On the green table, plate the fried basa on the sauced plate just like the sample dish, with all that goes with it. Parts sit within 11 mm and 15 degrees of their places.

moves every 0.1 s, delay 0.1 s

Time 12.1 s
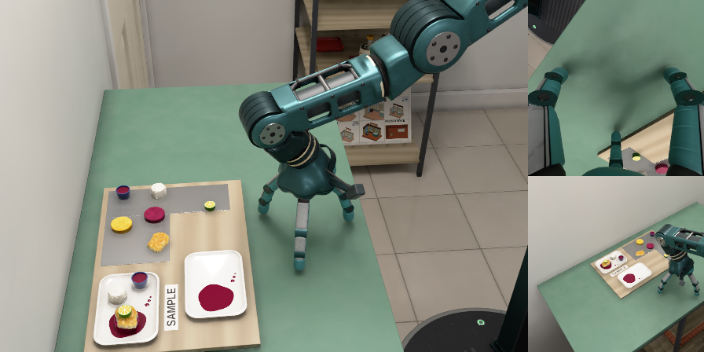C538 R516700469500600500407500463148t500416653i573542653m427542653e559617479

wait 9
R499499500
R495495498500500501500t500506500i495497500m505497500
R488489496499500503500t500512500i490494500m510494500
R479480493498499505500t500511500i490494500m510494500
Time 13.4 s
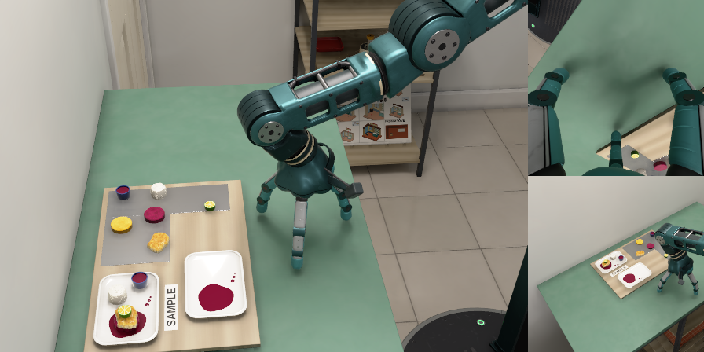C538 R515699469499600500407499463148t500417653i572541653m428541653e558616479

R470471489497496508500t500509500i491495500m509495500
R463464480495490511500t500506500i491495500m509495500
R461462473493484512500t500505500i491495500m509495500
R464464466492476513500t500505500i491495500m509495500
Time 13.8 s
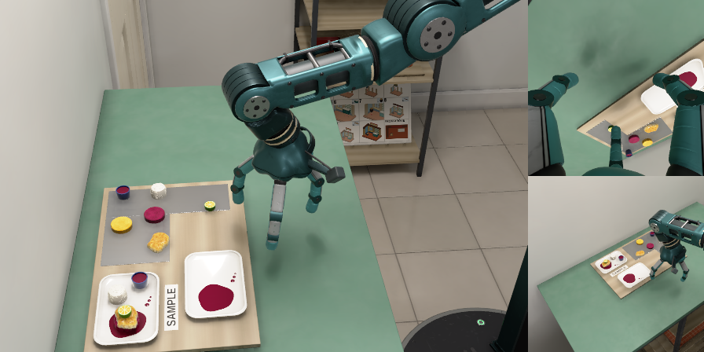C538 R502686462487599493412485454118t500431653i558533653m442533653e555611477

R471468463493470512500t500507500i491495500m509495500
R480475462494467511500t500508500i491495500m509495500
R486478464496465510500t500508500i490494500m510494500
R494484468498464508500t500508500i490494500m510494500
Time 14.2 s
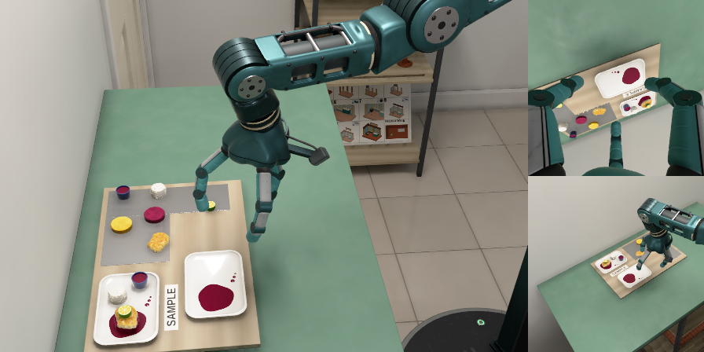C538 R490674447478594476443467425097t500440653i547527653m453527653e554605472

R499485471500464507500t500508500i490494496m510494496
R503488474502465506500t500508499i490494490m510494490
R506489477504465505500t500508500i490494487m510494487
R508491480506465504500t500511496
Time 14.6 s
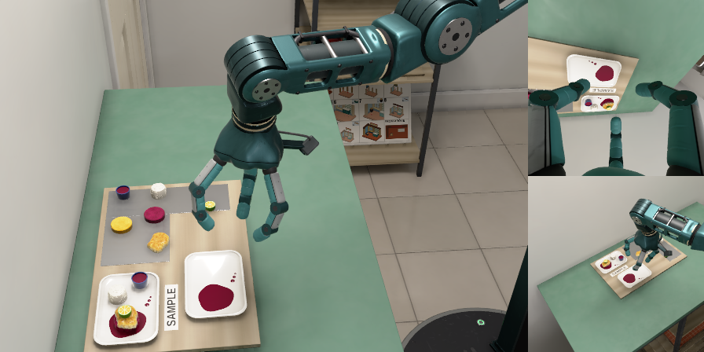C538 R490668435484593467491465407070t500449652i534520647m466520647e557606466

R509492483508465504500t500512491i497498493m504498493
R511494488509465503500t500512488i498499496m502499496
R512495491511465503500t500510489i500500499m500500499
R512496495513466503500t500510497i492495495m508495495
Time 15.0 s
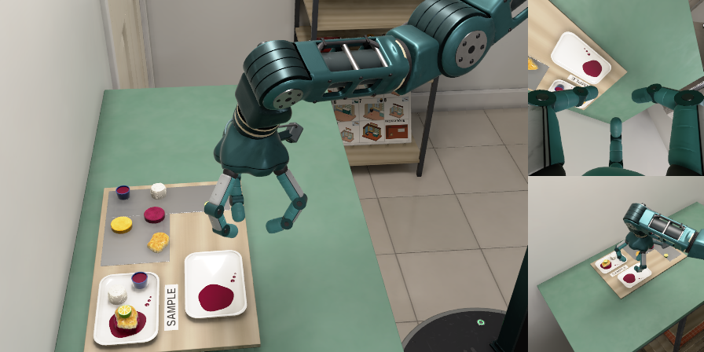C538 R494664429496596473540477411051t500464643i529516637m472516637e561609462

R511497497514468503500t500497503i499500499m501500499
R509500500514472502500t500499499
R507502502513476502500t500501496i499499499m501499499
R505501502510482501500t500502496i502501501m498501501
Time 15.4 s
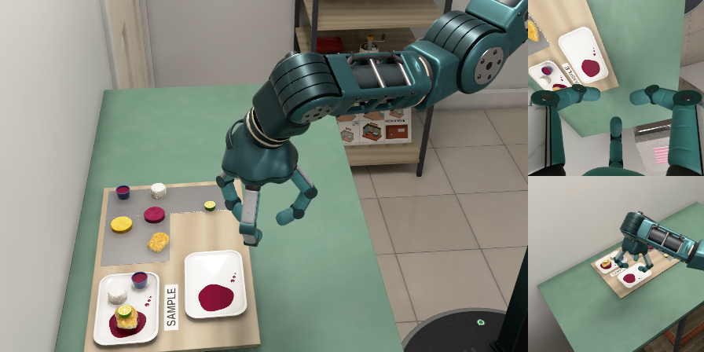C538 R498664428500600492575494434047t500466641i527515636m474515636e565613458

R503499502506489501500t500501497
R502499501503495500500
R501500500501498500500
hold
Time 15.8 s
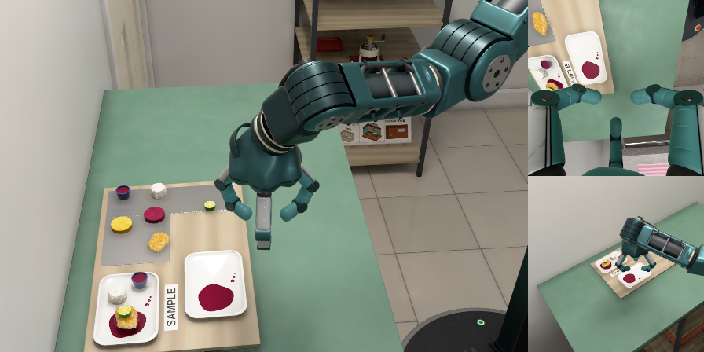C538 R500664429500600500584500445047t500468637i527516636m473516636e568615457

hold
B501500499
B506500491
B515500475
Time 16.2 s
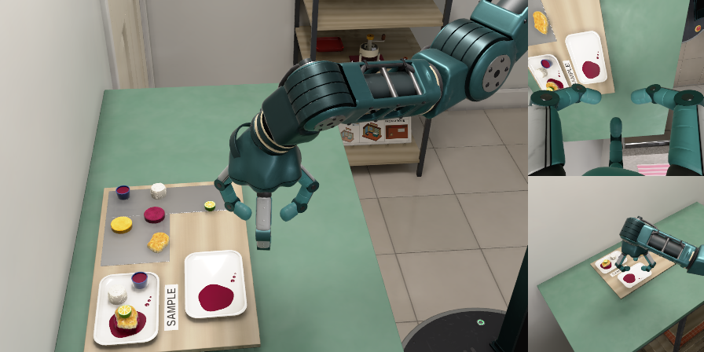C538 R500664429500600500584500446047t500468637i528516637m473516637e568615457

R498501501 B525499457
R495502502 B533498442
R494503502 B539498434
R496502502 B541497431
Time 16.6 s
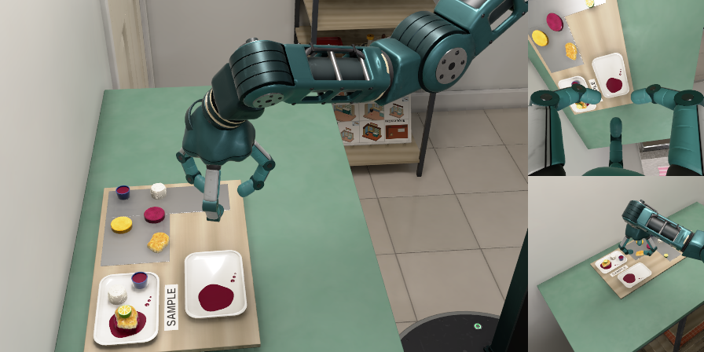C538 R480663446500600500576500435047t500468637i528516637m473516637e555615463

B540498434
B534498443
B527499456
R503498499 B517499471
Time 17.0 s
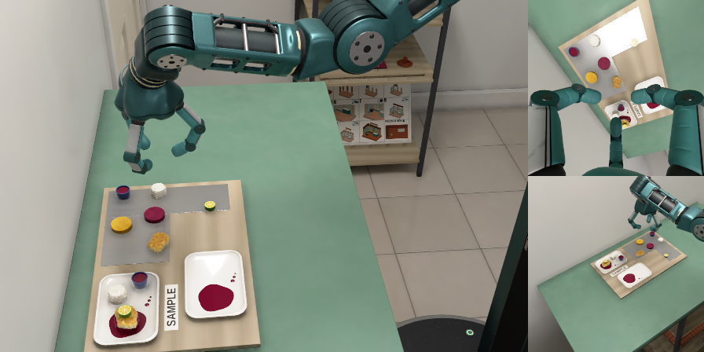C538 R456664473500600500563499422047t500468637i528516637m473516637e532615476

R503498498
R503498497
hold
hold
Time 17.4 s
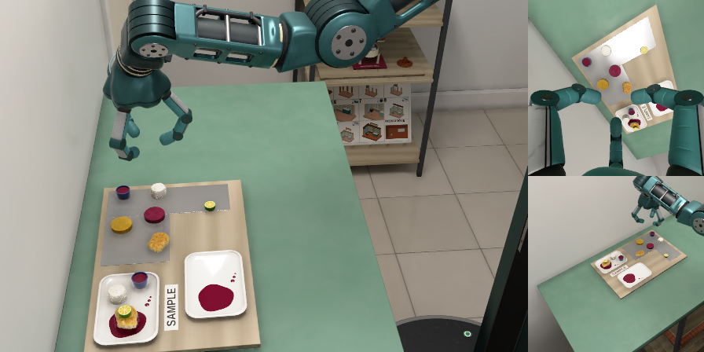C538 R453664477500600500560500420047t500468637i528516637m473516637e527615480

hold
hold
R498493501500499500500
R499484501500498500500
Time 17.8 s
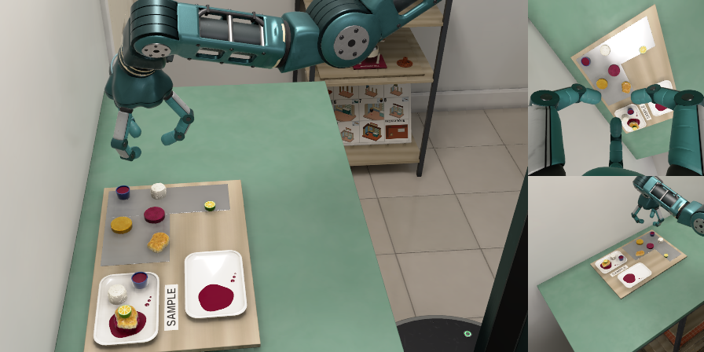C538 R453664477500600500561500420047t500468637i528516637m473516637e527615480

R500478501500495500500
R501480501500493500500
R500488501500495500500
hold
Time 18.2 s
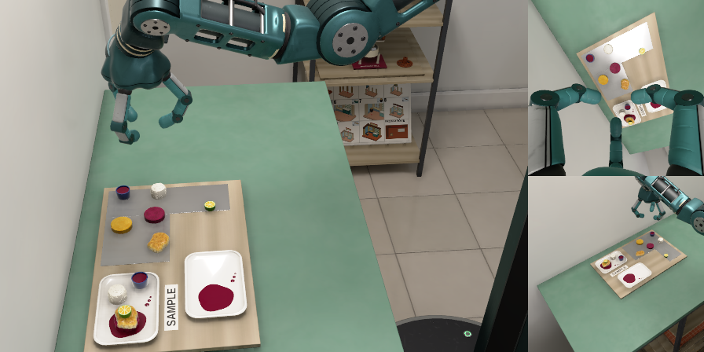C538 R453656477500600500565500424047t500468637i528516637m473516637e526614481

hold
hold
hold
hold
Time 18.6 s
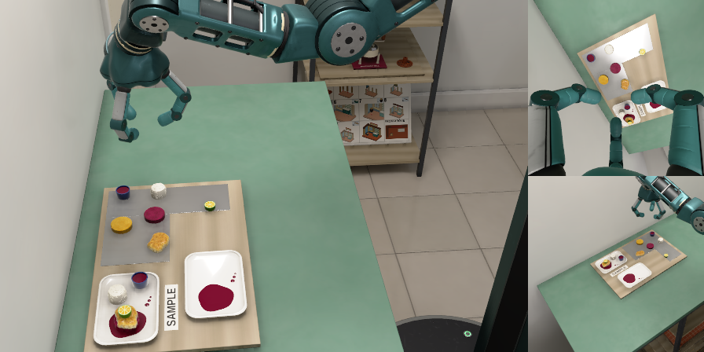C538 R453655478500600500566500425047t500468637i528516637m473516637e526614481

R501500500
R501500500
hold
hold
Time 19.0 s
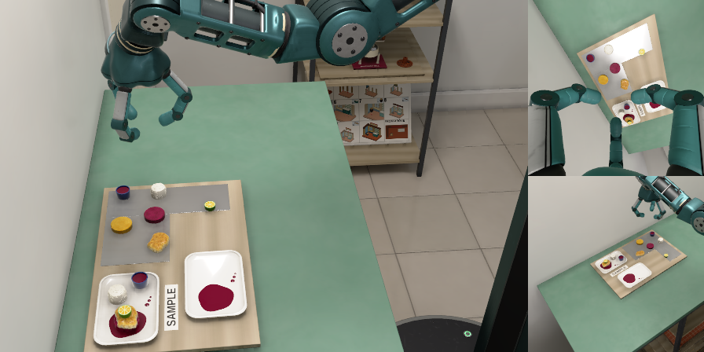C538 R453655478500600500566500425047t500468637i528516637m473516637e526615481

R500501499
R500506499e499505500
R500512500e499512500
R500520501e500519500
R500525501e500521500
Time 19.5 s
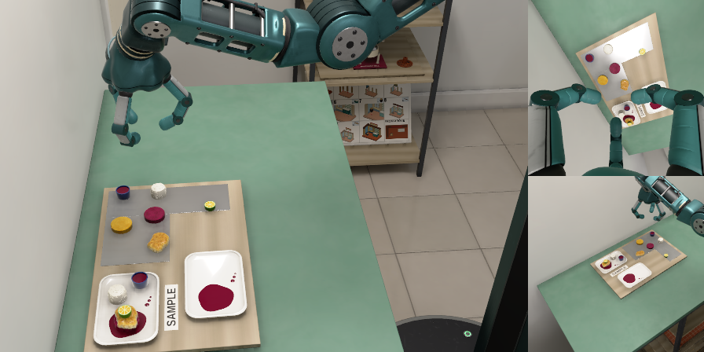C538 R453658477500600500566500425047t500468637i528516637m473516637e526617481

R500524500e500521500
R500522500e500520500
R500519500e500519500
R500518500e500518500
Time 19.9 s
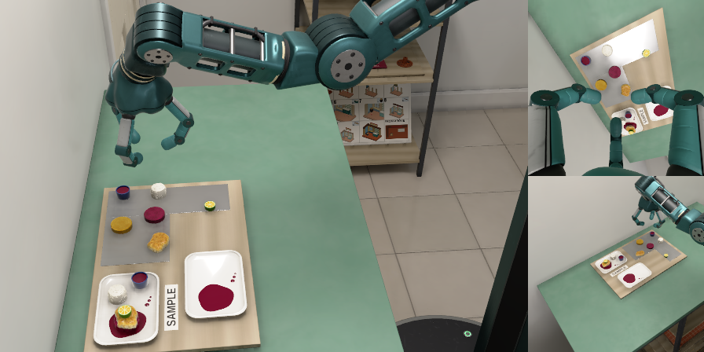C538 R453668478500600500566500425047t500468637i528516637m473516637e527626481

R500517500e499518500
R500517500e499518500
R500517500e499518500
R500518500e499519500
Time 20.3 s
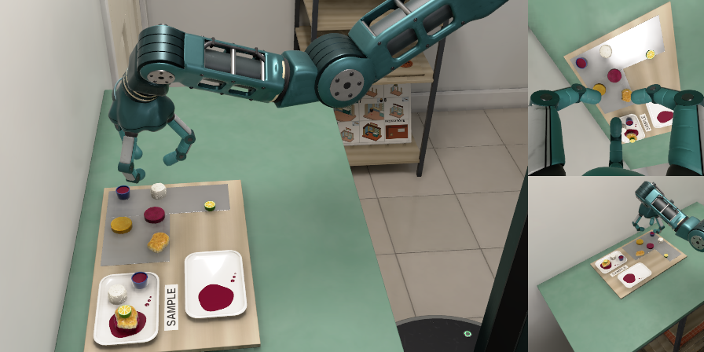C538 R453676478500600500566500425047t500468637i528516637m473516637e527633481

R500519500e499520500
R500520500e499521500
R500521500e499521500
R500521500e500521500
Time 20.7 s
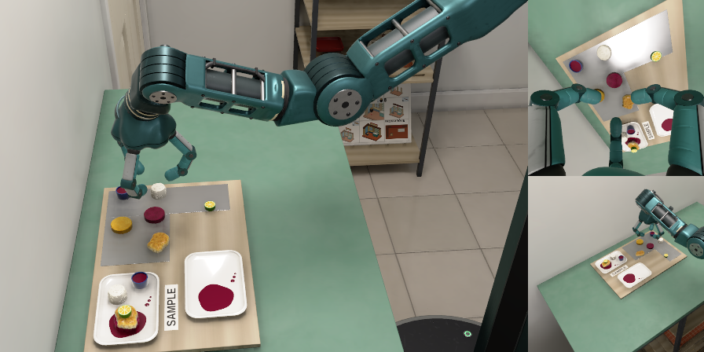C538 R453684478500600500566500425047t500468637i528516637m473516637e527642481

R500519500e499520500
R500514500e498518499
R500507500e499511499
hold
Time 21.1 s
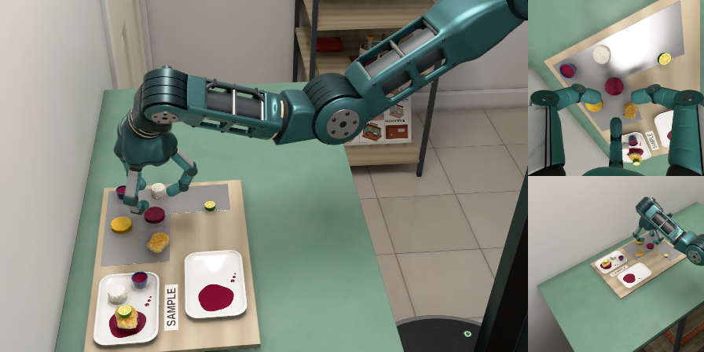C538 R453691478500600500566500425047t500468637i528516637m473516637e527650481

hold
hold
R501501500
hold
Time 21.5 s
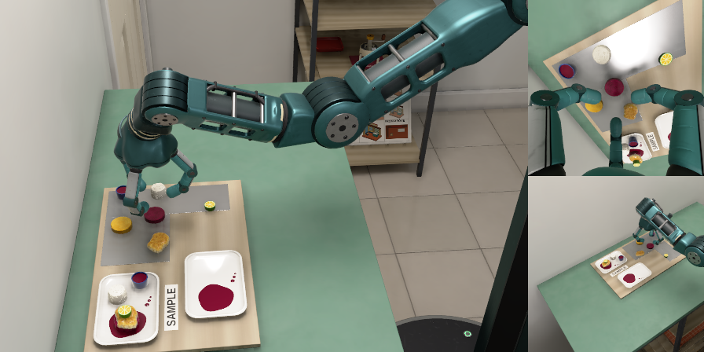C538 R453692478500600500566500425047t500468637i528516637m473516637e526651481

R500504502
R498510505
R498518507
R499523505
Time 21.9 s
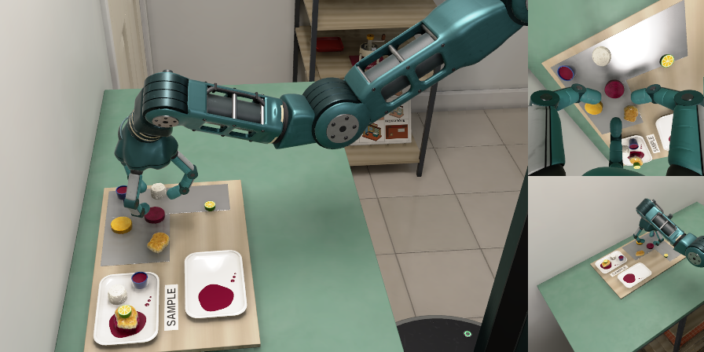C538 R453693478500600500566500425047t500468637i528516637m473516637e527651481

R500522503
R500516501500500500500
R500508500
R500503500
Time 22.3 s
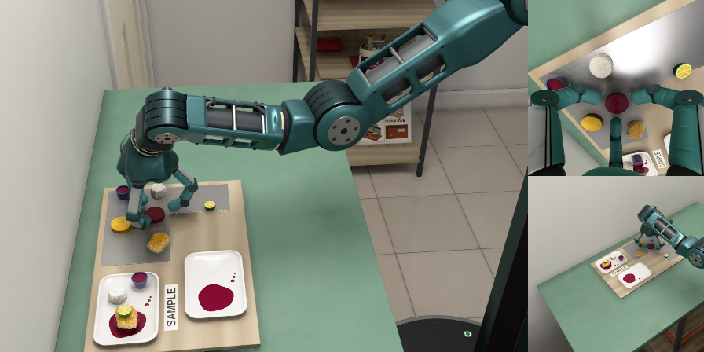C538 R453702480500600500567500425047t500468637i528516637m473516637e528653482

hold
hold
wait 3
R499500500
hold
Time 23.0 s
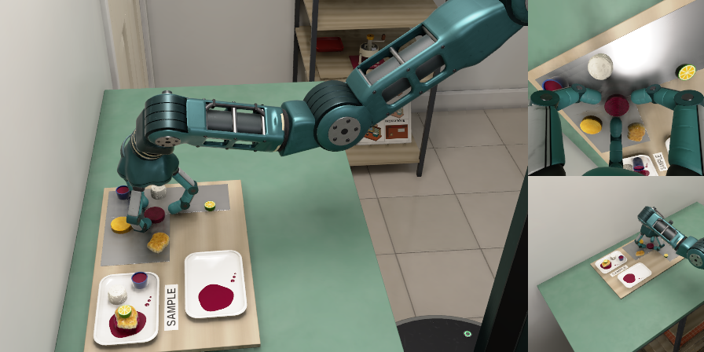C538 R453703480500600500566500425047t500468637i528516637m473516637e528653482

hold
hold
Rt500503500i496498500m504498500
Rt500504500
Ri495497500m505497500
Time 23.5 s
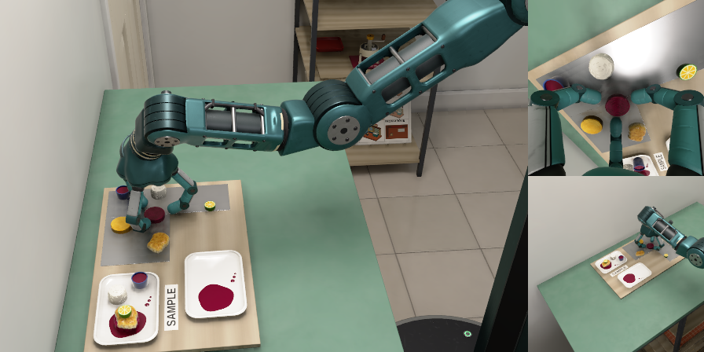C538 R452703480500600500566500425047t500468637i528516637m473516637e528653482

Rt500505500i495497500m505497500
Rt500505500i496497500
Ri495497500m505497500
Rt500503500i500500499m500500499
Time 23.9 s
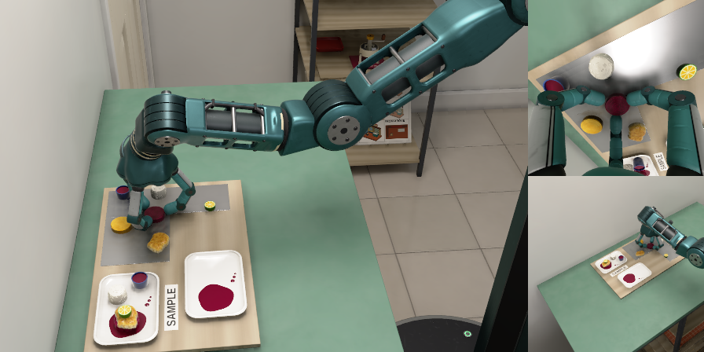C538 R452703480500600500566500425034t500475637i522513637m478513637e528653482

Rt500503500i500500499m500500499
Rt500503500
Rt500499499i498499499m502499499
Rt500500499i496498499m504498499
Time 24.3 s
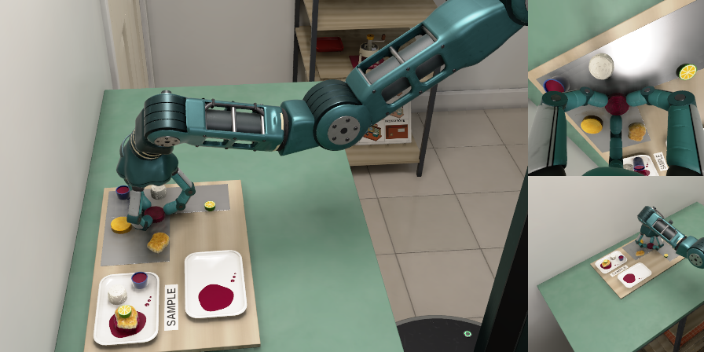C538 R452702480500600500566500425032t500477636i522512636m479512636e528653482

hold
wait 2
R500494500
R501486499
R505476492500501500500t500501499
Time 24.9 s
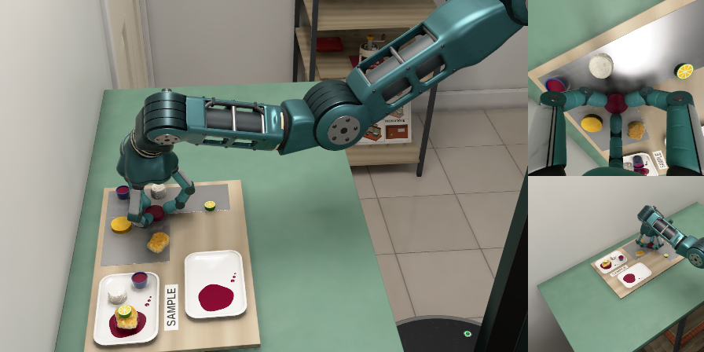C538 R452701480500600500566500425030t500477636i520512636m480512636e527653482

R511472482500503500500
R520478466500505500500
R529488453500507500500
R534496446500508499500
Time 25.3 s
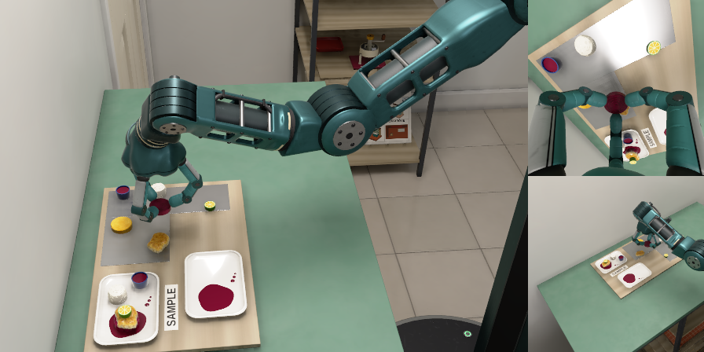C538 R458691470500600500563500422030t500477636i520512636m480512636e528653478

R534499445500509499500
R533500445500509499500
R532501447500509500500
R528505454500507500500
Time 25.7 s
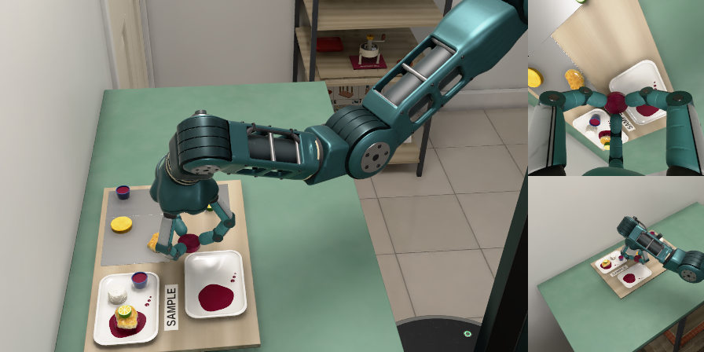C538 R472691447500600500552500415030t500477636i520512636m480512636e535654465

R523509463500506500500
R515513476500504499500
R508514489
R502509497
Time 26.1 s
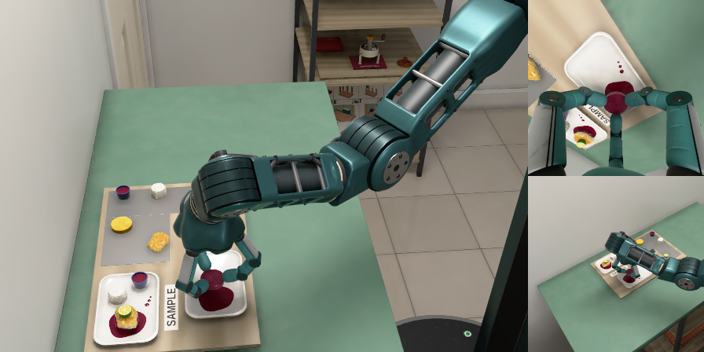C538 R480695433500600500545500411030t500477636i520512636m480512636e539653456

R500503500
hold
hold
R500506499
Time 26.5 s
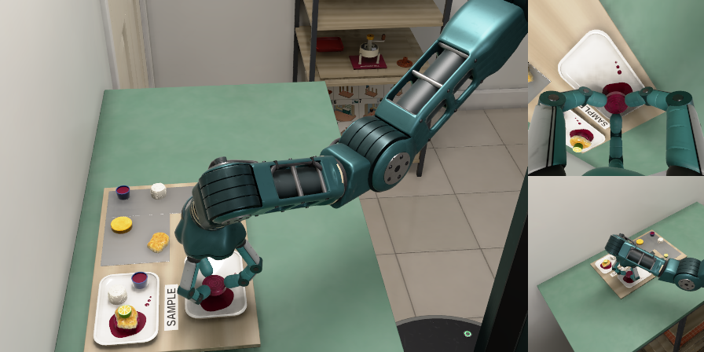C538 R481697433500600500545500411030t500477636i520512636m480512636e540653456

R500511498
R500513498
R499510499i499498499m501498499
R500506500
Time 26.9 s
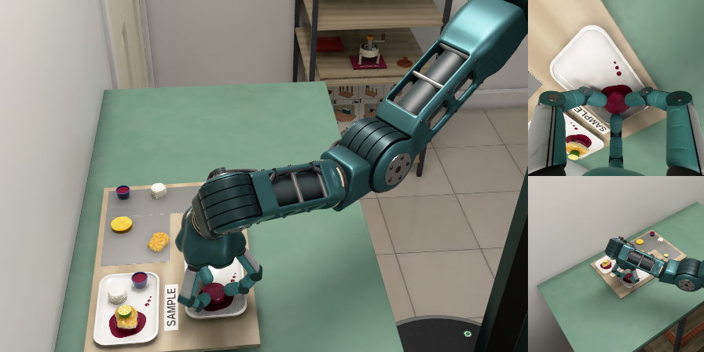C538 R480701432500600500545500411030t500477636i520512636m480512636e540653456

Ri499498499m501498499
Ri499498499m501498499
Ri499498499m501498499
Ri499498499m501498499
Rt500501500i500499500m500499500
R500500500t500499500i501500500m499500500
R500499500t500498500i501501500m499501500
R500498500t500497500i502501500m498501500
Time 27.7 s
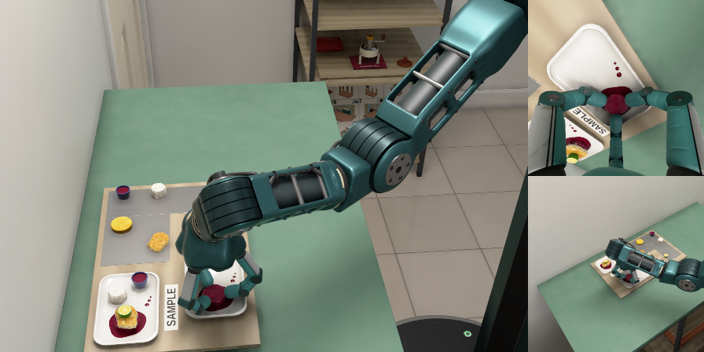C538 R480701432500600500545500411030t500477636i520512636m480512636e540653456

R499492500t500496500i504502500m496502500
R498486502t500493500i506504500m493504500
R493479509
R486477518500501500500
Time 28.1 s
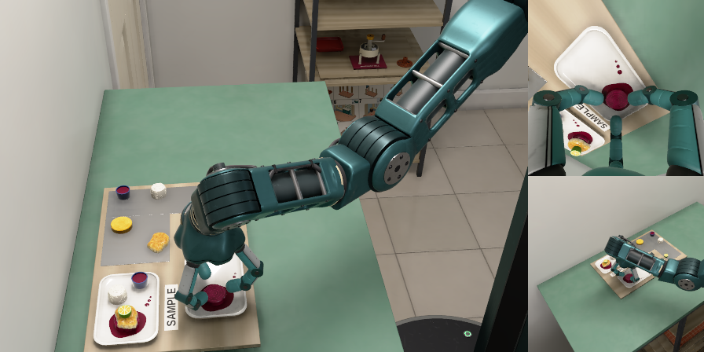C538 R480697433500600500546500411042t500470636i525514636m475514636e540653456

R475481530
R467489540
R463496546
R463500545
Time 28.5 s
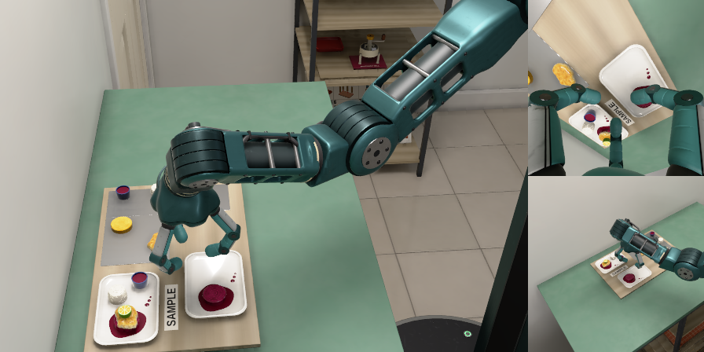C538 R469691446501600500545500411048t500468636i527516636m472516636e534649461

R467504539
R474506531
R483509520
R492511511
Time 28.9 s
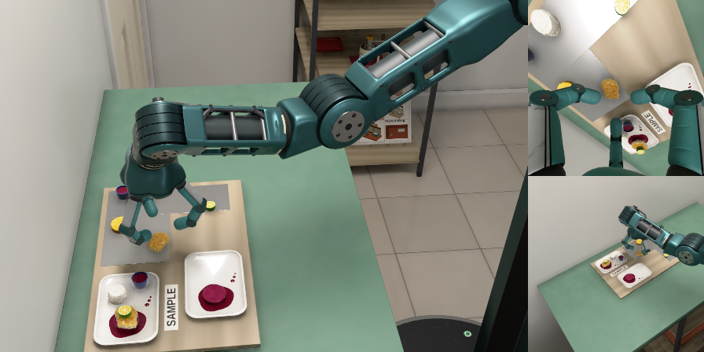C538 R457693462501600500545499411048t500468636i527516636m472516636e526643470

R497508503
hold
hold
hold
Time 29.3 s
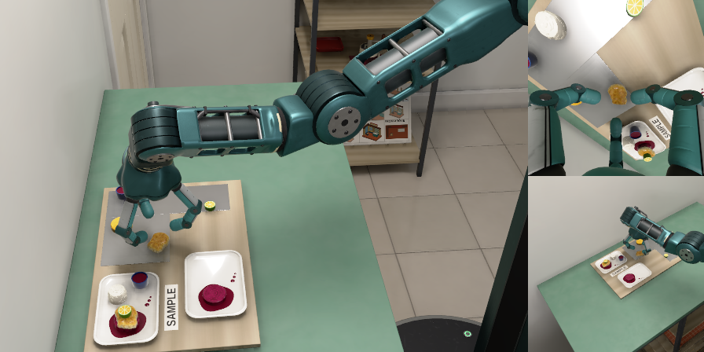C538 R456695463501600500545500411048t500468636i527516636m472516636e525642471

R500505500
R500511500
R500516500
R499518499
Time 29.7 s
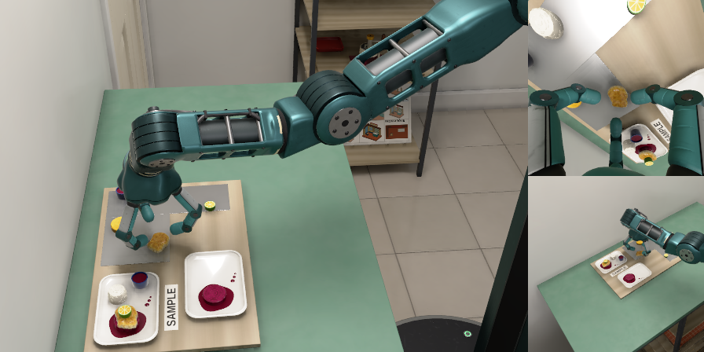C538 R456698463500600500545500411048t500468636i527516636m472516636e525643471

R499515499
R500510499
R500505500
hold
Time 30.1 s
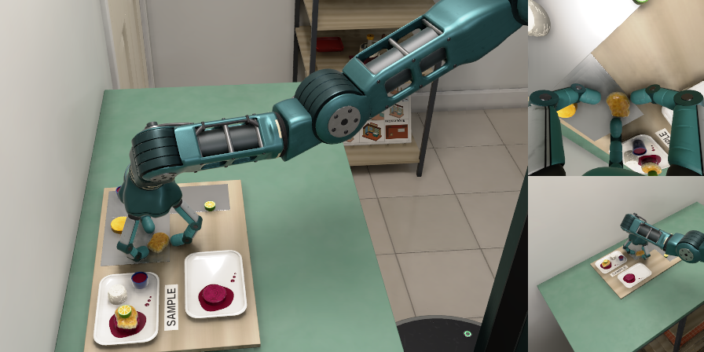C538 R455704463500600500545500411047t500468636i527516636m472516636e524642471

hold
Rt500502501i498499500m502499501
Rt500505500i496498500m504498500
hold
Rt500505500i496498500m504498500
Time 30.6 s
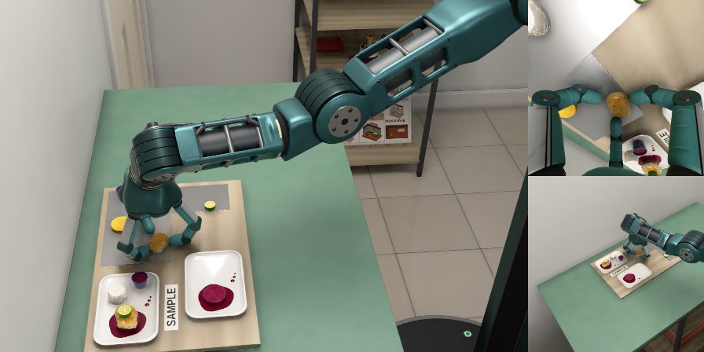C538 R455704463500600500545500411043t500471636i525514636m474515636e524642471

R501502500t500504500i496498500m504498500
Ri501500500m504498501
Rt500503501m504498501
Ri501500500m504498501
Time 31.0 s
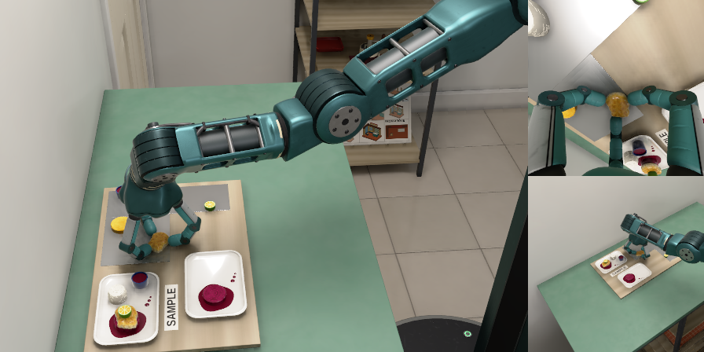C538 R455704463500600500545500411036t500475636i524514637m478513636e524642471

Rt500503500m504498500
Rt500503500m502499500
Rt500500499i497498499m502499499
Ri496498498
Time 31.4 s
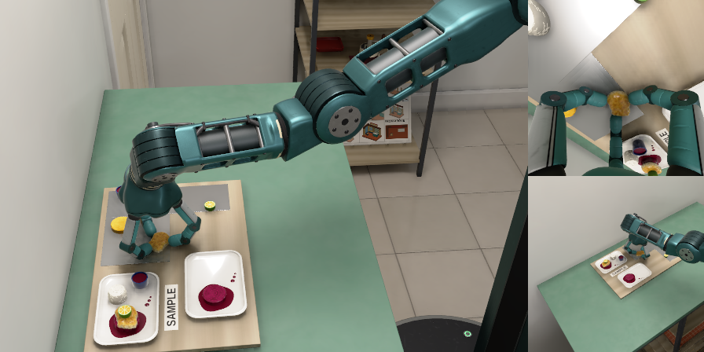C538 R455704463500600500545500411033t500477636i524514637m480512636e524642471

Rt500500499m503498498
Rm503499499
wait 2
R500494501
R501486500500499500500
R504475494500496500500
R511470486500492500500
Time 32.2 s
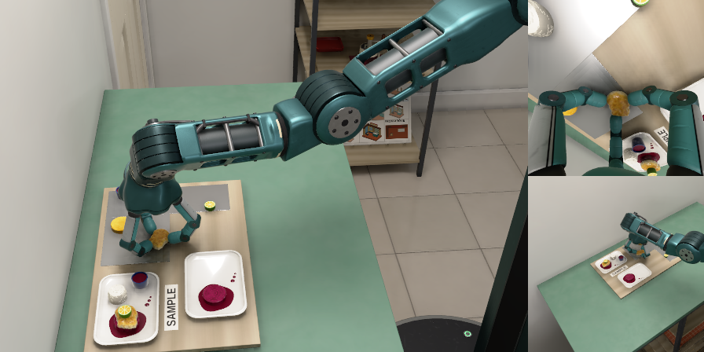C538 R455701463500600500545500411033t500476636i523514636m480511636e525643471

R523475472500484500500
R533485459500477500500
R539494452500473499500
R538499452500472499500
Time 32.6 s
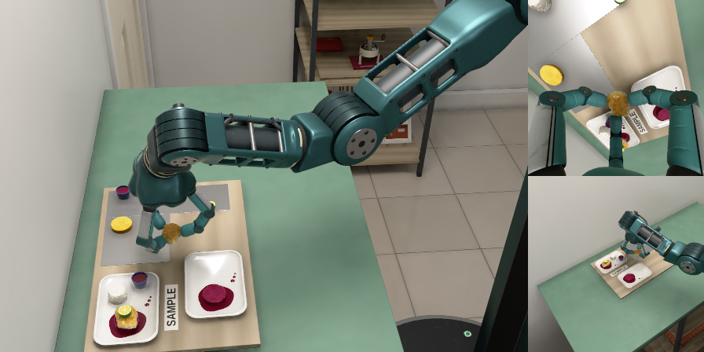C538 R464691452500600500563500422033t500476636i523514636m480511636e532651467

R534504459500475500500
R528508466500480500500i498498499
R518512478500487499500i498498499
R508513489500493499500i498498499
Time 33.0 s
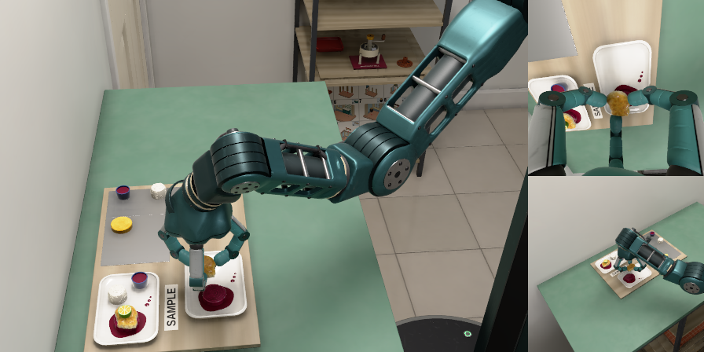C538 R478692434500600500586500449033t500476636i523514636m480511636e543660461

R503509496i498498499
Ri498498499
Ri498498499
Ri498498499
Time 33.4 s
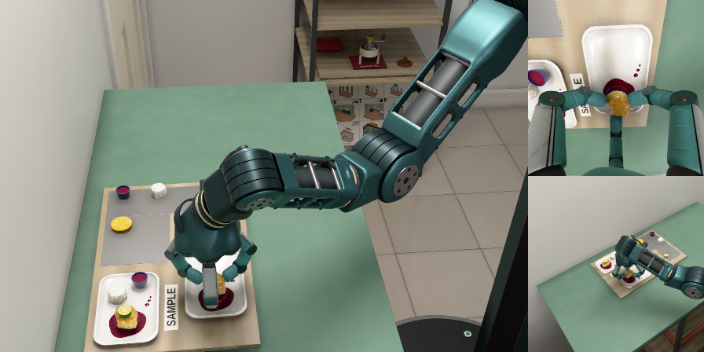C538 R480696431501600500589500455033t500476636i523514636m480511636e545661460

Ri498498499
R499505501500502500500i498498499m501498499
R499510501500504500500i498497499m501498499
R499513500i498497499m501498499
R499511499i498497499m501498499
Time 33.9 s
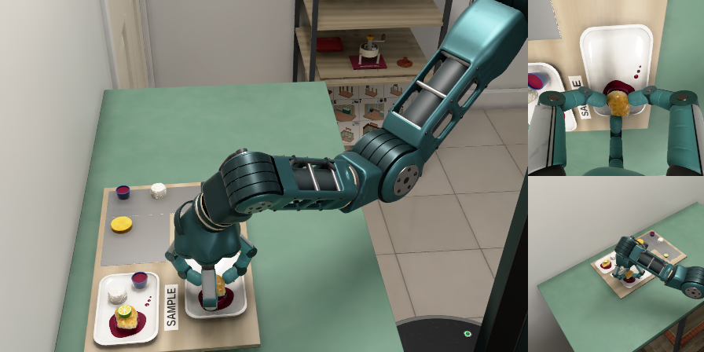C538 R480698432501600500588500452033t500476636i523513636m480511636e545662460

Rt500501500i498497499m501498499
R500502500i498497499m501498499
Ri498498499m501498499
Ri498498499m501498499
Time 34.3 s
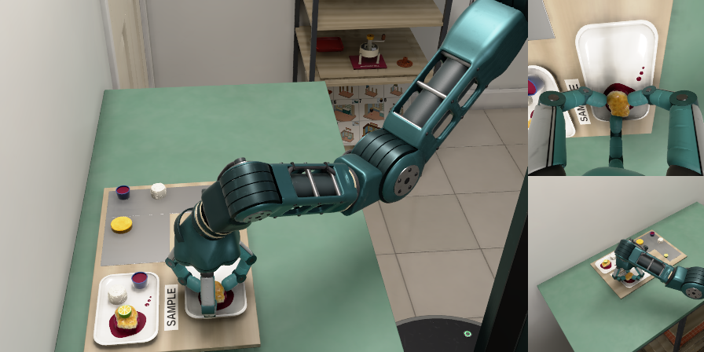C538 R479701431501600500587500451033t500477636i523513636m480511636e545662460

Ri499498500
Ri500499500m500499500
R500500500t500499500i501500500m499500500
R500499500t500498500i501501500m499501500
R500498500t500497500i502501500m498501500
R500493500t500497500i502501500m498501500
R500486502t500496500i503502500m495503500
R499479512t500496500i502501500
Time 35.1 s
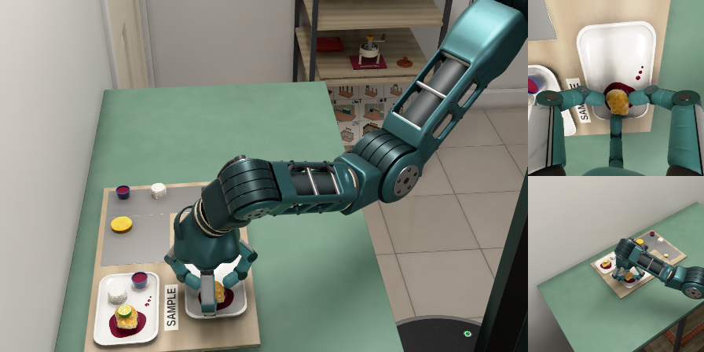C538 R480699431501600500587499452038t500473636i525515636m478513636e545662460

R498478524i501500500
R496484541
R496492554
R495497561
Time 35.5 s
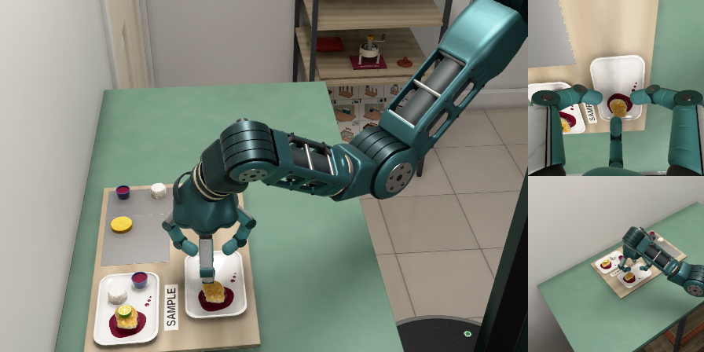C538 R479691444500600500587500452044t500470636i527515636m474515636e544663464

R495499562500499500500
R495500562
R496501559
R496504552
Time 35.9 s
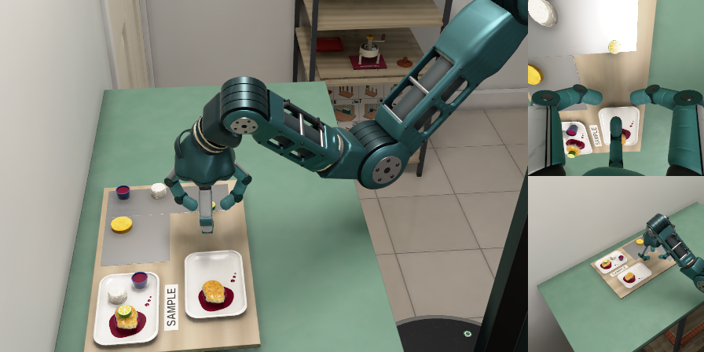C538 R477691469500600500588500452044t500470636i527515636m474515636e544670478

R497507542
R498510527
R499511514
R500508505
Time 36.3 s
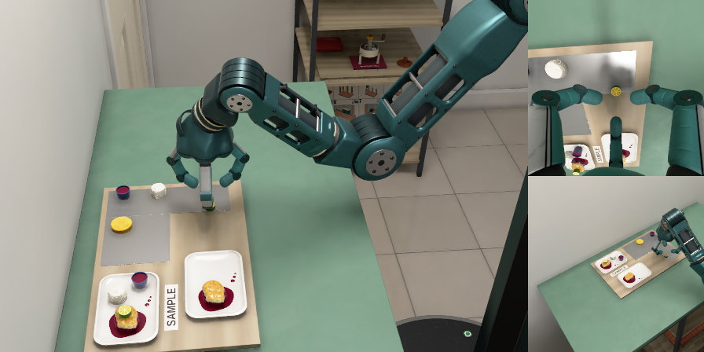C538 R476694485500600500588500452044t500470636i527515636m474515636e545673488

hold
hold
R499505500i498499500m502499500
R499510500t500502500i496498500m504498500
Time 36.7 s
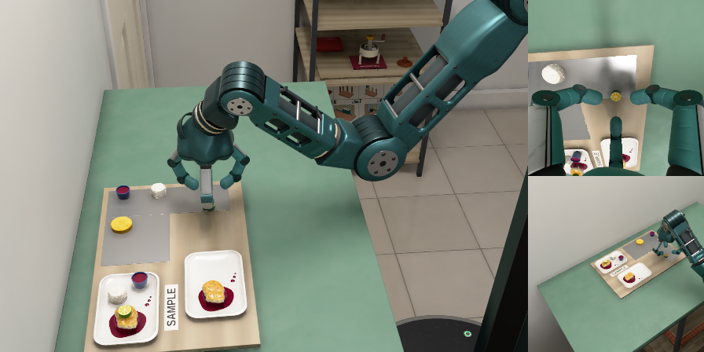C538 R476696485500600500588500452044t500470636i527515636m474515636e546674488

R500515499t500504500
R500515499t500505500i496498500m503498500
R500513500t500501500i499499500
R499510500t500501499i498499499m502499499
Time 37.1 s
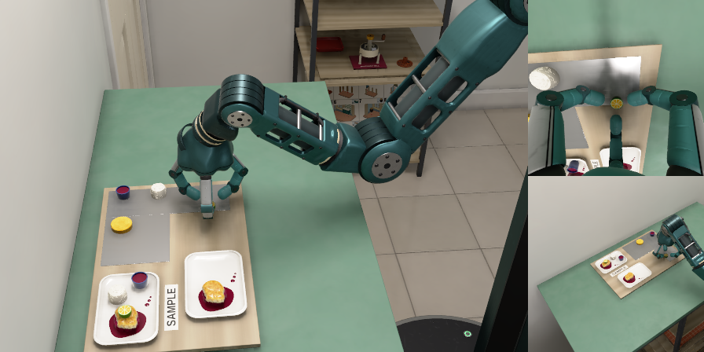C538 R476701485501600500588500452035t500474636i523513636m478513636e548675489

Rt500499500i500500501m500500501
Rt500501500i498499499m502499499
Rt500501501i499500501m500500501
Rt500501500i498499499m502499499
Rt500502501i499499501m501499501
Rt500505500i496498500m504498500
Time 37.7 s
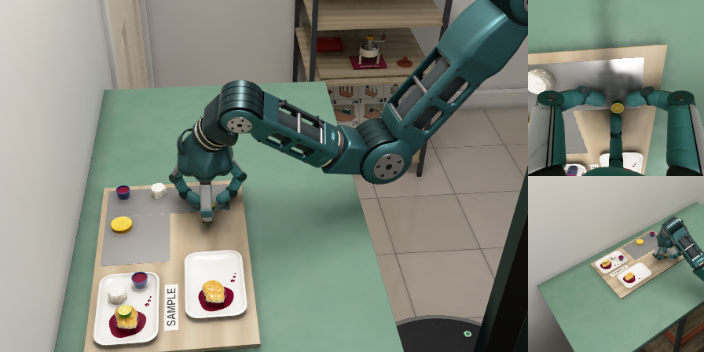C538 R476703485500600500588500452032t500475636i521512636m480512636e548676489

hold
Rt500504500i496498500m504498500
Rt500504500i496498500m504498500
Ri496498500m504498500
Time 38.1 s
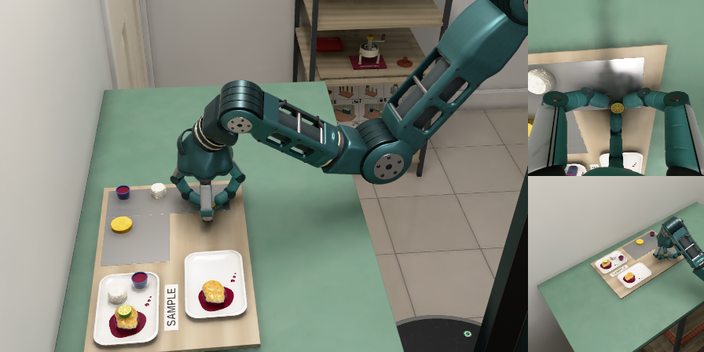C538 R476703485500600500588500452023t500480636i517510636m483510636e549676489

Rt500504500i496498500m504498500
Rt500504500i496498500m504498500
Rt500504500i501500500m499500500
Rt500500499i498499498m502499498
Rt500500498i497498497m503498497
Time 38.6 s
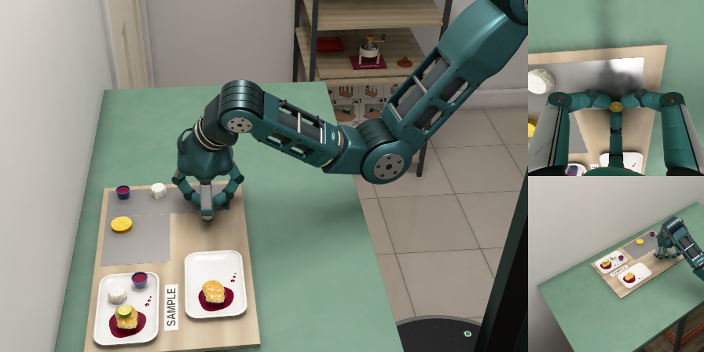C538 R476703485500600500588500452017t500484637i515508637m486508637e548676489

Rt500501499i495497498m505497498
Rt500502499i496498499
Rm503498499
hold
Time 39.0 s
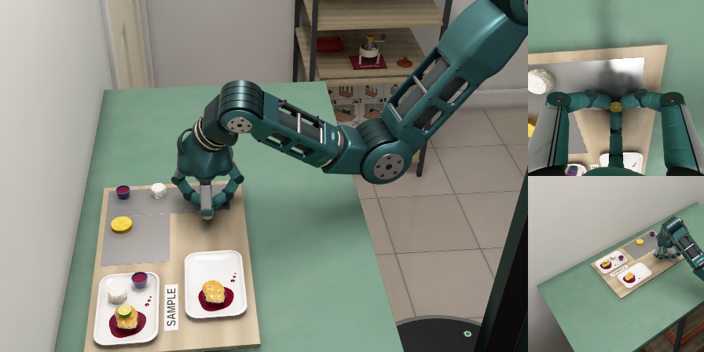C538 R476703485500600500588500452016t500483636i514508637m487508637e549676489

R500499500
R500494500
R500486499
R501476493
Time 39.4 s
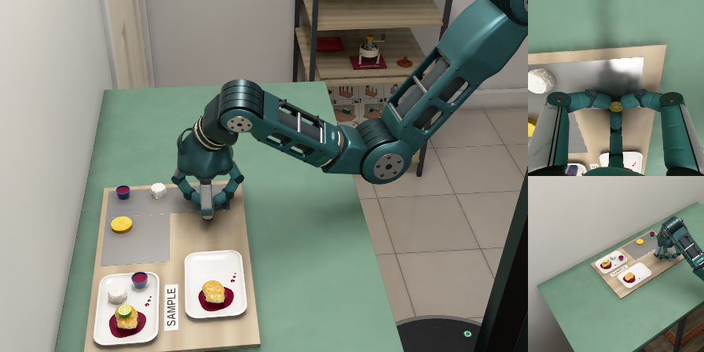C538 R476703485500600500588500452016t500484636i514508637m487508637e548675489

R502471483
R504477465500499500500
R505486449
R506494440
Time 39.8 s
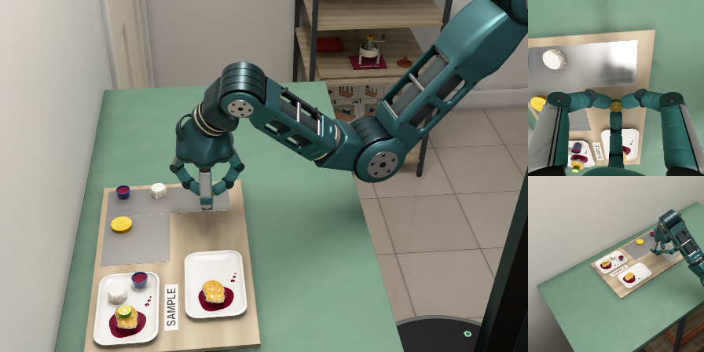C538 R476692478500600500588500453016t500484636i514508637m487508637e545672484

R506498438
R506500439
R506500441
R506500448
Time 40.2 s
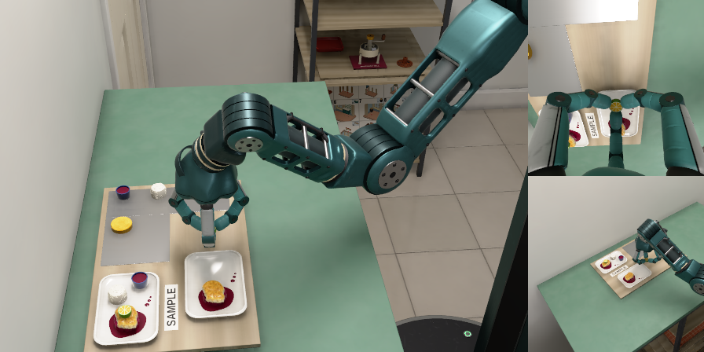C538 R479691453500600500588500453016t500484636i514508637m487508637e544667471

R505501456
R503504470
R501506482
R501505493
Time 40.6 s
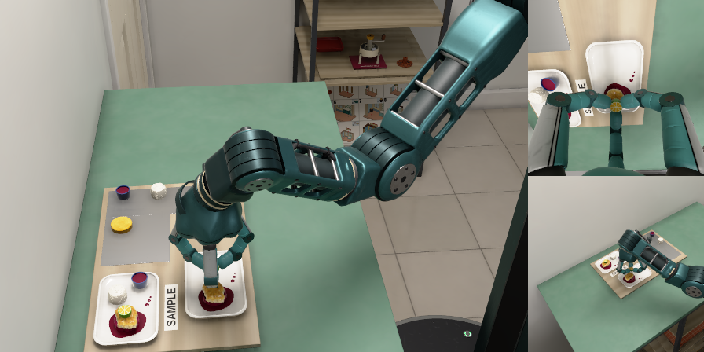C538 R480692434500600501588500453016t500484636i514508637m487508637e544662461

hold
hold
hold
R499506500
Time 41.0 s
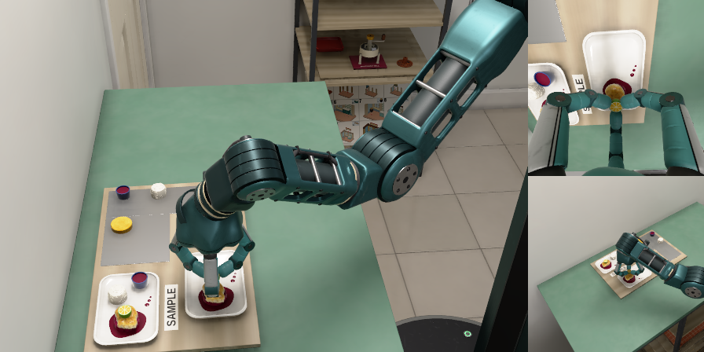C538 R481693432500600500588500453016t500484636i514508637m487508637e545661460

R499511500
R500513501
R501510501
R500506500
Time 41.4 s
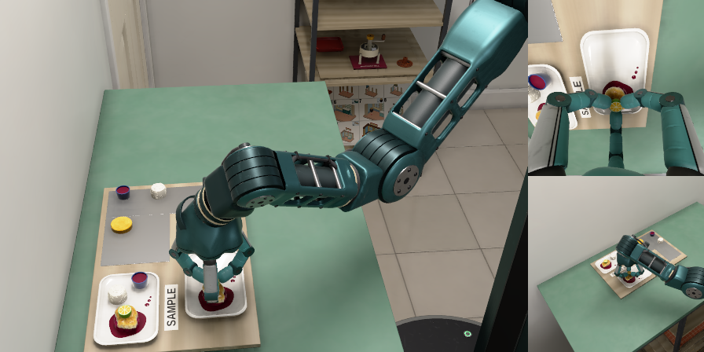C538 R480696432500600500588500453016t500484636i514508637m487508637e545662461

R500502500
hold
hold
hold
R500500500t500501500
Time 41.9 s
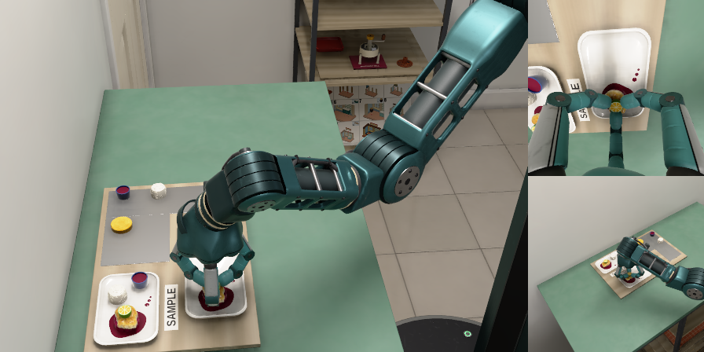C538 R480698432500600500588500453016t500483636i514508637m487508637e546663461

Ri499499500m501500500
R500499500t500499500i501500500m499500500
R500498500t500499500i501501500m499501500
R499492500t500498500i502501500m498501500
R497485503t500497500i502501500m498501500
R489483515t500494500i505503500m494503500
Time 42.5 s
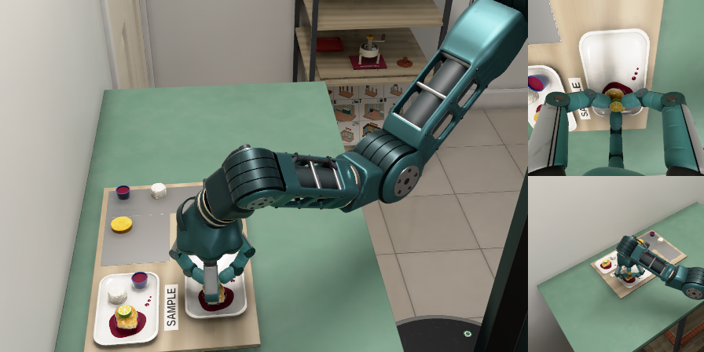C538 R480696433500600500588500453020t500482637i516509637m485509637e545662461

R480487529t500492500i507504500m492504500
R470493542
R464497549
R462499553
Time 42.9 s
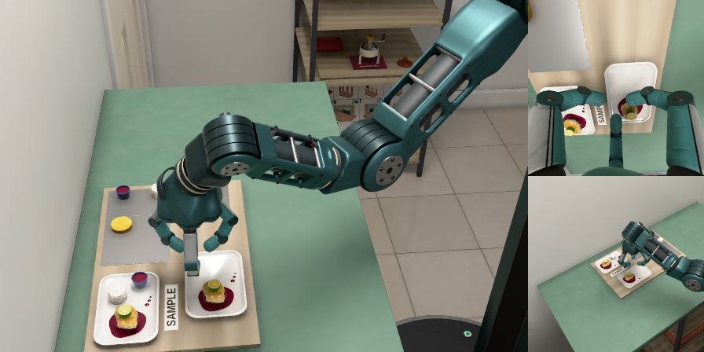C538 R471691446500600500588500453035t500474637i522513637m478513637e540660465

R462500553i501500499m500500499
R462500553
R462500553
R462500553
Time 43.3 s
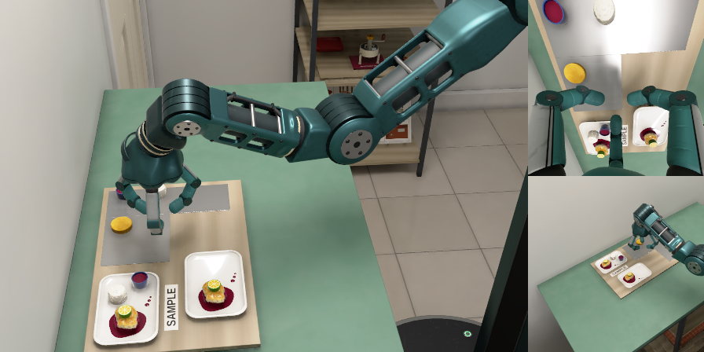C538 R455691468501600500588499453037t500473637i523513636m477513636e531656477

R462500552
R467502546
R473505538
R482510524
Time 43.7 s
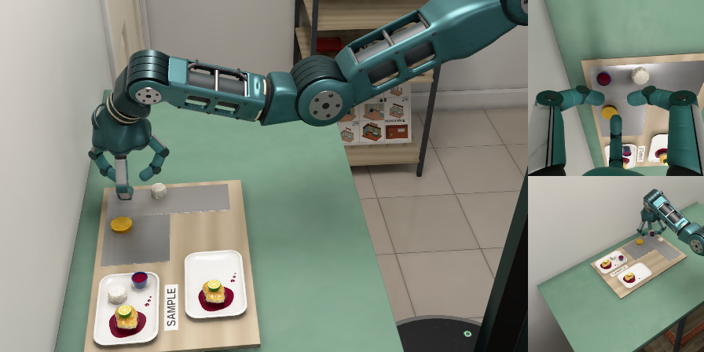C538 R441692489501600500588499453037t500473637i523513636m477513636e522645488

R490512512
R496509504
hold
hold
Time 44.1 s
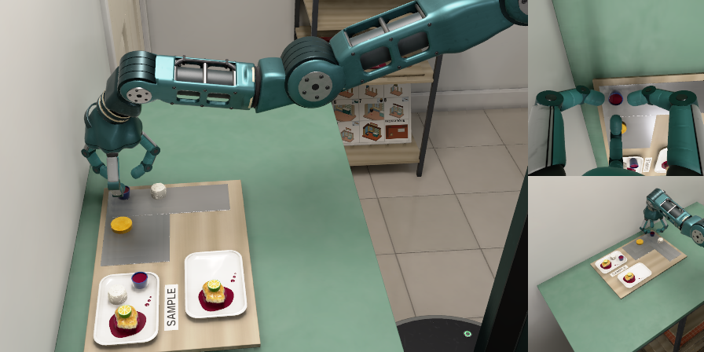C538 R437696494501600500588499453037t500473637i523513636m477513636e518639492

hold
R500507500
R499514500
R499517499
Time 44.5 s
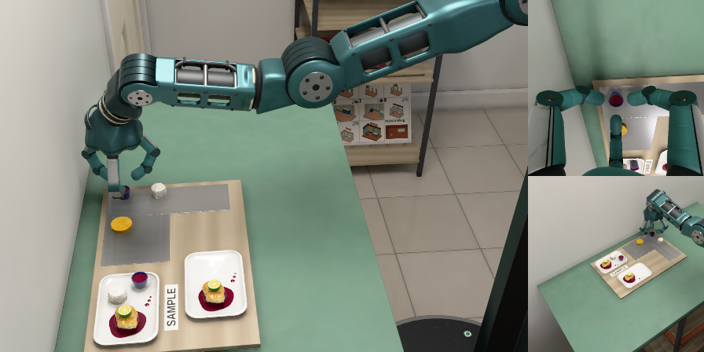C538 R437696494500600500588500453037t500473637i523513636m477513636e518640492

R498514499
R499509499
hold
hold
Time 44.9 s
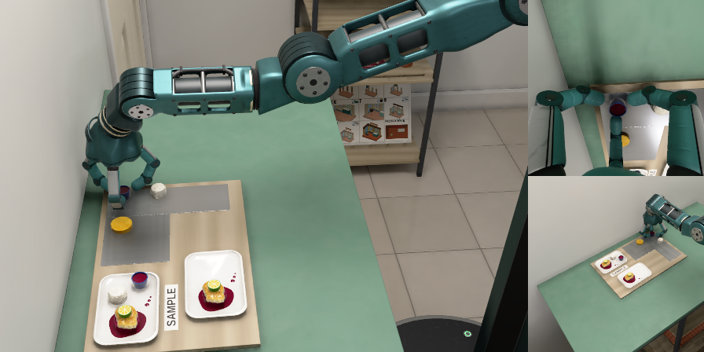C538 R437702494500600500588500453037t500473637i523513636m477513636e517637492

hold
Rt500506500i496498500m504498500
hold
Ri496498500m504498500
Rt500503500i496498500m504498500
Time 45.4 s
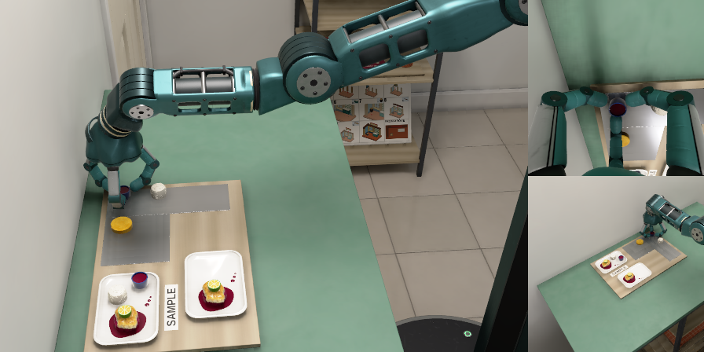C538 R437702494500600500588500453029t500478637i520512636m480511636e517637491

Rt500503500i496498500m504498500
Rt500503500i496498500m504498500
Rt500504500i501500500m499500500
Rt500504500i501500500m499500500
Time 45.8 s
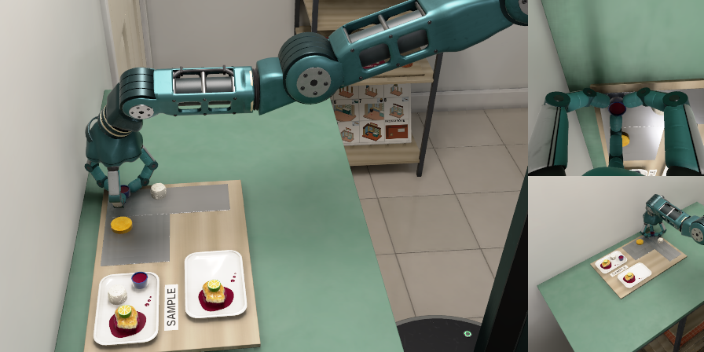C538 R437702494500600500588500453023t500481637i517510637m483510637e517637491

Rt500500499i498499499m502499499
Rt500500499i495497498m505497498
hold
Rt500501499i496498498m504498498
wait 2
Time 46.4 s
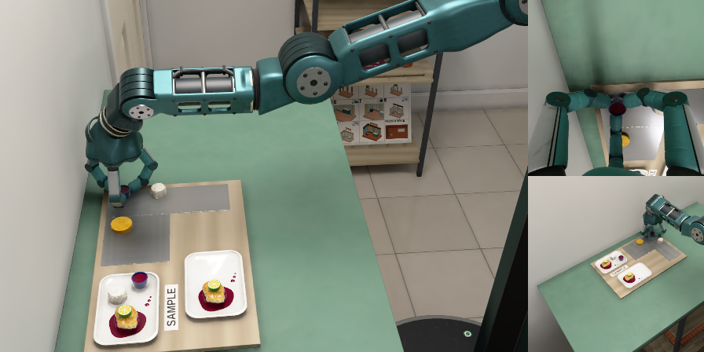C538 R437702494500600500588500453021t500482636i517510637m483510637e517637491

R500492500
R501483499
R509476492500498500500
R518475484500496500500
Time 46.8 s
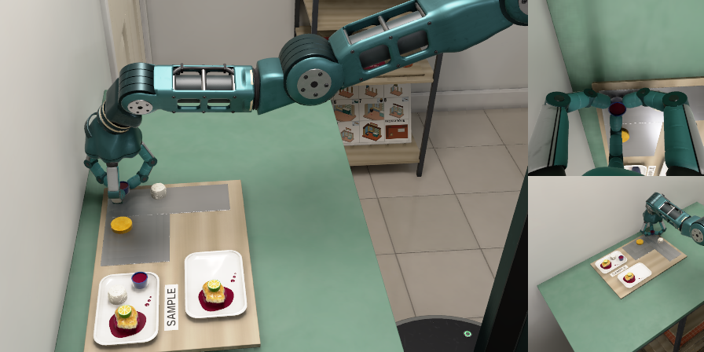C538 R437699494500600500588500453021t500482636i517510637m483510637e518638491

R531481473500494500500
R541489464500491499500
R549497456500489499500
R551500454500489499500
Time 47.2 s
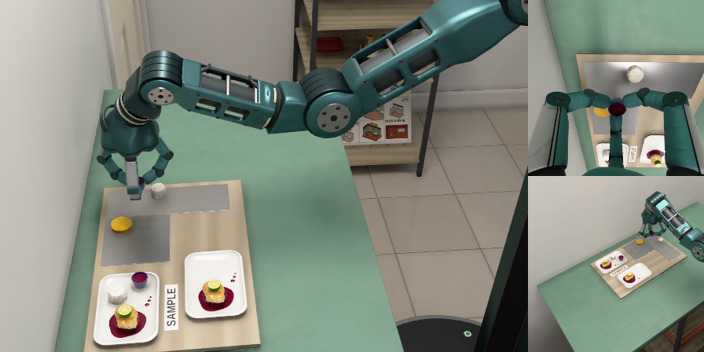C538 R448691483500600500592500460021t500482636i517510637m483510637e527653487

R552501454500489499500
R551501455500489499500
R547501458500490499500
R541502463500491499500
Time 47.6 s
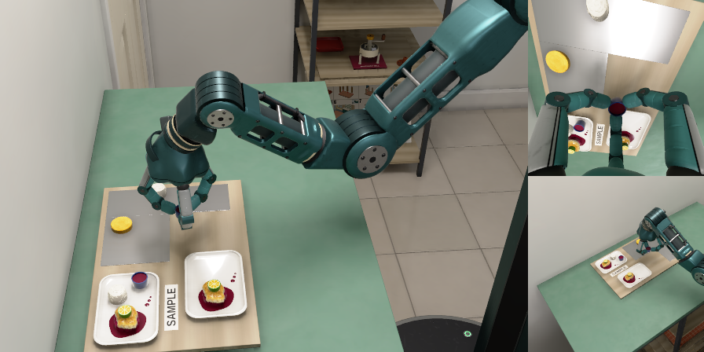C538 R466691466499600500596501474021t500482636i517510637m483510637e540667479

R530504472500493499500
R519508483500496499500
R509507492
R503504497
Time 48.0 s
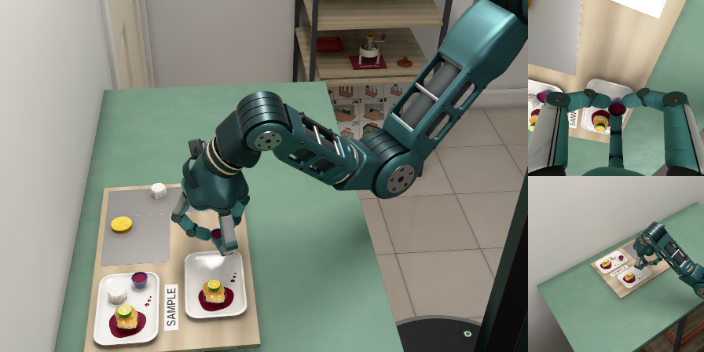C538 R482692452500600500599501485021t500482636i517510637m483510637e548672474

hold
hold
R500505500
R500511501
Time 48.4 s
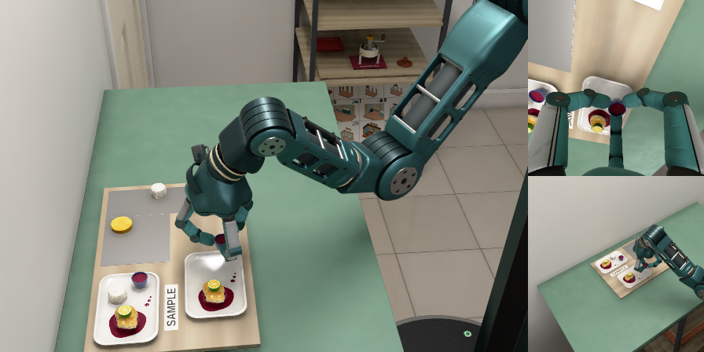C538 R483694451500600500599500485021t500482636i517510637m483510637e549672474

R499515501
R499517501
R500514500
R500510500
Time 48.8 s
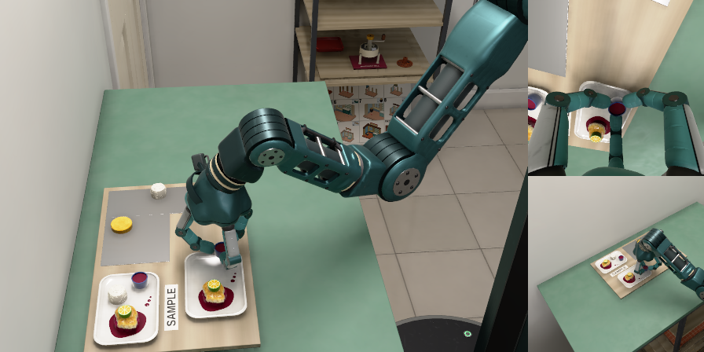C538 R482699451500600500599500485021t500482636i517510637m483510637e551674475

R500505500
hold
hold
hold
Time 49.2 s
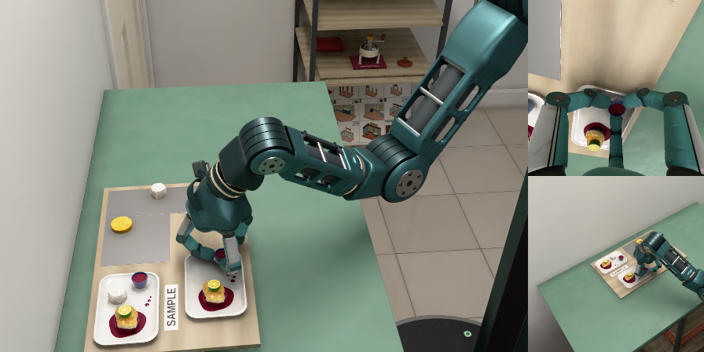C538 R482702451500600500599500485021t500482636i517510636m483510637e552675476

hold
R500500500i497499499m503499498
Rt500501500i499500500m501500500
R500499500t500499500i501500500m499500500
R500498500t500498500i501501500m499501500
R500493500t500497500i502501500m498501500
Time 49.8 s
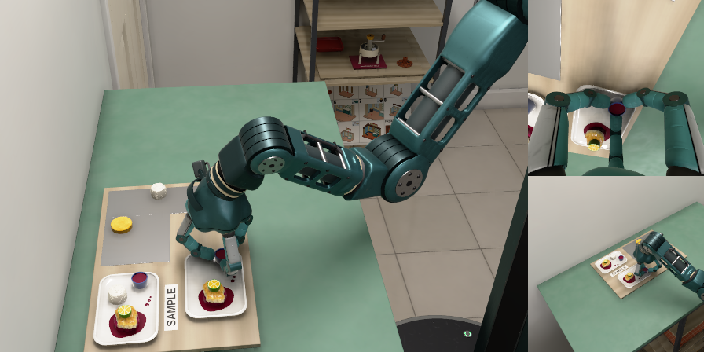C538 R483701451500600500599500485023t500482636i517510636m482510637e552675476

R499486502t500497500i502501500m498501500
R494478508500504500500t500494500i505503500m495503500
R487476518500510500500t500493500i505503500m494503500
R477481531500519500500t500494500
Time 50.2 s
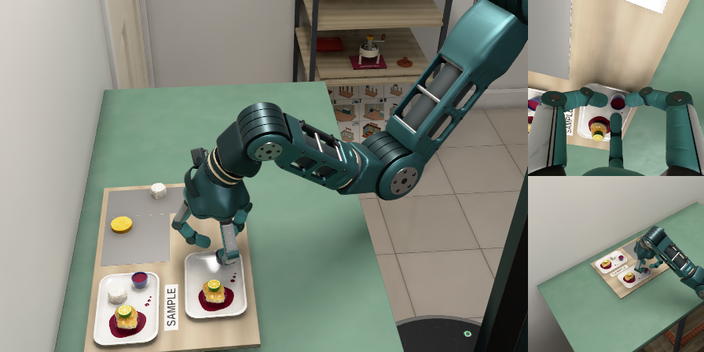C538 R482696453500600500599500484029t500478636i520511636m480511637e549673475

R469490543500525500500
R465496549500528500500i501501500
R464499551500529500500
R465500550500529500500
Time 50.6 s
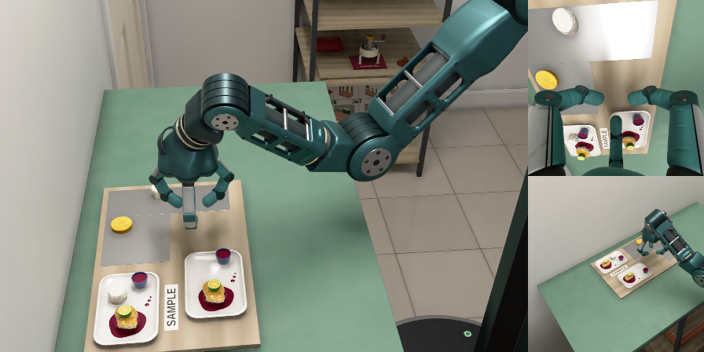C538 R469691471501600500586499448039t500472636i524514636m476514637e540666479

R466500548501528500500
R470503541501524501500
R476506534501520501500
R485510521500513500500
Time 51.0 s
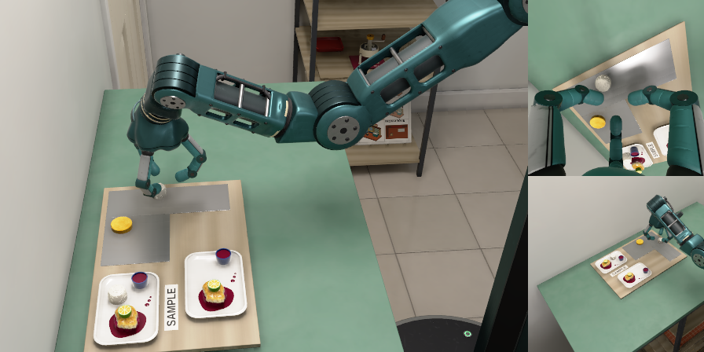C538 R456692490501600500560499420040t500472636i524514636m476514637e529656486

R492511511500507501500
R498508503
hold
R500500500
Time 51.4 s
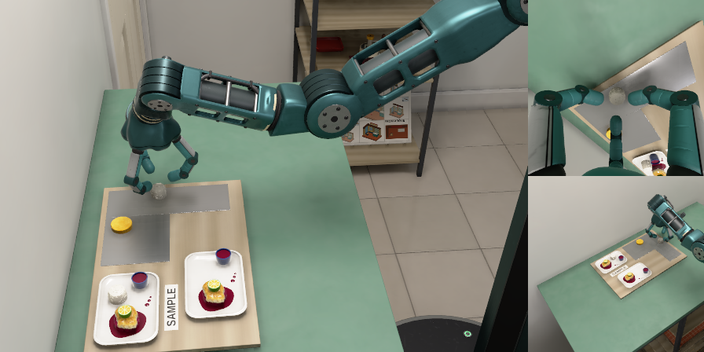C538 R453696495500600500552500415040t500472636i524514636m476514637e526652489

R500500500
R500501500
R500507500
R500514499
R500516499
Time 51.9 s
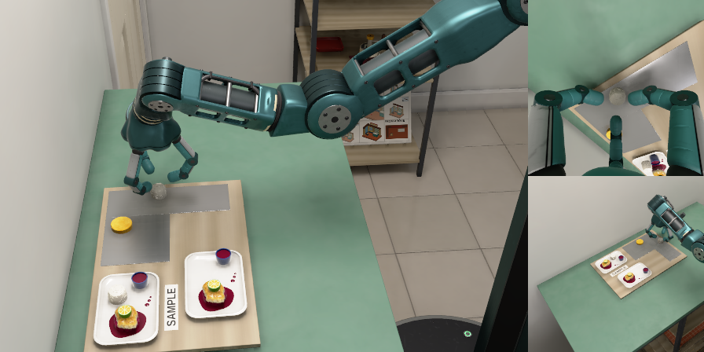C538 R452697495500600500553500415040t500472636i524514636m476514637e526653489

R500514499
R500509500
hold
hold
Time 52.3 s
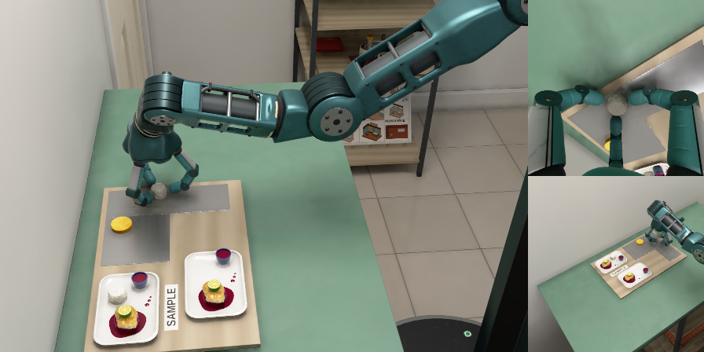C538 R452702495500600500553500415040t500472636i524514636m476514637e527654489

hold
Rt500506500i496498500m505497499
hold
Ri496498500
Rt500503500i496497500m504497500
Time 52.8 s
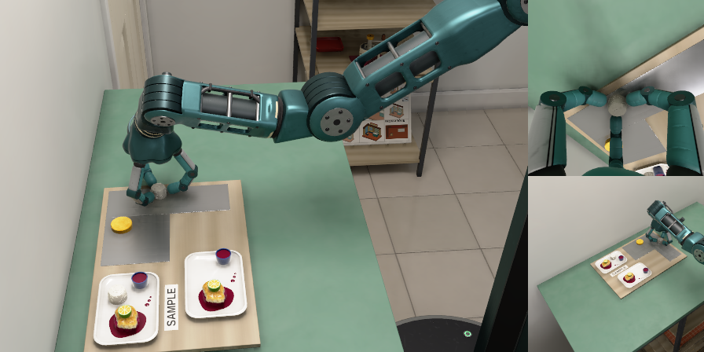C538 R452702495500600500553500415031t500477636i521512636m479512636e527654489

Rt500502500i496498500m504498500
Rt500503500i496497500m504498500
Rt500503500i500500499m499500500
Rt500504500
Rt500500499i497498498m503498498
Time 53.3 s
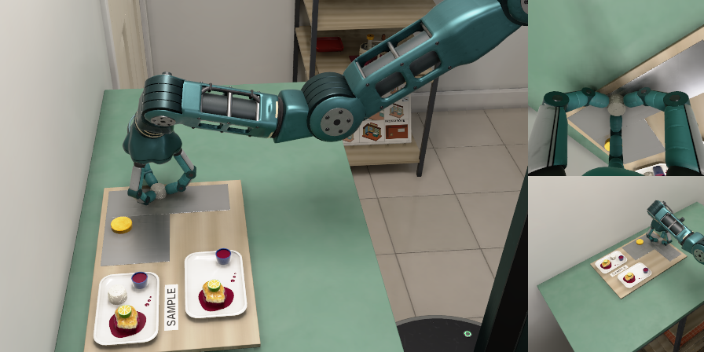C538 R452702495500600500553500415025t500480637i518510637m482510637e527654489

Rm505497498
Rt500499499i495498499
hold
Rt500501499
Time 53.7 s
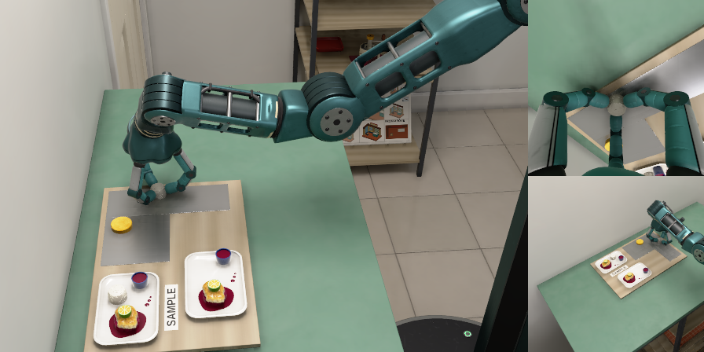C538 R452702495500600500553500415024t500480636i517510636m483510636e527654489

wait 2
R500493500
R501486499
R504477491
R509474481
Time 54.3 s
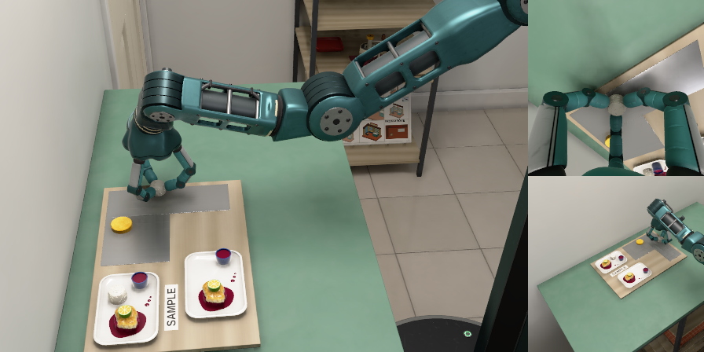C538 R452699495500600500553500415024t500480636i517510637m483510637e526653489

R516479465
R523489452
R526496444
R526498443500500499500
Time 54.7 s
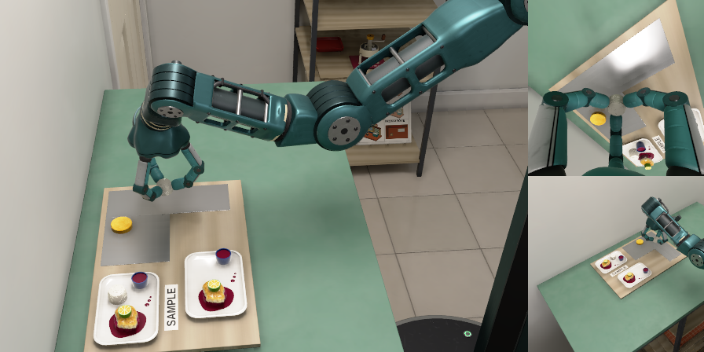C538 R458691482499600500553500415024t500480636i517510637m483510637e529655482

R527500444
R526501446
R523501451
R519501460
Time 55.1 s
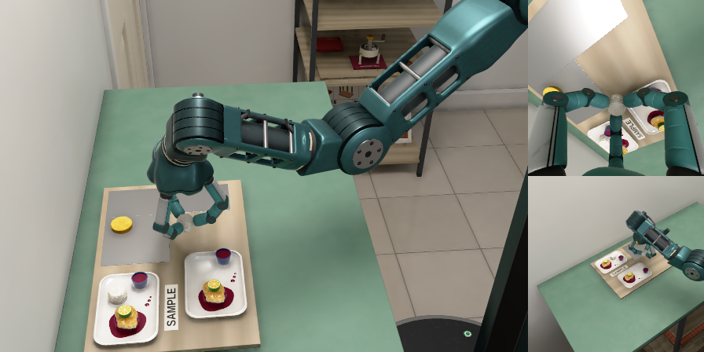C538 R468691461500600500553500415024t500480636i517510637m483510637e534656469

R513505473
R507508484
R503506494t500500501
hold
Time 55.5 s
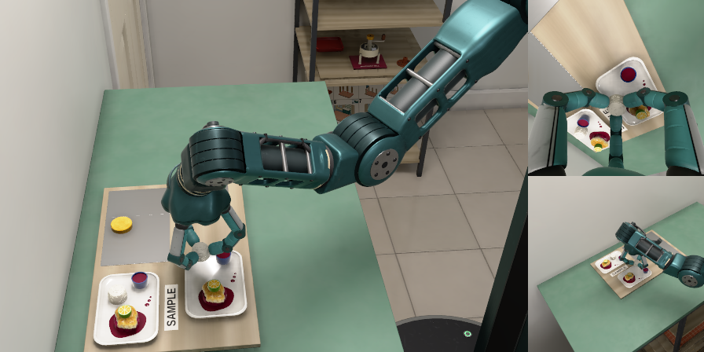C538 R475693445500600500553500415024t500480636i517510637m483510637e538656463

hold
hold
R500505500t500501499
R500511500
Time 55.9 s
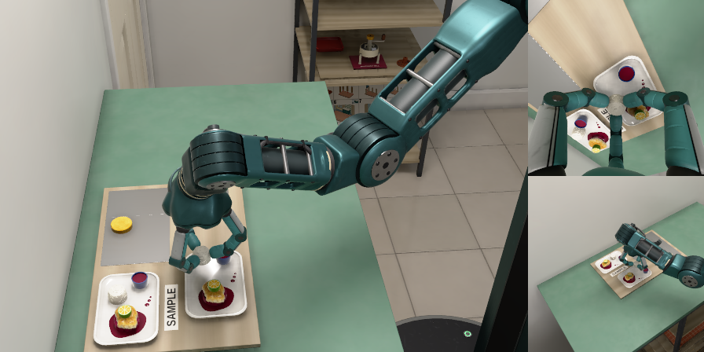C538 R475693445500600500553500415024t500480637i517510637m483510637e538656463

R501515500
R501516500
R501514500
R500510500
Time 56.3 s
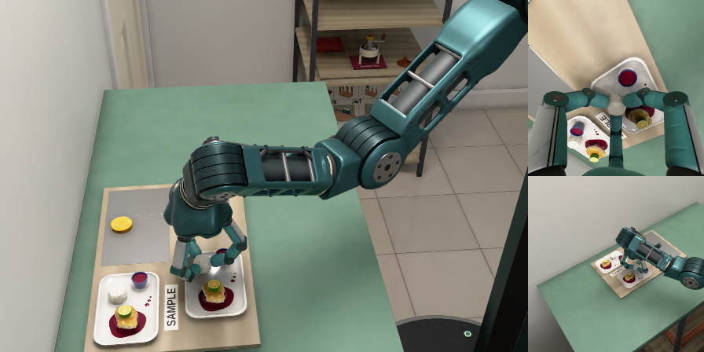C538 R475699445500600500553499415023t500480636i517510637m483510637e539658463

R500505500
hold
hold
R500500500i498499499m502499499
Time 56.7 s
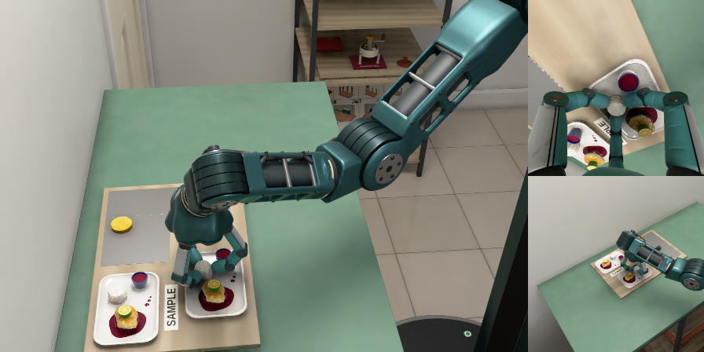C538 R476701445500600500553500415023t500480636i517510637m483510637e539659464

Ri500500501m501500500
R500499500t500499500i501501500m499500500
R500498500t500498500i502501500m498501500
R500493500t500497500i502501500m498501500
R500487500t500496500i503501500m497502500
R499477501t500491500i507504500m493504500
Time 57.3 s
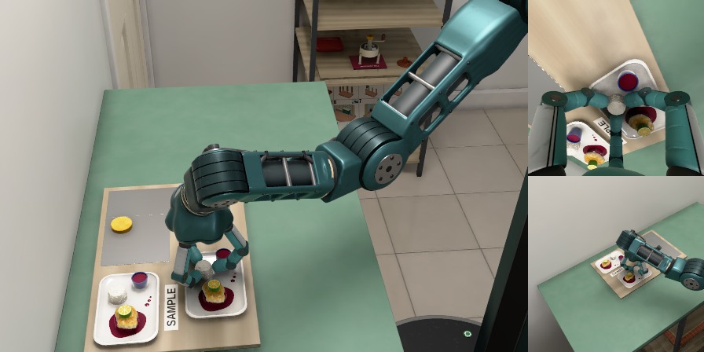C538 R476701445501600500553499415027t500479636i519511637m481511637e539658464

R499468504t500488504i511506504m489507504
R495460512500499502500t500487510i515508512m486508512
R491459519500498503500t500487513i512507512m489507512
R489464523501497504500m492504509
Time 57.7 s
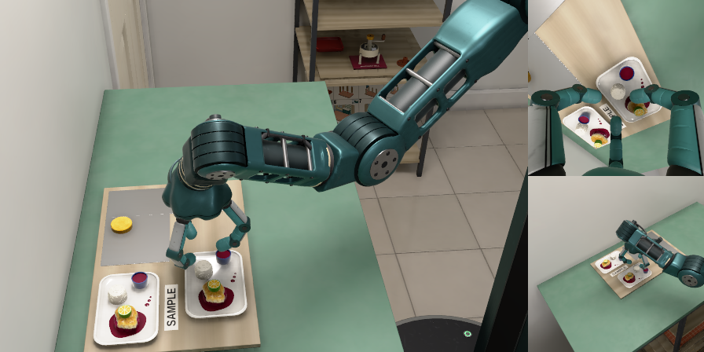C538 R475690446500600500553500415046t500469638i527515639m473515639e537656463

R489471523501497503500
R492480518501498502500
R495487512501499502500
R498494506
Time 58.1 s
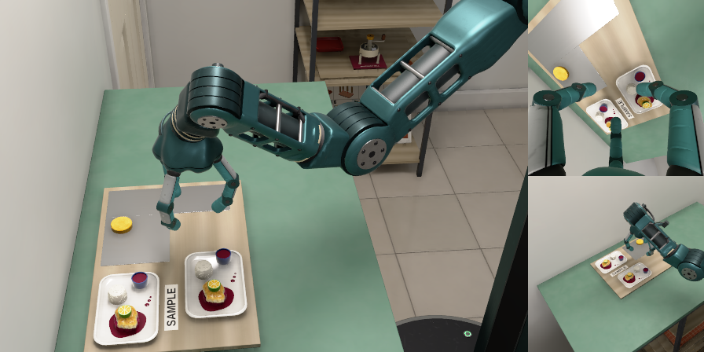C538 R471676455495600500556503417068t500458650i537521650m463521650e533653467

hold
hold
hold
hold
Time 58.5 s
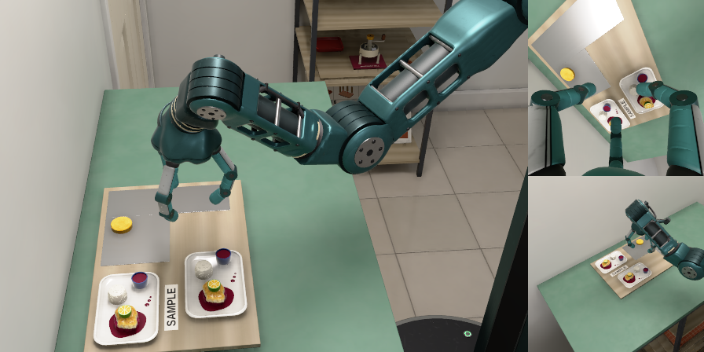C538 R470674457493600501556504418069t500458650i537521650m463521650e533653467

hold
hold
hold
hold
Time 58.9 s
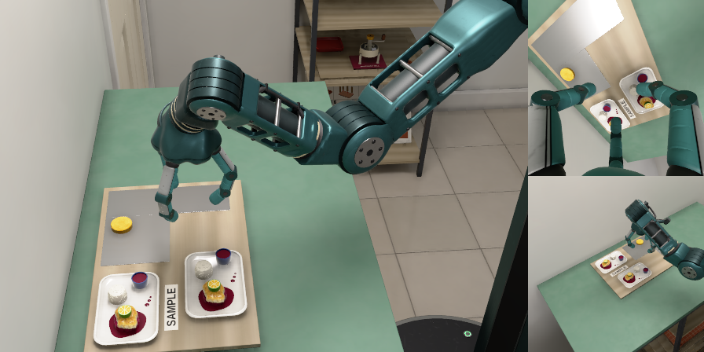C538 R470674457493600501556505418069t500458650i537521650m463521650e533653467

hold
hold
hold
hold
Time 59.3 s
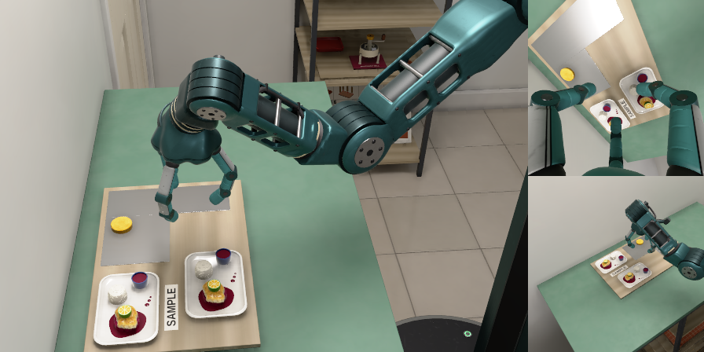C538 R470674457493600501556505418069t500458650i537521650m463521650e533653467

done
